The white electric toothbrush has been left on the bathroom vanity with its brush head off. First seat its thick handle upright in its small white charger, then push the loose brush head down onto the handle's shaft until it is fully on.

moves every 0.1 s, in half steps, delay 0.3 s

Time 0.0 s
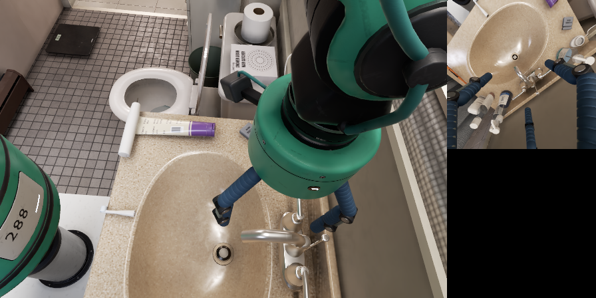C560 R523594284500600500504500600128e429433286

hold
R493502505497500500500
R483506514491498498500
R460514532483496496500
R437520547474496494500
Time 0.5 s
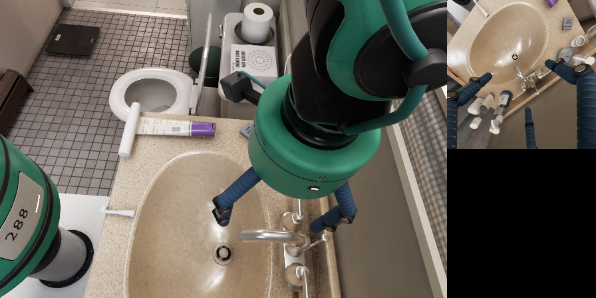C560 R523594284500600500504500600128e429433286

R423524558469494490500
R417526561468492489500
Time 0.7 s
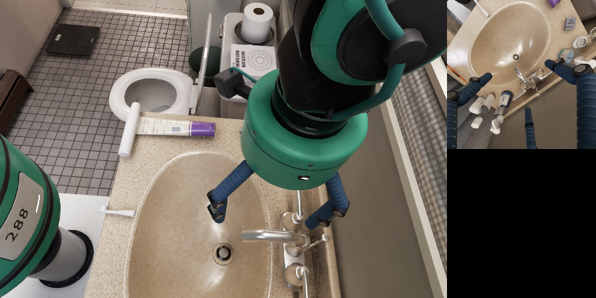C560 R520595286501600496504504600128e428433287

R416524560471492488489
R417524561476490488500
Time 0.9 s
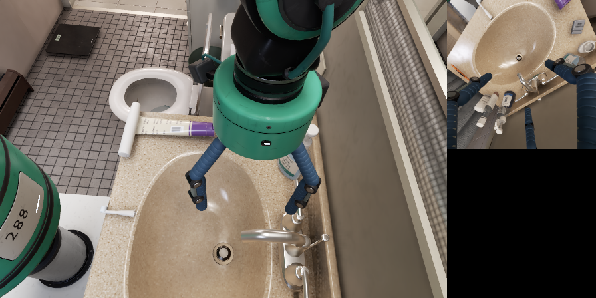C560 R513597291503599485502515599128e424432291

R417524561482490487486
R417526561486488488500
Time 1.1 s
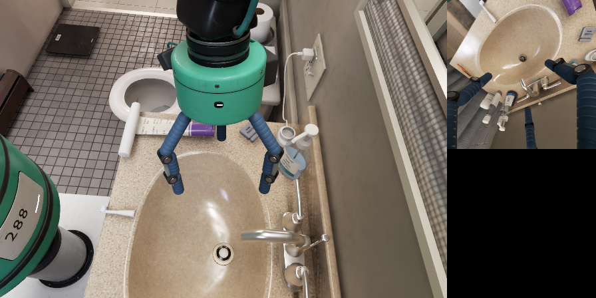C560 R504600298509596473500527596125e418432295

R416526563491486489485
R412526565496484489500
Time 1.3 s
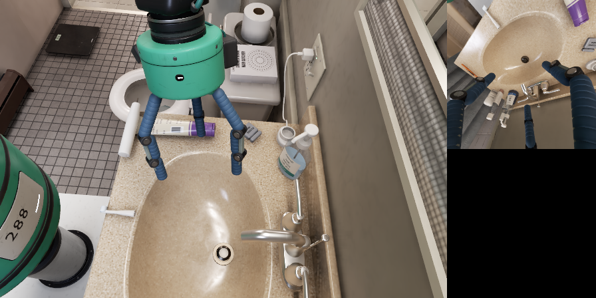C560 R495602305515593465498536593114e413433299

R414530566502482491485
R412532568508480494500
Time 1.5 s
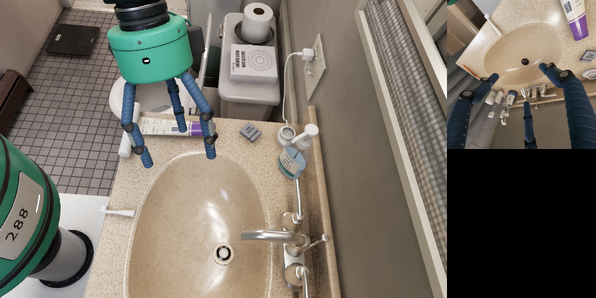C560 R487605311521590461495541591101e409434302

R412536568514478496491
R414538569520474498500
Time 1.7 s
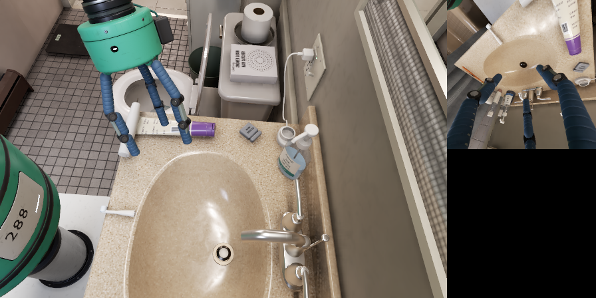C560 R478608318528588461492543590088e404435304

R418546570522472502500
R421552570525472505500
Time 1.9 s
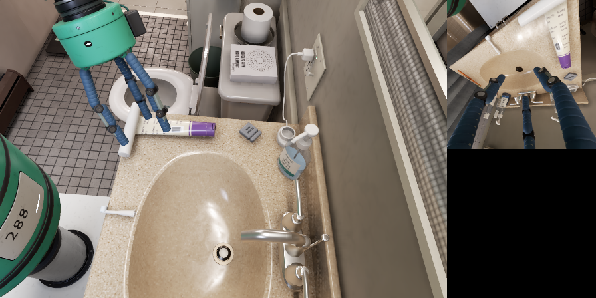C560 R469611326534587465486542590074e400437304

R429562566526472509500
R444574558527476512500
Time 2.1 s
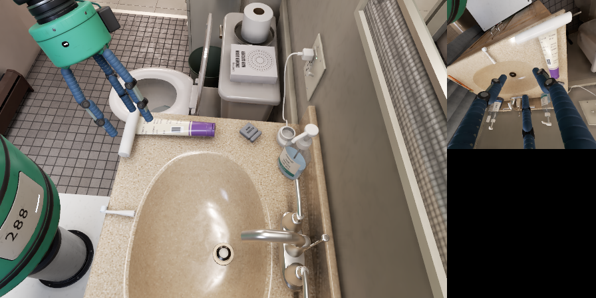C560 R462614331537588471480538590070e395438303

R464580546524482512500
R487572528516490508500
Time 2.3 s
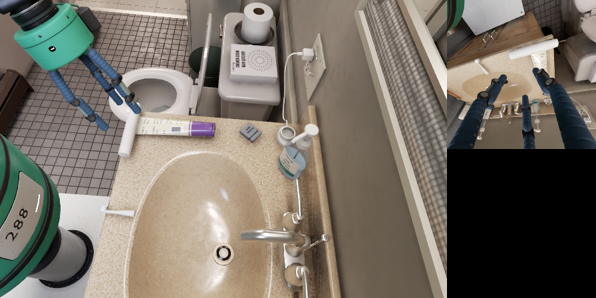C560 R452621340540590485468529590070e392440301

R500550513510498506500
R505526507
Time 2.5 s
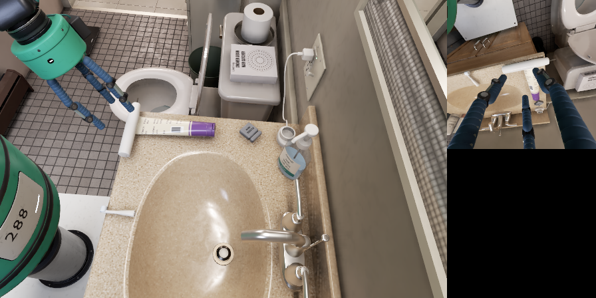C560 R446630346538593495460521589070e391444301

R504508501
hold
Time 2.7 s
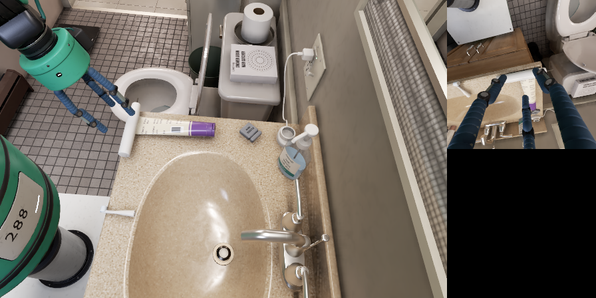C560 R445637348536593500457516589070e391450302

hold
hold
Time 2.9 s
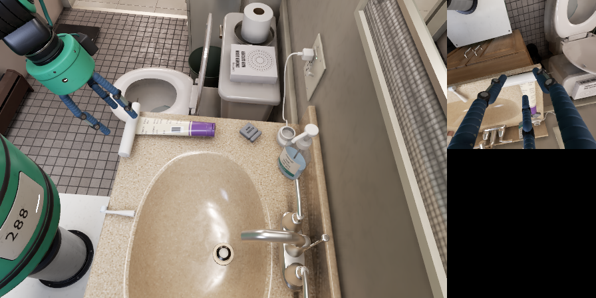C560 R446639349534594501457515589070e392453303

R506512499
R510526501
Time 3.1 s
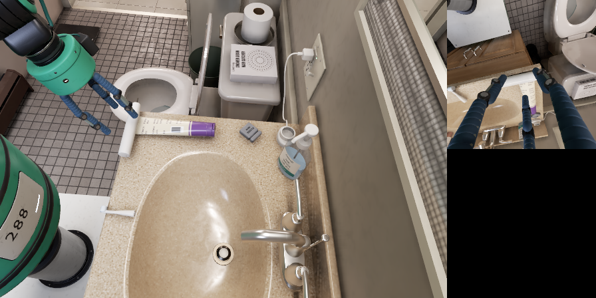C560 R446639349534594502457514589070e392453302

R513536500
R513538500
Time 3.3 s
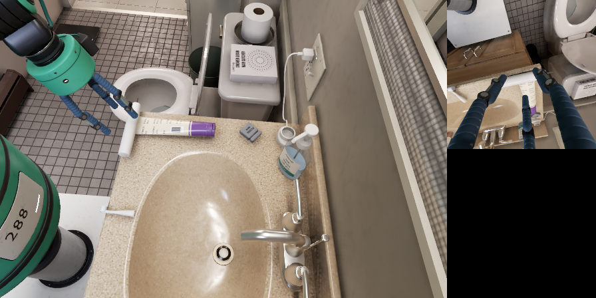C560 R446639349534594502457514589070e392453302

R513534500
R510526501
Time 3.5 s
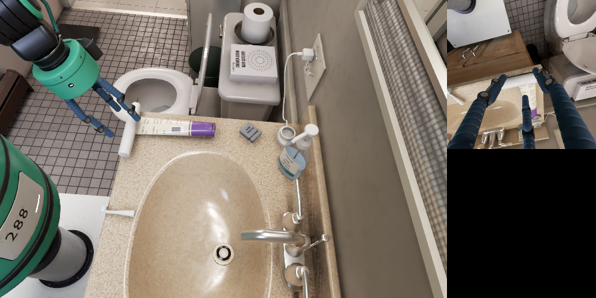C560 R447643349534594502457514589070e393455304

R506514499
Re500506500
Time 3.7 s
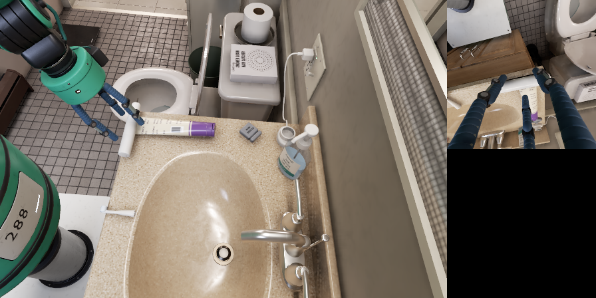C560 R448646349534594501457514589070e395459305

hold
R500500500500498500460
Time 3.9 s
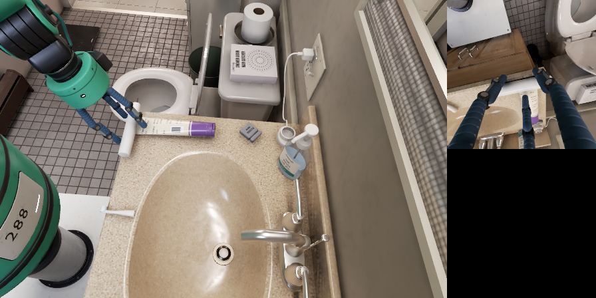C560 R450649349534594501457514589070e396462306

R500500500500498500460
R500500500500500500460
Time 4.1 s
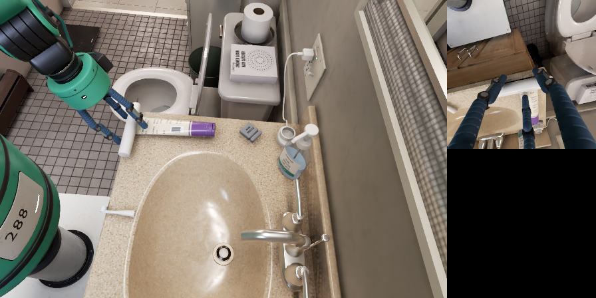C560 R450649349534594502457514589070e396463306

hold
hold
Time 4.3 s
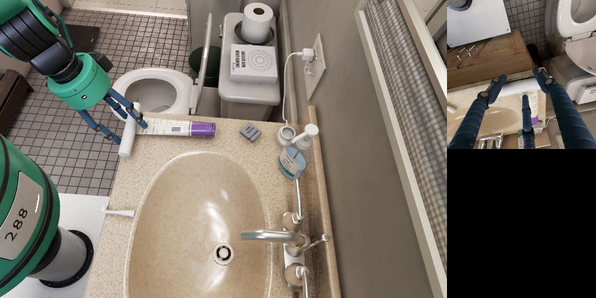C560 R450649349534594502456514589070e396462306

R500500500500500500460
R502500501501500498490
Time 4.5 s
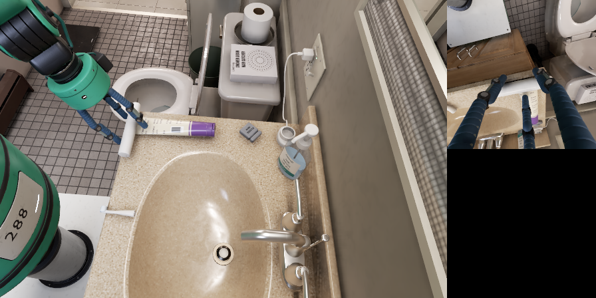C560 R450649349534594502457514589066e396462306

R500500500501500498490
R500500500500500500490
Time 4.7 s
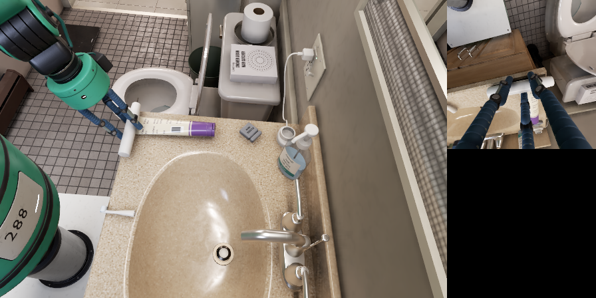C560 R450649349534594502457514589041e396462306

hold
hold
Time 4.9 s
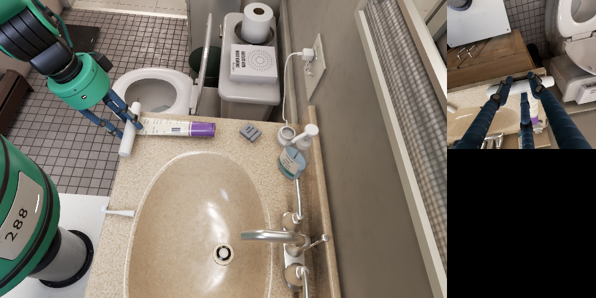C560 R450649349535594502457514589041e396463306

hold
hold
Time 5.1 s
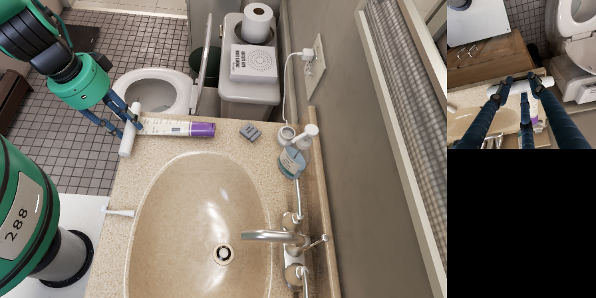C560 R450649349535594502457514589041e396463306

R502484501503500500500
R506466502507502501500
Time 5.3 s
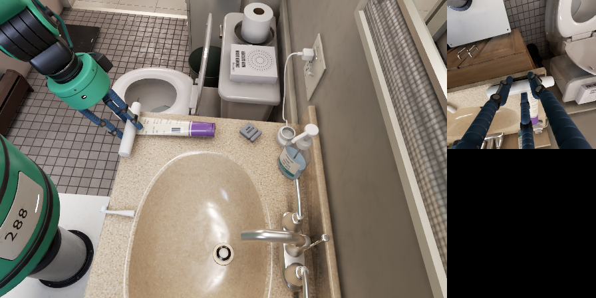C560 R450649349534594502457514589041e396463306

R516448506517504501500
R528438507527508502500
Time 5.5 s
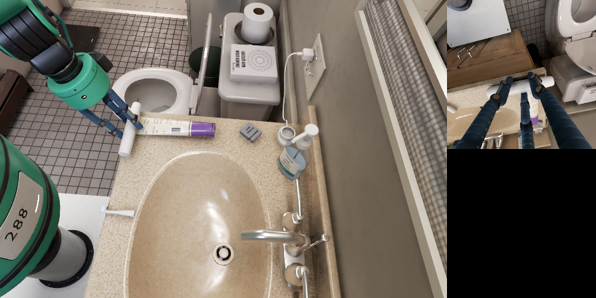C560 R450649349534594502457514589041e396463306

R538438508534510503500
R545448512537510502500
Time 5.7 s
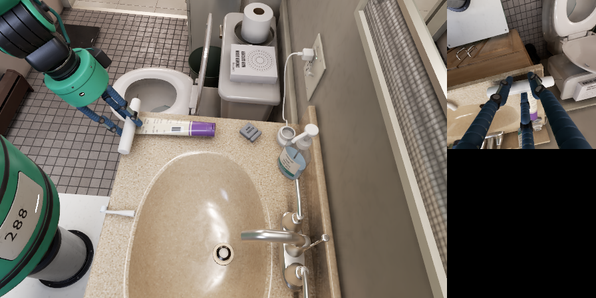C560 R450646349534594504457512590041e394460303

R552460512537510500500
R556462511537510500500
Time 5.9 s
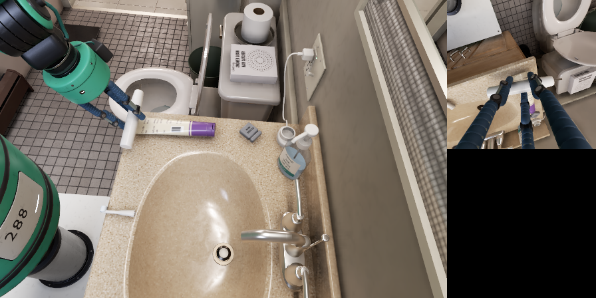C560 R453640350534593512459503591041e390457296

R564464514537510497500
R571468515537512497500
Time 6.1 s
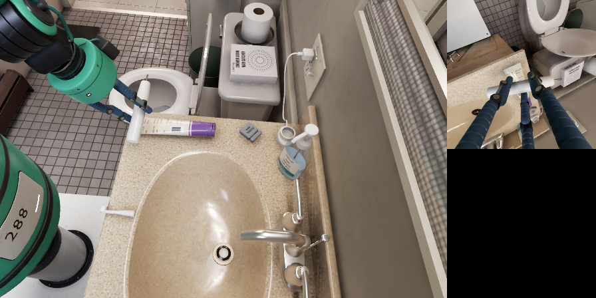C560 R459633351533591527464486592041e386456291

R576470512536514494500
R585470511535516490500
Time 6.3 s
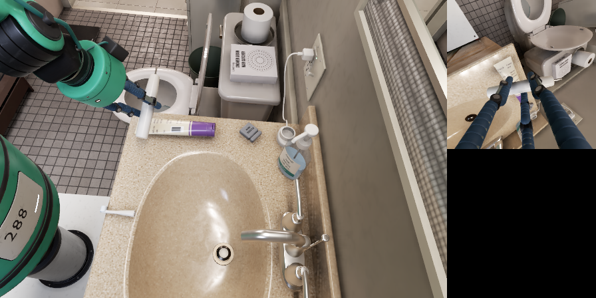C560 R463630352534587535466476591041e383457288

R586474509533518486500e503544503
R587478508528522485500
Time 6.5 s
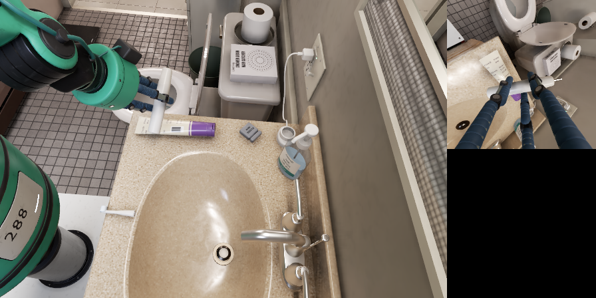C560 R473626354537580548470462587041e382460287

R587484508524524484500e519536508
R581480505521526481500e540520515
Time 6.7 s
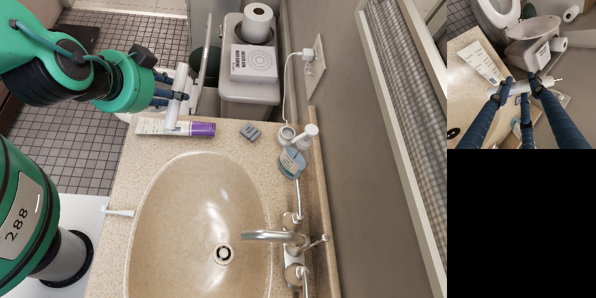C560 R482623355542572555474452584041e382465287

R578488503517530480500e550512521
R574490502514532480500e552514525
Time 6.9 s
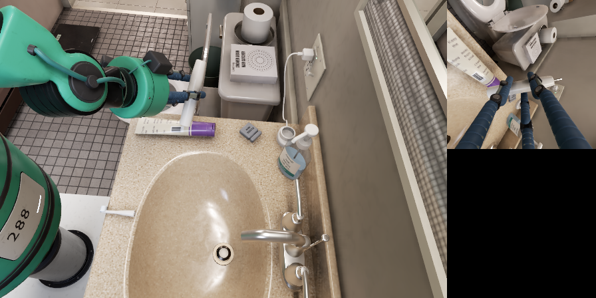C560 R491621356550564558478445580041e384469288

R568494500511534481500e554516529
R565496500511536481500e556520536
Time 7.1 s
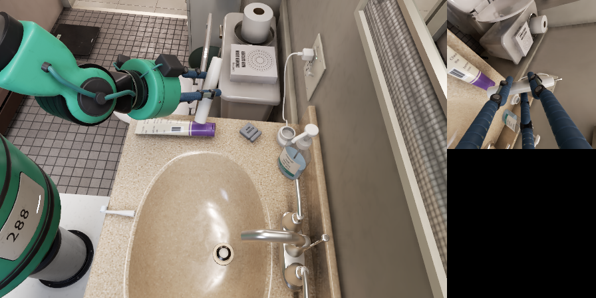C560 R500620357559557558481440578041e389471290

R557496498510534482500e561518543
R551500498508532484500
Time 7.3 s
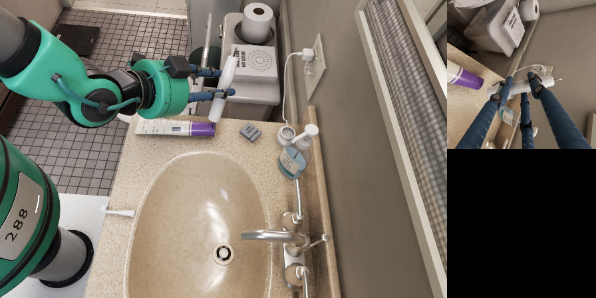C560 R508618357569550553486438577041e394472292

R548498499508532484500
R543500499507532485500
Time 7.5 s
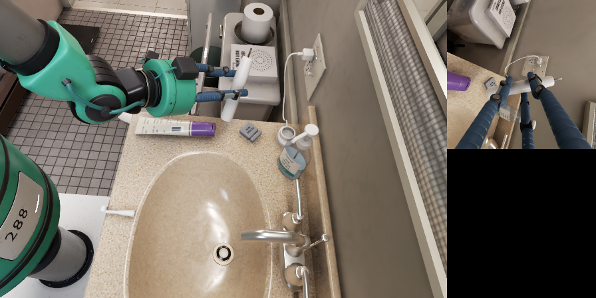C560 R515618356578543545492435576041e400473296

R544502497507532485500
R544502497508534484500e554532560
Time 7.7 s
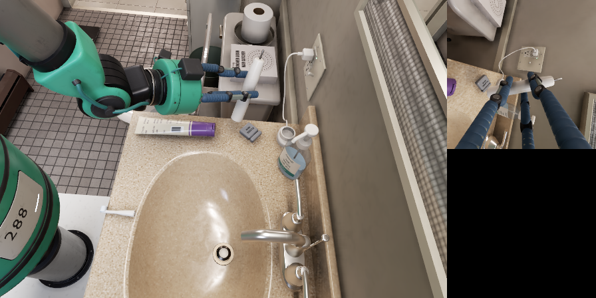C560 R521617356585536537496433574041e406475300

R542502496508536484500e553536565
R544504497510536485500
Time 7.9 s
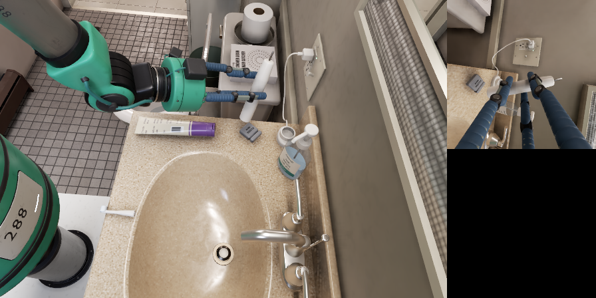C560 R526617355591531528501431573041e410478304

R539502496511534483500
R539504496511534483500
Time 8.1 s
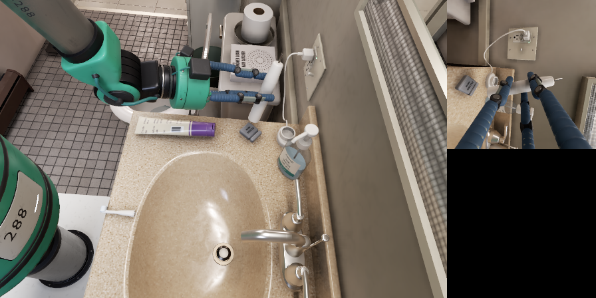C560 R531617354595524517506429570041e416481310

R538506495510534485500
R538506495512534486500
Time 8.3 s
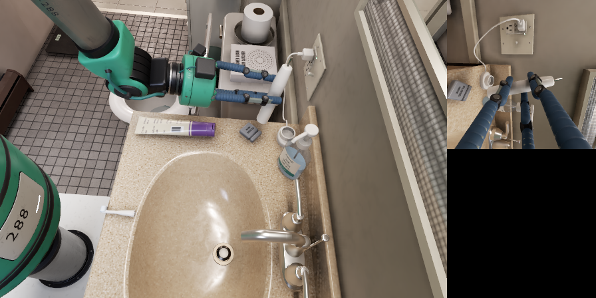C560 R535617353598518505510426566041e420485316

R538510495513534485500
R539516494513534485500
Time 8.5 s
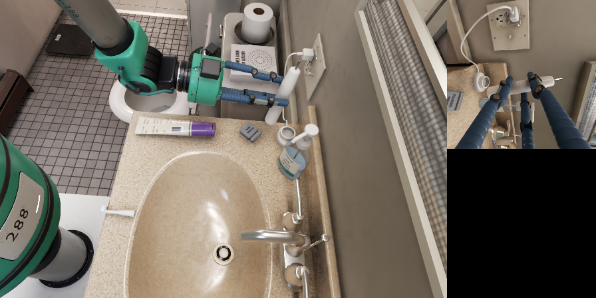C560 R540617352599512493514423562041e424491321

R532520493512530486500
R519524495509522489500e539542543
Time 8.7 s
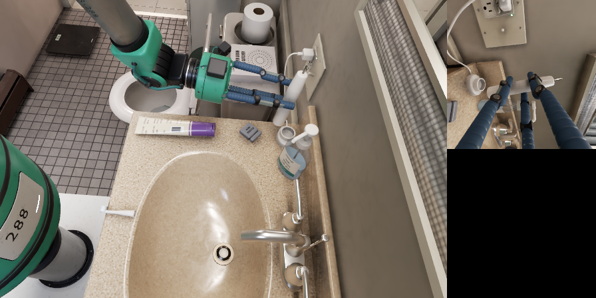C560 R544617351598507482517419556041e428496326

R508524499505512494500e535528537
R505520504e522516524
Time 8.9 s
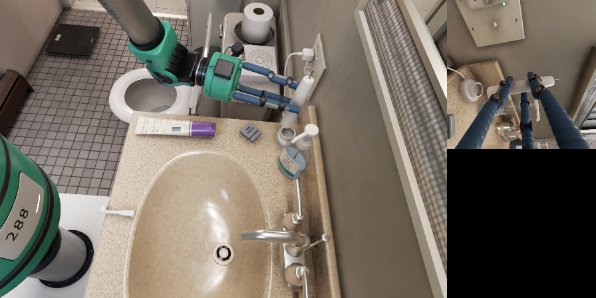C560 R549619350595503469519416551041e432502331

R500514503e513508513
Re513500513
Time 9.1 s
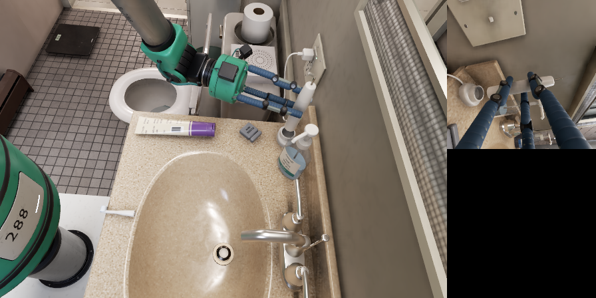C560 R550621349593501464519414547041e436507336

R499504502
hold
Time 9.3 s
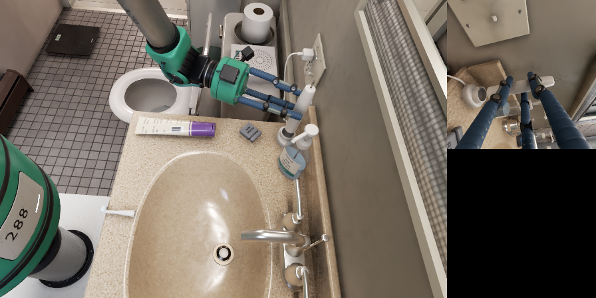C560 R551623349592500462519413546041e439509338

R500500500
hold
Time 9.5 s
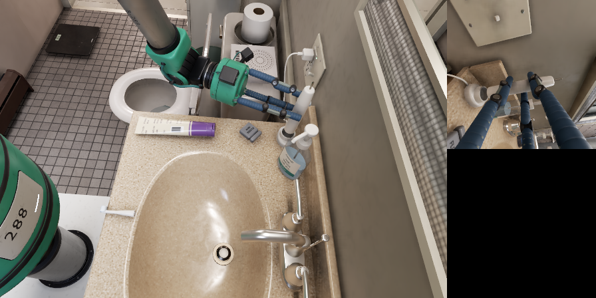C560 R551624349593500462519414547041e440509339

hold
R500506500
R500514500
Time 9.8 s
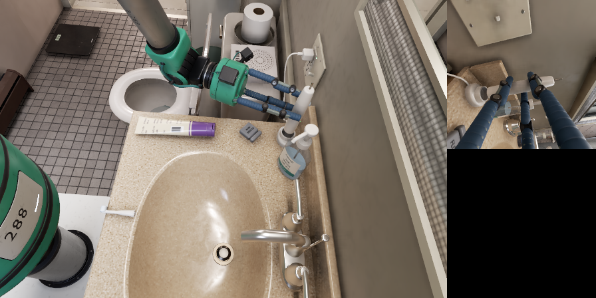C560 R551624349593500462519414546041e440509340

R500520500
R500520500
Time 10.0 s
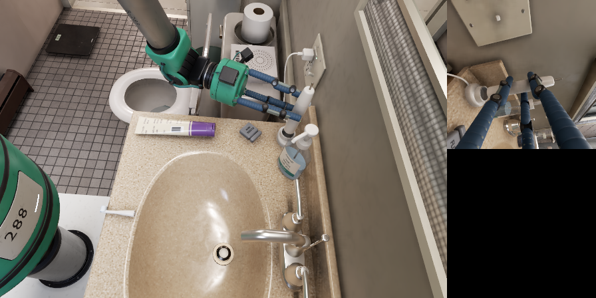C560 R551624349593500462519414546041e440509340

R500518500
R500516500
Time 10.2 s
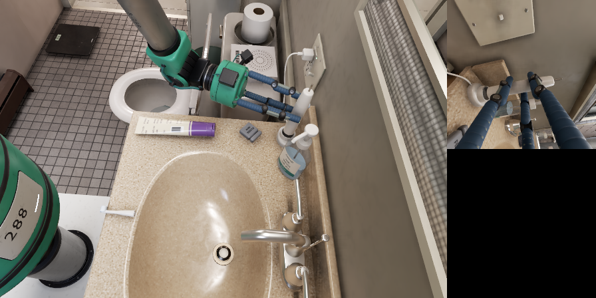C560 R551626349593500462519414546041e441510340

R500512500
R499506502
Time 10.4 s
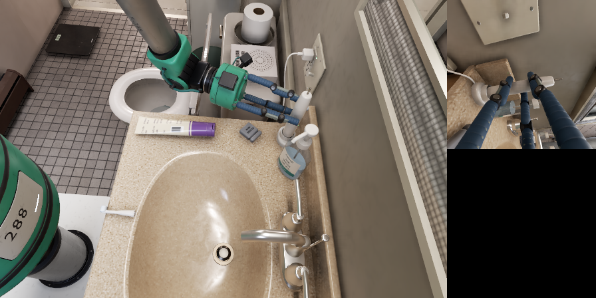C560 R551628349593500462519414546041e442512341

hold
R500502500
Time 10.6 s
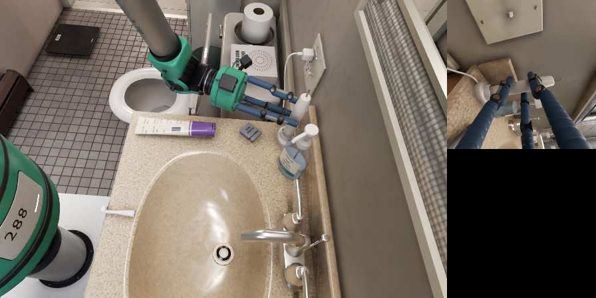C560 R551630349593500462519414546041e442514341

hold
hold
R500502500500500500525
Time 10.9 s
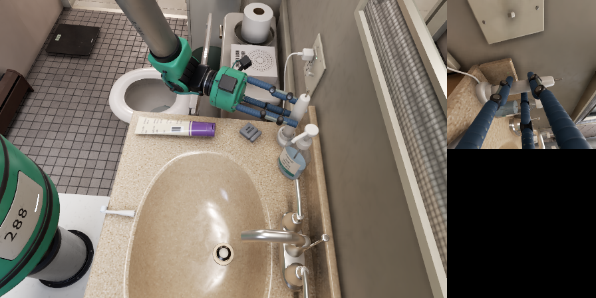C560 R551630350593500462519414547041e442514341

hold
hold
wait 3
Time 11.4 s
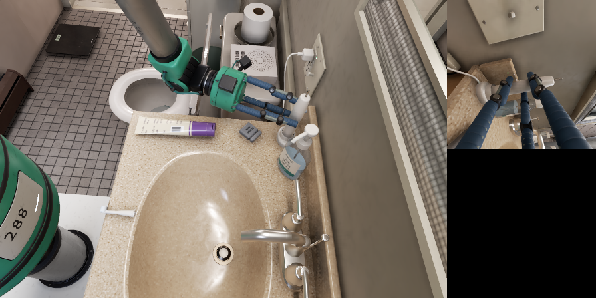C560 R551630350593500462519414547041e442514342

hold
hold
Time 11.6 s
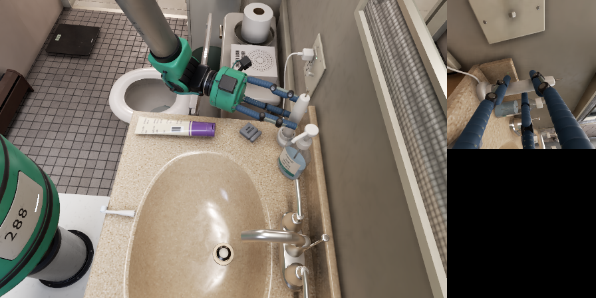C560 R551630350593500462519414547053e442514342

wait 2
R486496504502498501500
R471492507502494501500
R450486507503484505500
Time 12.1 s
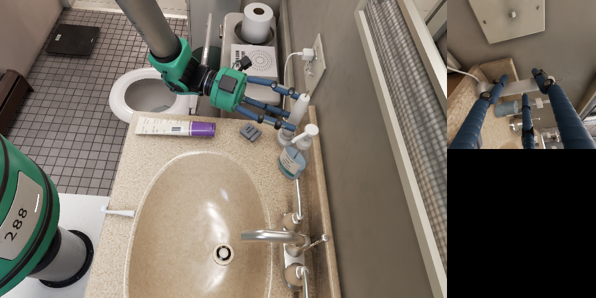C560 R551630350593500462519414547066e442514342

R438486503507476511500
R434484495510472516500
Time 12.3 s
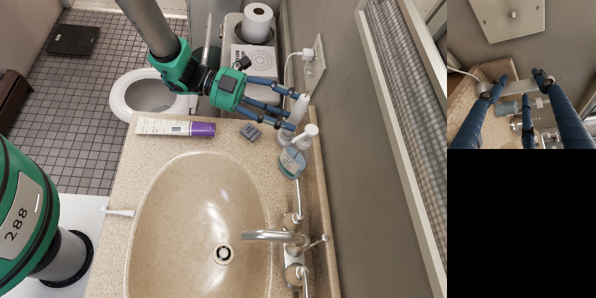C560 R550630350593501463519414546066e442514341

R440488491512470520500
R443490484513472522500
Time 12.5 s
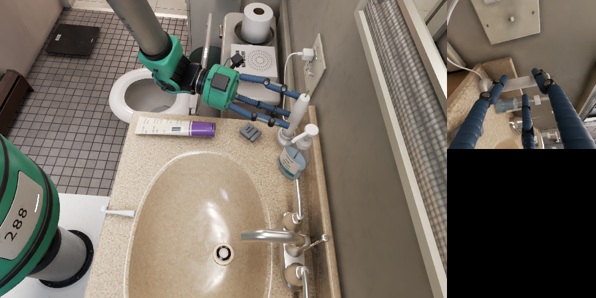C560 R545629351595502468518413546066e438510340

R443492478514476524500
R444494477515478526500
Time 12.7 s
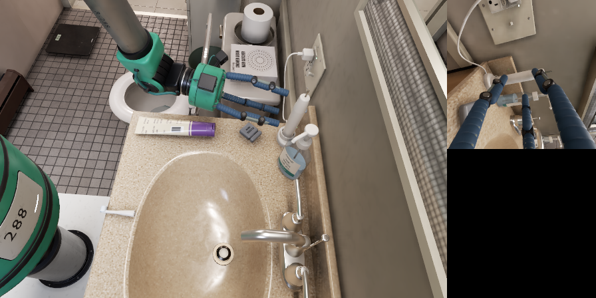C560 R538627351597509478518413545066e432502335

R444494474518480528496
R443494471518484531500
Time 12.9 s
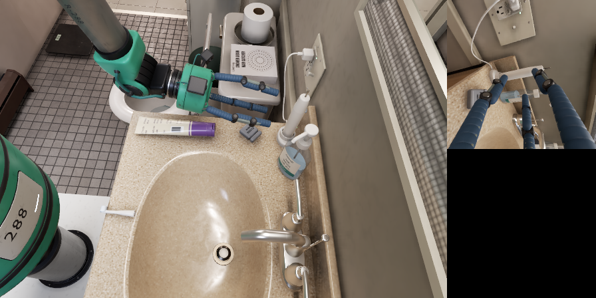C560 R531626349598517489520412543066e427494328

R443494468517486533493
R443496465517490533500
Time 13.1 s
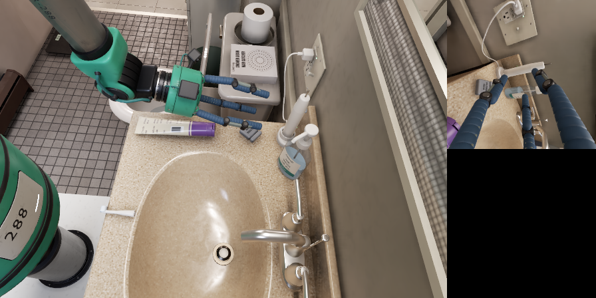C560 R525626347596526498525412540066e421486321

R443496463519494534497
R443496463517498535500
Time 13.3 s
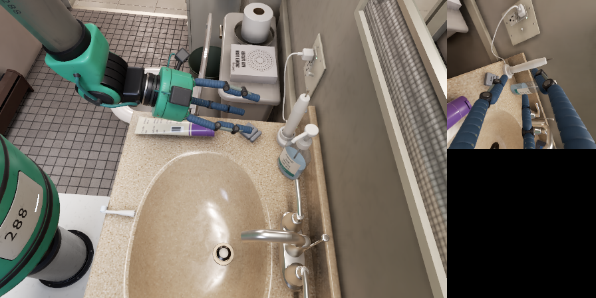C560 R519625344593537506532412536065e416478313

R444496461516502537497
R445498459516506537500
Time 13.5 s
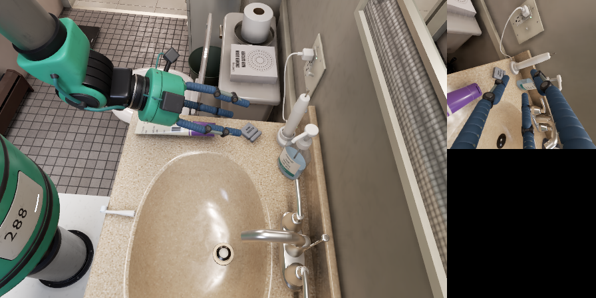C560 R513625341588546513540414532059e410471306

R445498457515508536497
R446500455512512536500
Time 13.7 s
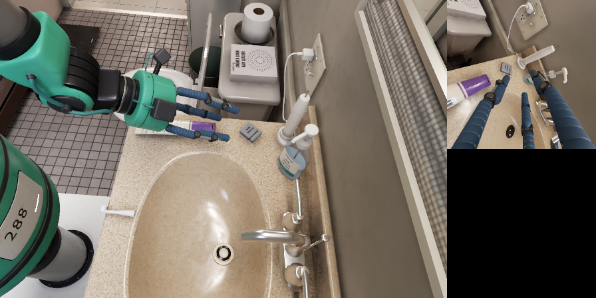C560 R508624338583553517548417528056e403466299

R448500456510516535497
R446502455507518535500
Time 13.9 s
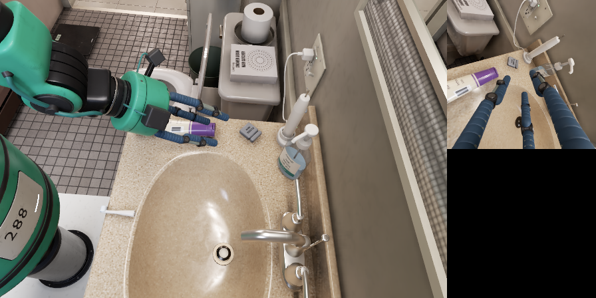C560 R501624333574564520561423521053e397461294

R448502454506522534497
R452504452503524531500
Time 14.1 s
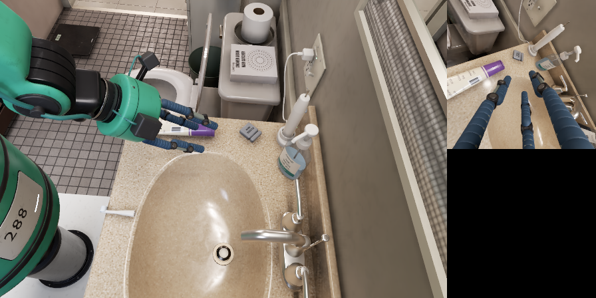C560 R495624328566572521570431515050e390458291

R455504454501526530500
R455506454501526530500
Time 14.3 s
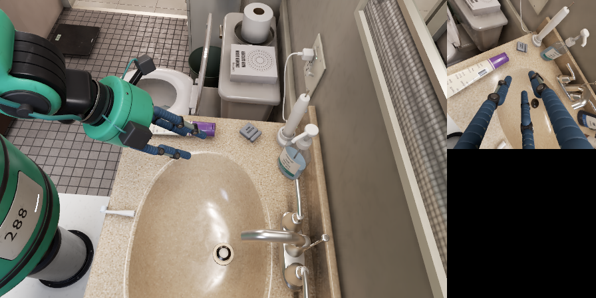C560 R489624324559579519579439508047e385455288

R456508453501528530500
R456510450500528528500
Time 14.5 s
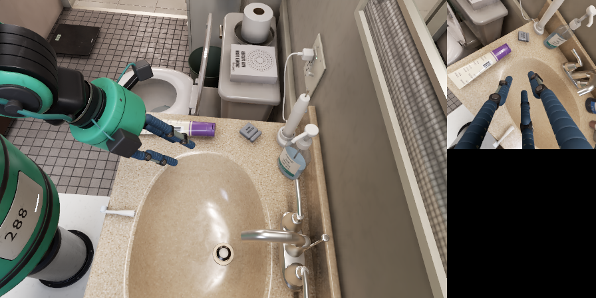C560 R483625319551584516585448500044e382453287

R457514451500528528500
R459516453498530527500
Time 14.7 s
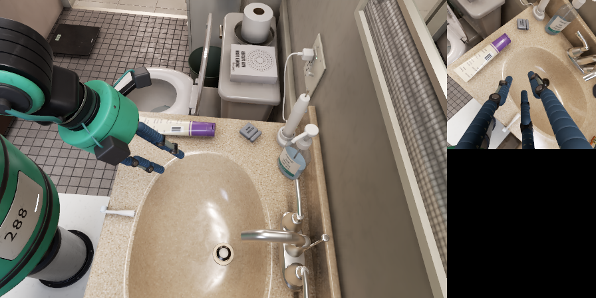C560 R478625315543589512590457492044e381450287

R458516454498530527500
R461520457498530527500
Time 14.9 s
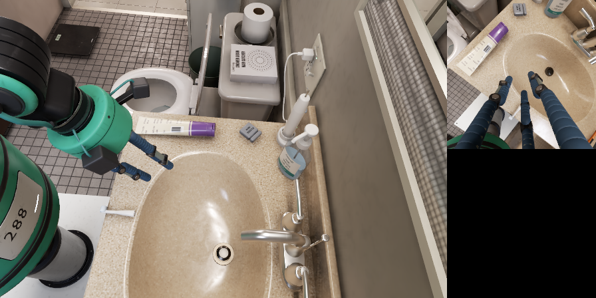C560 R473626310536593509593466482044e385446288

R462524458498530527500
R465532461498530524500
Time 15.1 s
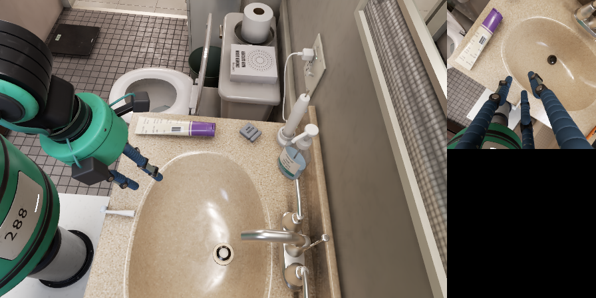C560 R468628306527596506593475473044e388444289

R470542464496528523500
R475546474497522519500
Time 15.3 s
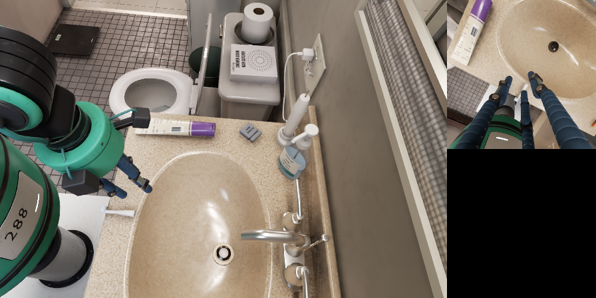C560 R464630301519598504591484463044e392444289

R484546484497514513500
R494530492498508506500
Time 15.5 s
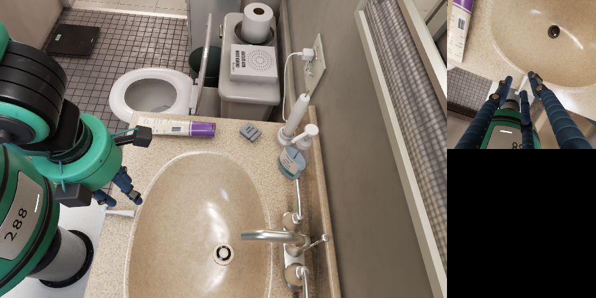C560 R460633297510599502588492453044e397444289

R497512497
hold
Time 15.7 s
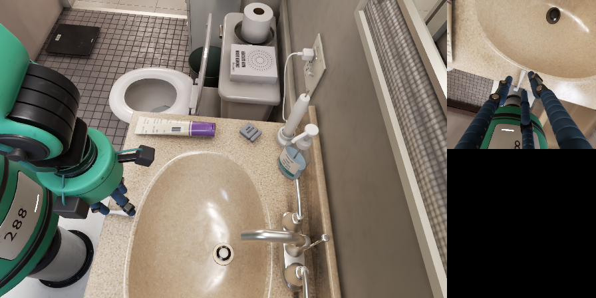C560 R457638294503600501584498446044e405446289

R500500500
hold
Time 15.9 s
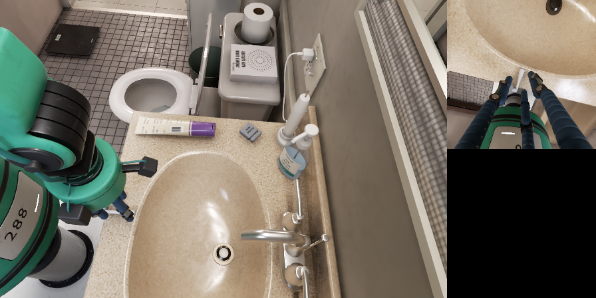C560 R456642293500600500582500443044e410449290

hold
R500512500
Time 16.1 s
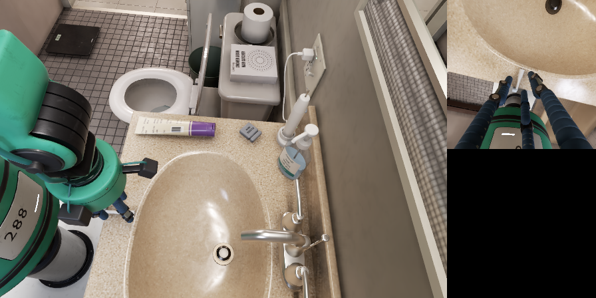C560 R456642293500600500582500443044e410449290

R500526500
R500534500
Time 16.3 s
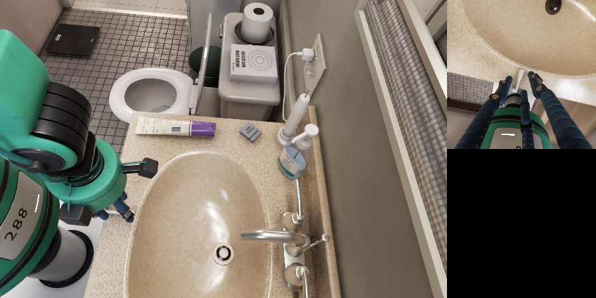C560 R456642293500600500582500443044e410449290

R500532500
R500526500
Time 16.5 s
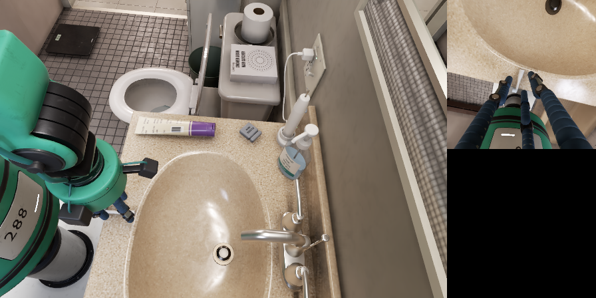C560 R456643293500600500582500443044e411449290

R500518500
R500510500
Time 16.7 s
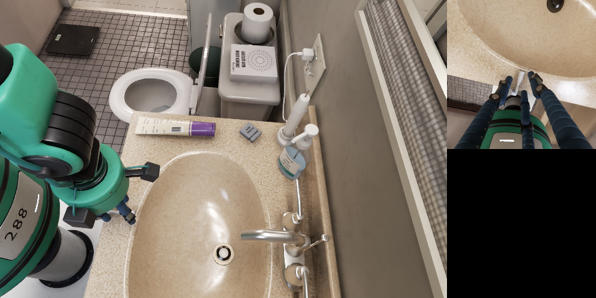C560 R456646293500600500582500443044e415452290

hold
hold
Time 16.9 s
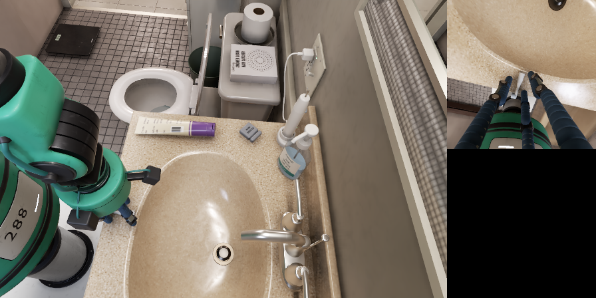C560 R456649293500600500582500443044e418454290

R498502499500500500460
R498502499500500500460
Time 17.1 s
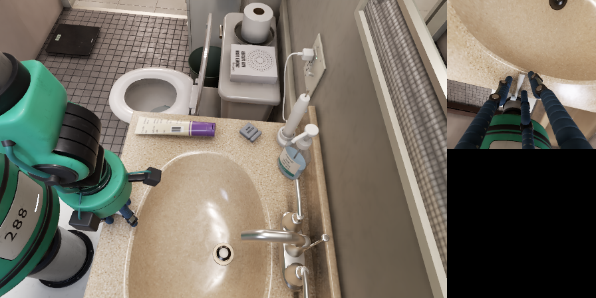C560 R456650293500600500582500443044e419454290

R500502500500500500460
hold
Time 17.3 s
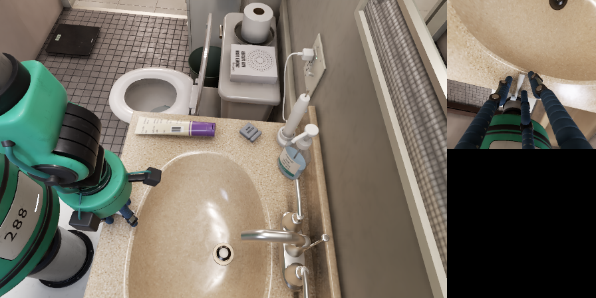C560 R456650293500600500582500443044e419454290

hold
R498502499500500500470
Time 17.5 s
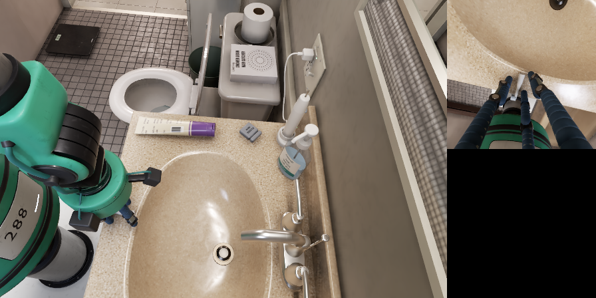C560 R456650293500600500582500443044e419454290

hold
R500500500
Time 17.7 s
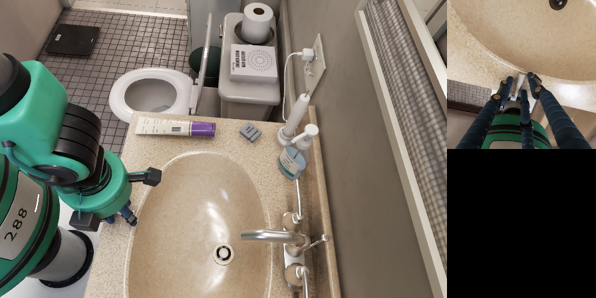C560 R457650293500600500582500443031e419454290

hold
hold
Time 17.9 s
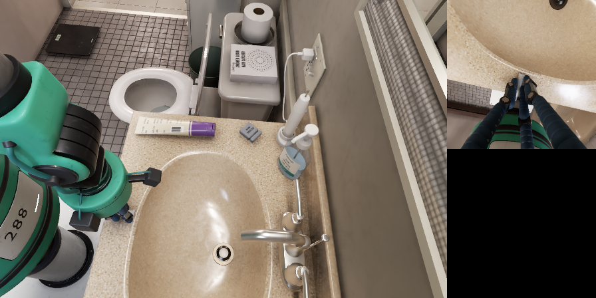C560 R456651293500600500582500443016e419454290

R502484501497498500500
R505466504496496502500
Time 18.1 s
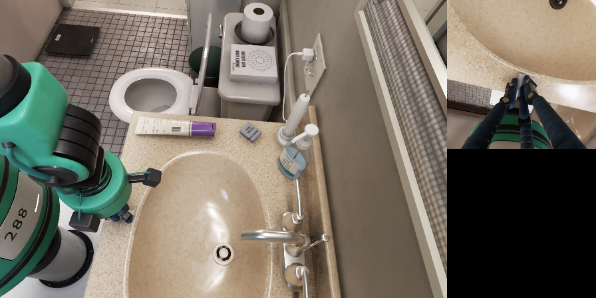C560 R456651293500600500582500443016e419454290

R511446512489488507500
R519434518481482510500
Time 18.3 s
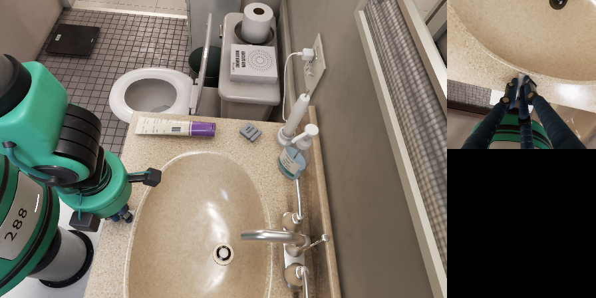C560 R456651293500600500582500443016e419454290

R526432525476476514500
R528440529474474515500
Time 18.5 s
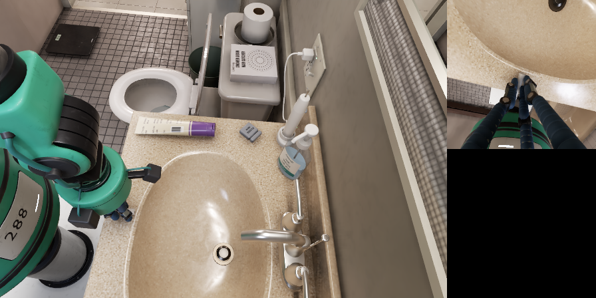C560 R457647294500600498583499444016e416452291

R534450531474474515500
R536452535474474515500
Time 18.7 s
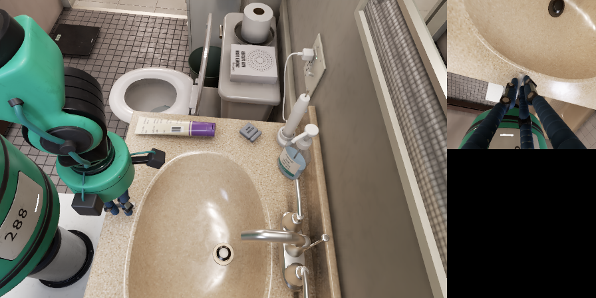C560 R458642295498600494586499448016e412449293

R537458536474474515500
R542460537473474514500
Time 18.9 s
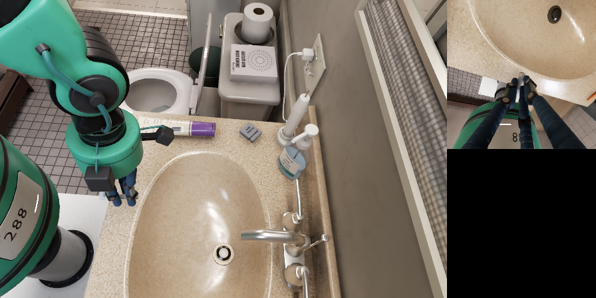C560 R461634298493598482591498458016e411447296

R542462537473474514500
R542464537474474515500
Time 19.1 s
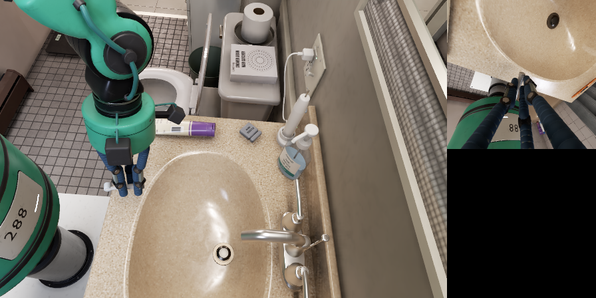C560 R464630301491596474594499465016e413447299

R543466539474474515500
R545468540473474514500
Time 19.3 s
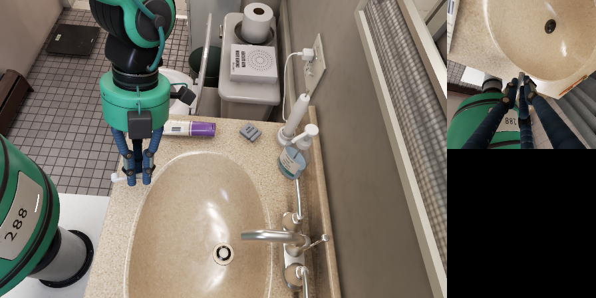C560 R469624306489592462597502477016e417448304

R546470538473474514500
R548472540474474512500
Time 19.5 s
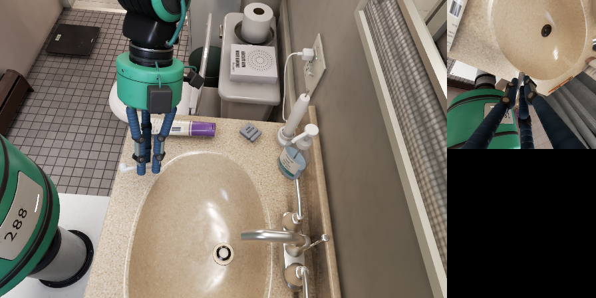C560 R473621309489588454599504483016e422449310

R549472538474474512500
R549472538473474514500
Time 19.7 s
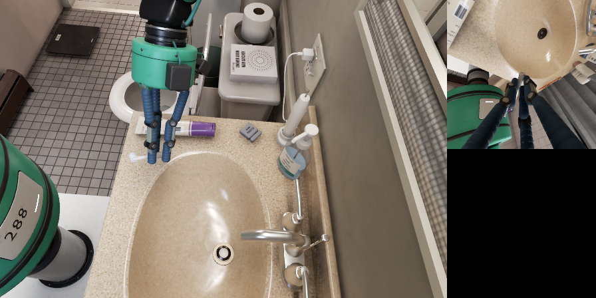C560 R479617314489582443599509494016e426451316

R550474539473474514500
R550474539473472514500
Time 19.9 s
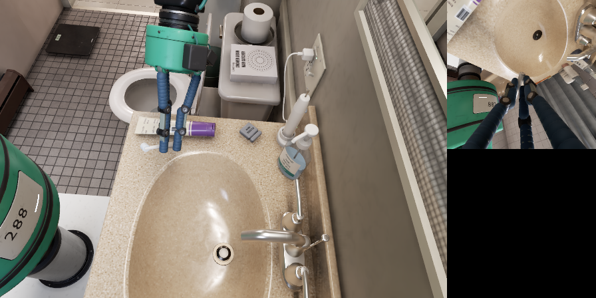C560 R482614317491577437599513501016e430453322

R550476539471472513500
R553478539473472511500
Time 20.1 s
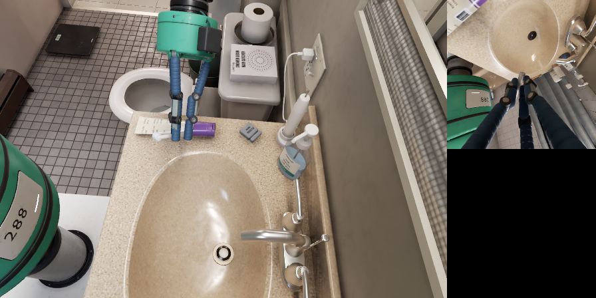C560 R489610322494568427598519510016e434457328

R555478538474474512500
R555476538473474514500
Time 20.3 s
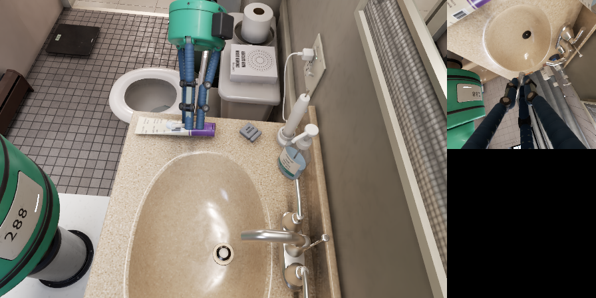C560 R494607326498561421595526518016e437460335

R556478536473472514500
R556480536471472513500
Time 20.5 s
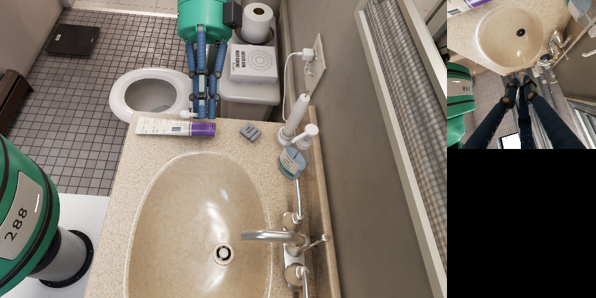C560 R500605330504553415592532524016e440464341

R557480535473472511500
R558484533473472514500
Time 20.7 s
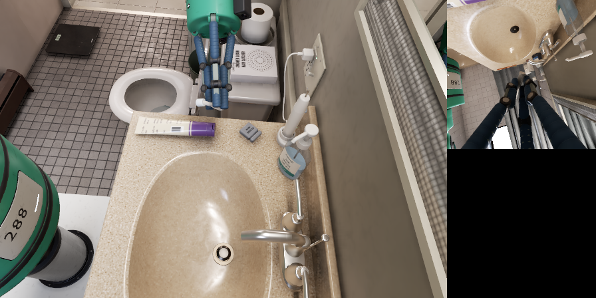C560 R505602334509545411588539529015e443467346

R561482533473472514500
R562482531473472514500
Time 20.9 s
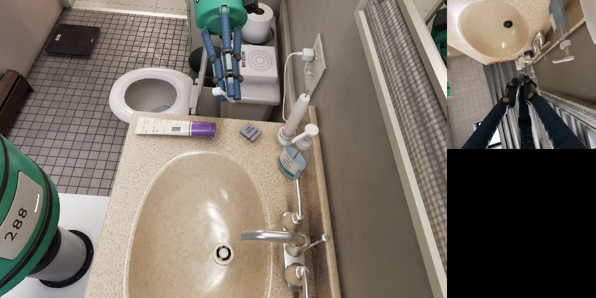C560 R511600338516537408583546533016e445471350

R564484530474472512500
R563486527473470511500
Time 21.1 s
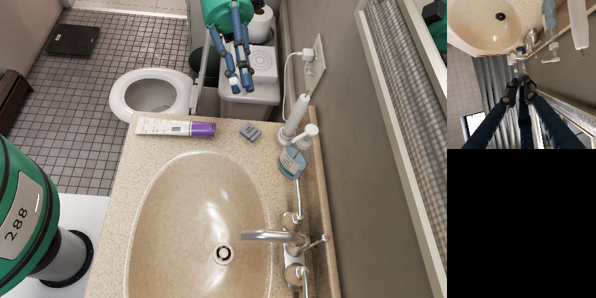C560 R518598342523529407577553536015e447475354

R566490524473470514500
R568492518473472514500
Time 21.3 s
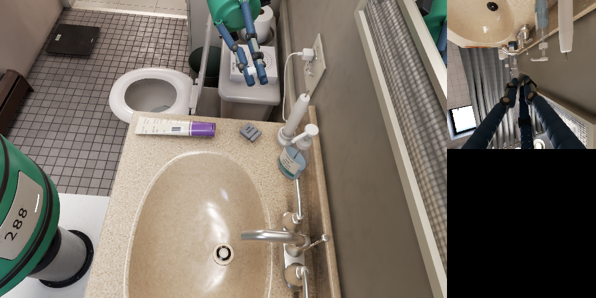C560 R523596345529523407572559537015e449478358

R573496509474472512500
R572506501474474512500
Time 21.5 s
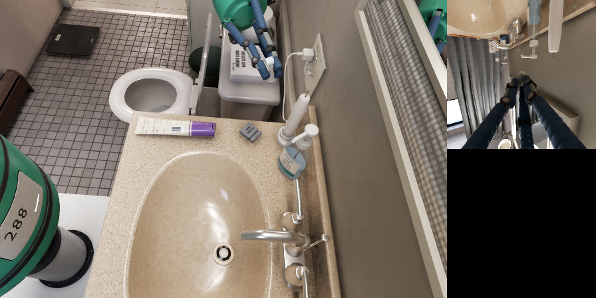C560 R531594348539514409564567538015e450481360

R556518492478478510500
R537526490485482508500
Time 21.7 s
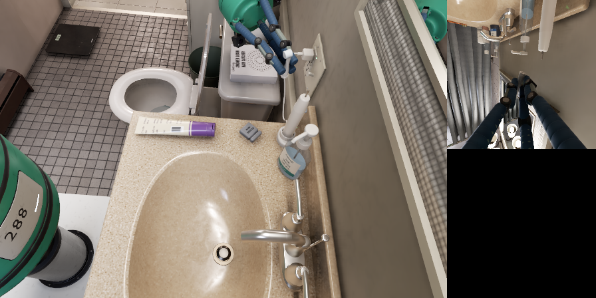C560 R538593351547508412556574537015e452484361

R518524491
R505518494
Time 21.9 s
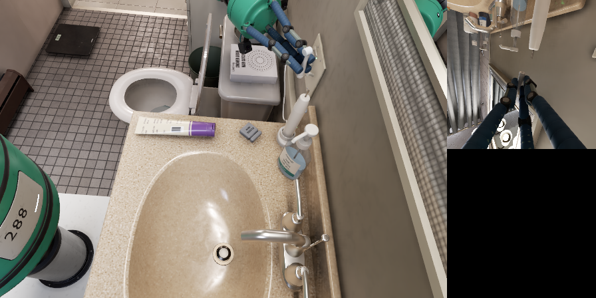C560 R544593351553504415551578535015e455486361

R500512497
hold
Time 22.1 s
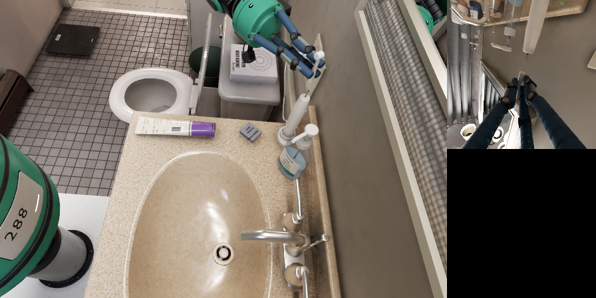C560 R550596350559499420545583533015e457489361

hold
R500502500
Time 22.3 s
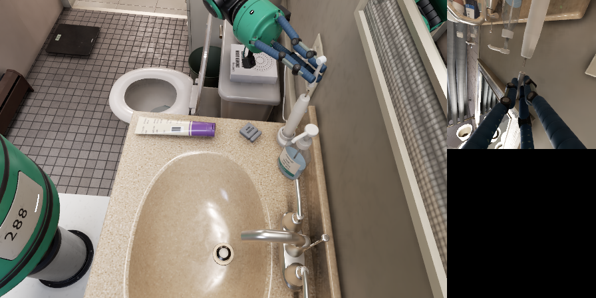C560 R551598350561499421544583533015e458490361

hold
R500500500
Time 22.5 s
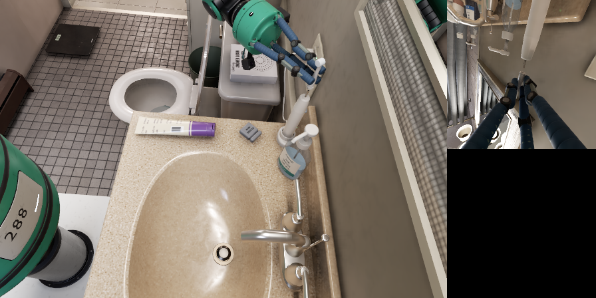C560 R551599350561499421544583533015e458490361

hold
R500500500497500500500
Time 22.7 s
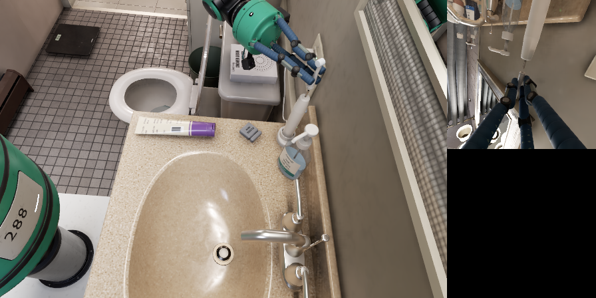C560 R551599350561499421544583533015e458490361

R500504500496500502500
R500508500
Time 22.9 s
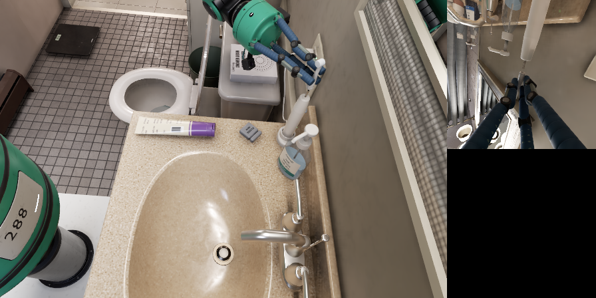C560 R551599350561499421544583533015e458491361

R498508499
R500508500
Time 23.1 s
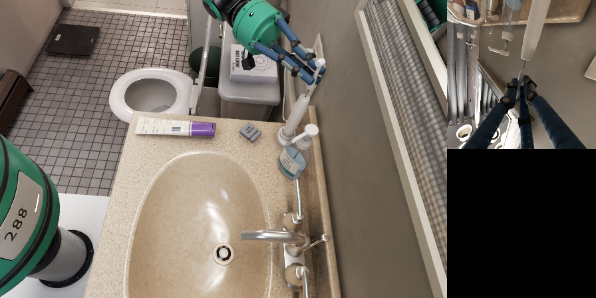C560 R551599350561499421544584532015e458491362

R500510500
R500510500
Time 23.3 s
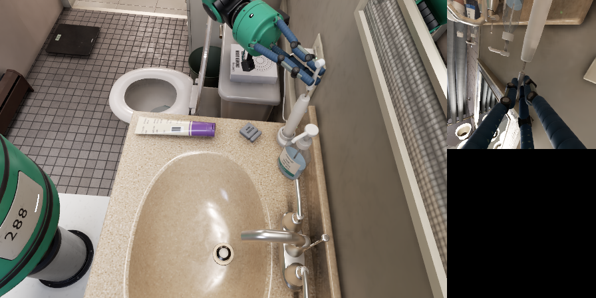C560 R551600350561498421544584531015e459492362

R500508500
R500504500
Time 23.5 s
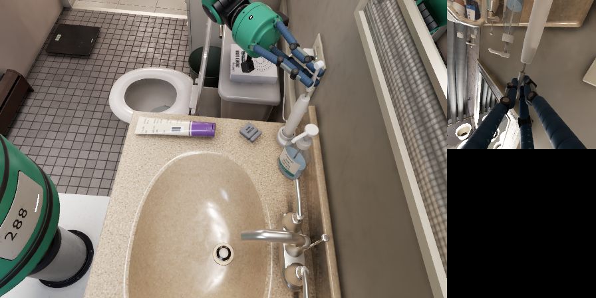C560 R551600350561498421544584531015e459492362

hold
hold
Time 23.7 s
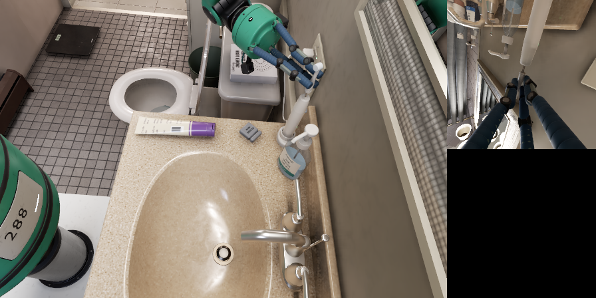C560 R551602350561498421544584531015e459493363

R500506500
R500510500
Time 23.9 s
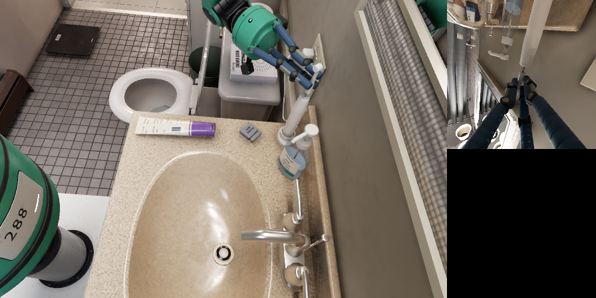C560 R551602350561498421544584531015e459494363

R500514500
R500516500
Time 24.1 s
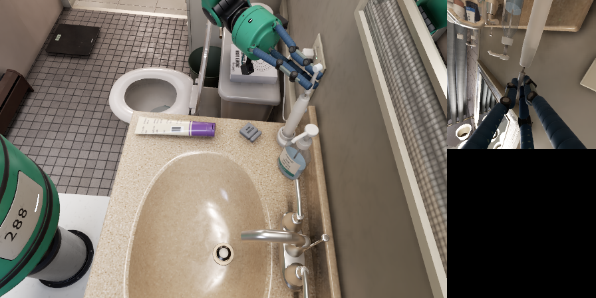C560 R551602350561498421544584531015e459494363

R500514500
R500514500
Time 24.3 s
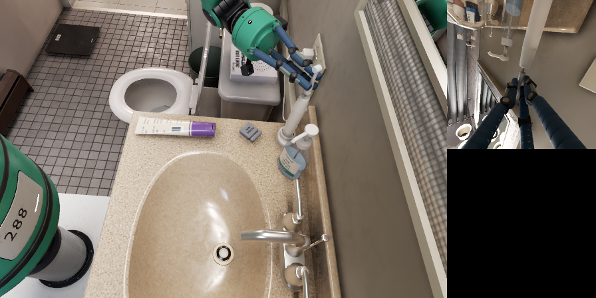C560 R551603350561498421544584531015e460494363

R498518499
R498520499
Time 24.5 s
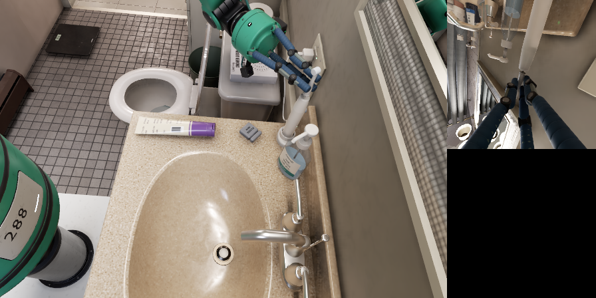C560 R551604350561498421544584531015e460495363

hold
hold
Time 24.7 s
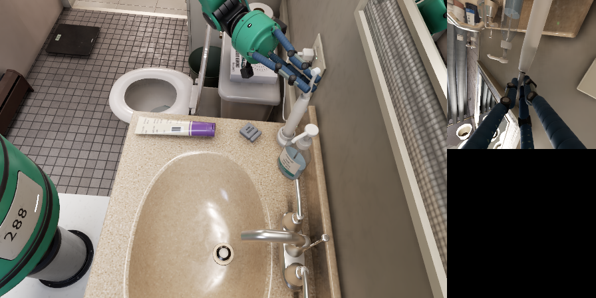C560 R551605350561497421544584531015e460496364

R498506499
R498502499
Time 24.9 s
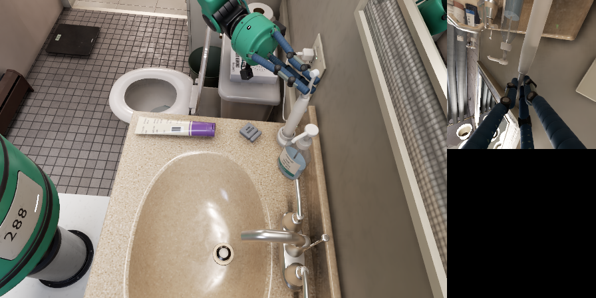C560 R551606350561497421544584531015e461497364

hold
R500500500
hold
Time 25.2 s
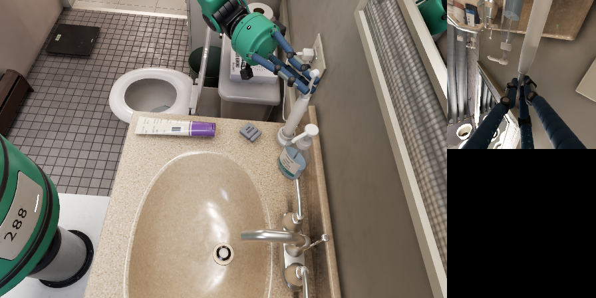C560 R551606350561497421544584531015e461497364

hold
R500500500500500500530
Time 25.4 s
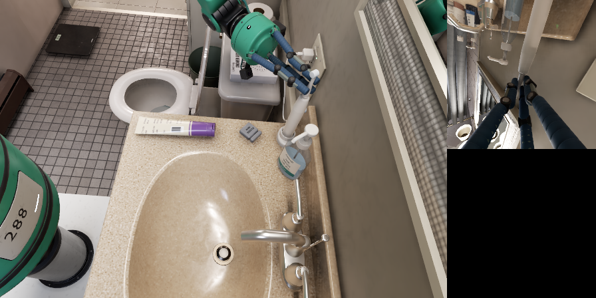C560 R551606350561498421544584531015e460497364

hold
hold
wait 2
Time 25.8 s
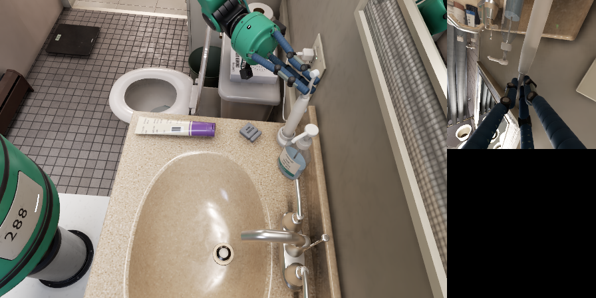C560 R551606350561498421544584531015e460496364

hold
hold
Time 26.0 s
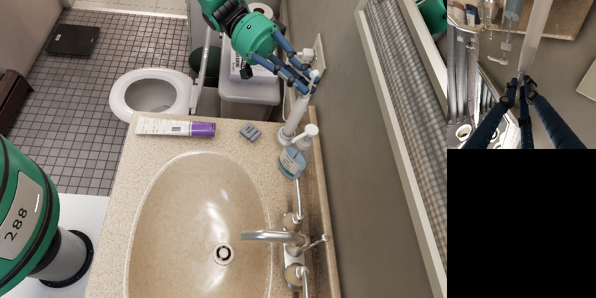C560 R551606350561498421544584531025e460497364

hold
R496500505
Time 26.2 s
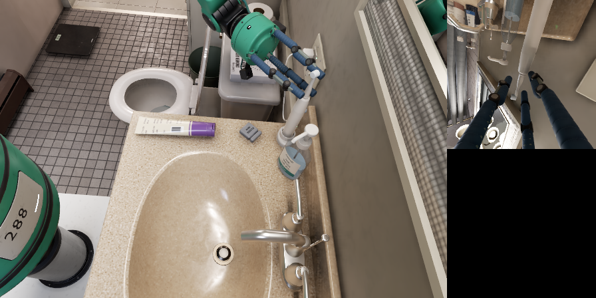C560 R551606350561498421544584531046e460497364

R490500512
R476500529
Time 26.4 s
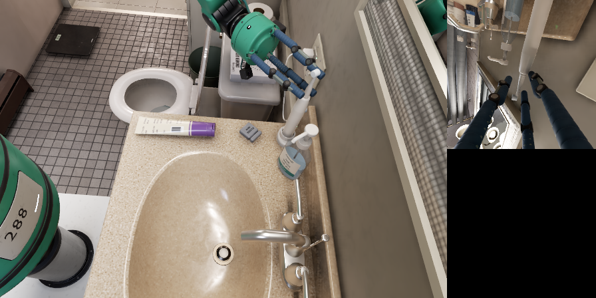C560 R551606350561498421544584531046e460497364

R460498548
R446492559
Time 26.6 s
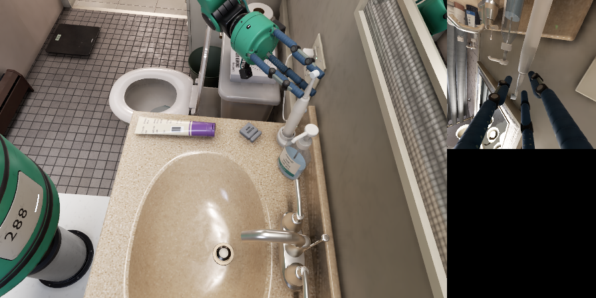C560 R550606350561498421544584531046e460497364

R437486560
R439486551
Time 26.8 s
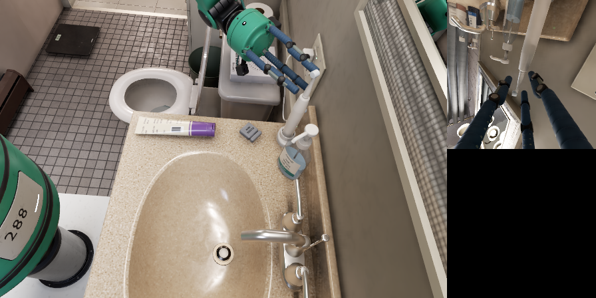C560 R547606354561498421544584531046e459497365

R451488540
R470492524
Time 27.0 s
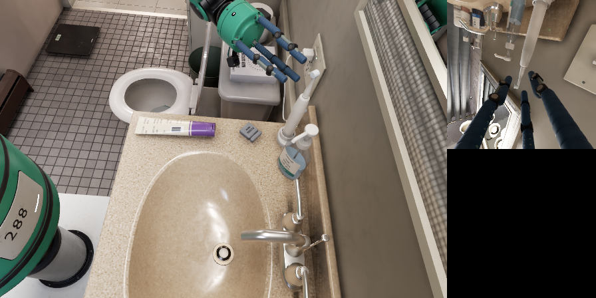C560 R541605360561498421544584531046e455496369

R487496510
hold
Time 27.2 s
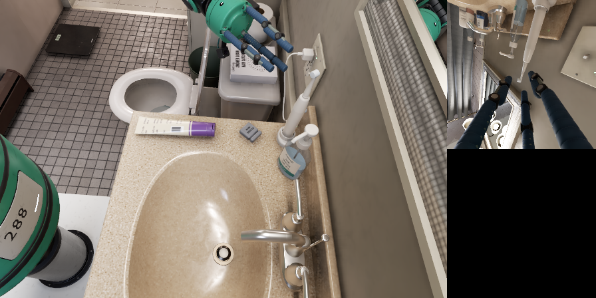C560 R535604366561498421543584532046e450495372

R500500500
hold
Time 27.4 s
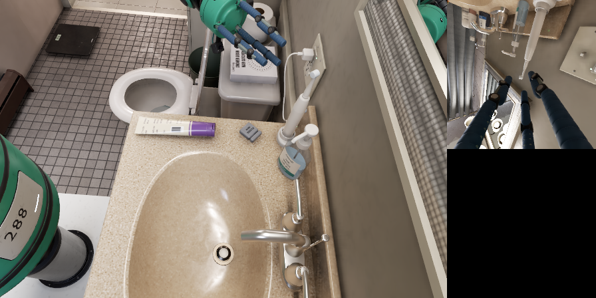C560 R532603368561498421544584532046e448495374

hold
hold
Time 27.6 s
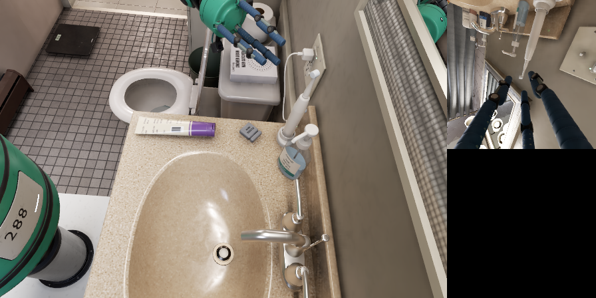C560 R532603368561498421544584531046e447495374

hold
hold
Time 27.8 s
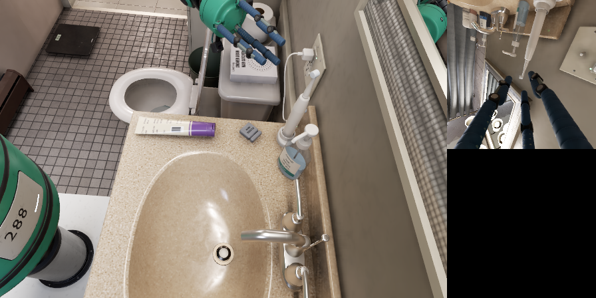C560 R532603368561498421544584531046e447495374

hold
hold
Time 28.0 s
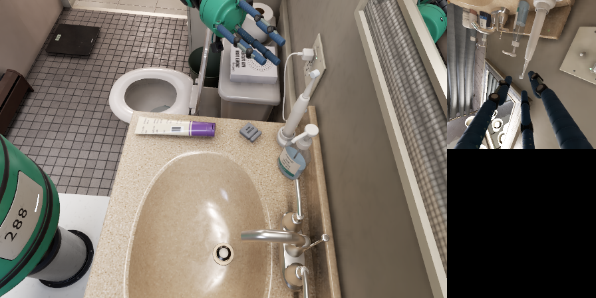C560 R532603368561498421544584531046e447495374

hold
hold
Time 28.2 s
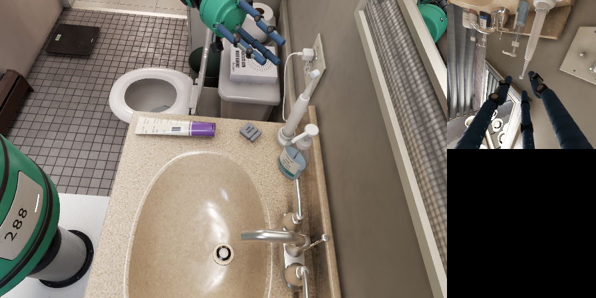C560 R532603368561498421544584531046e447495374

done
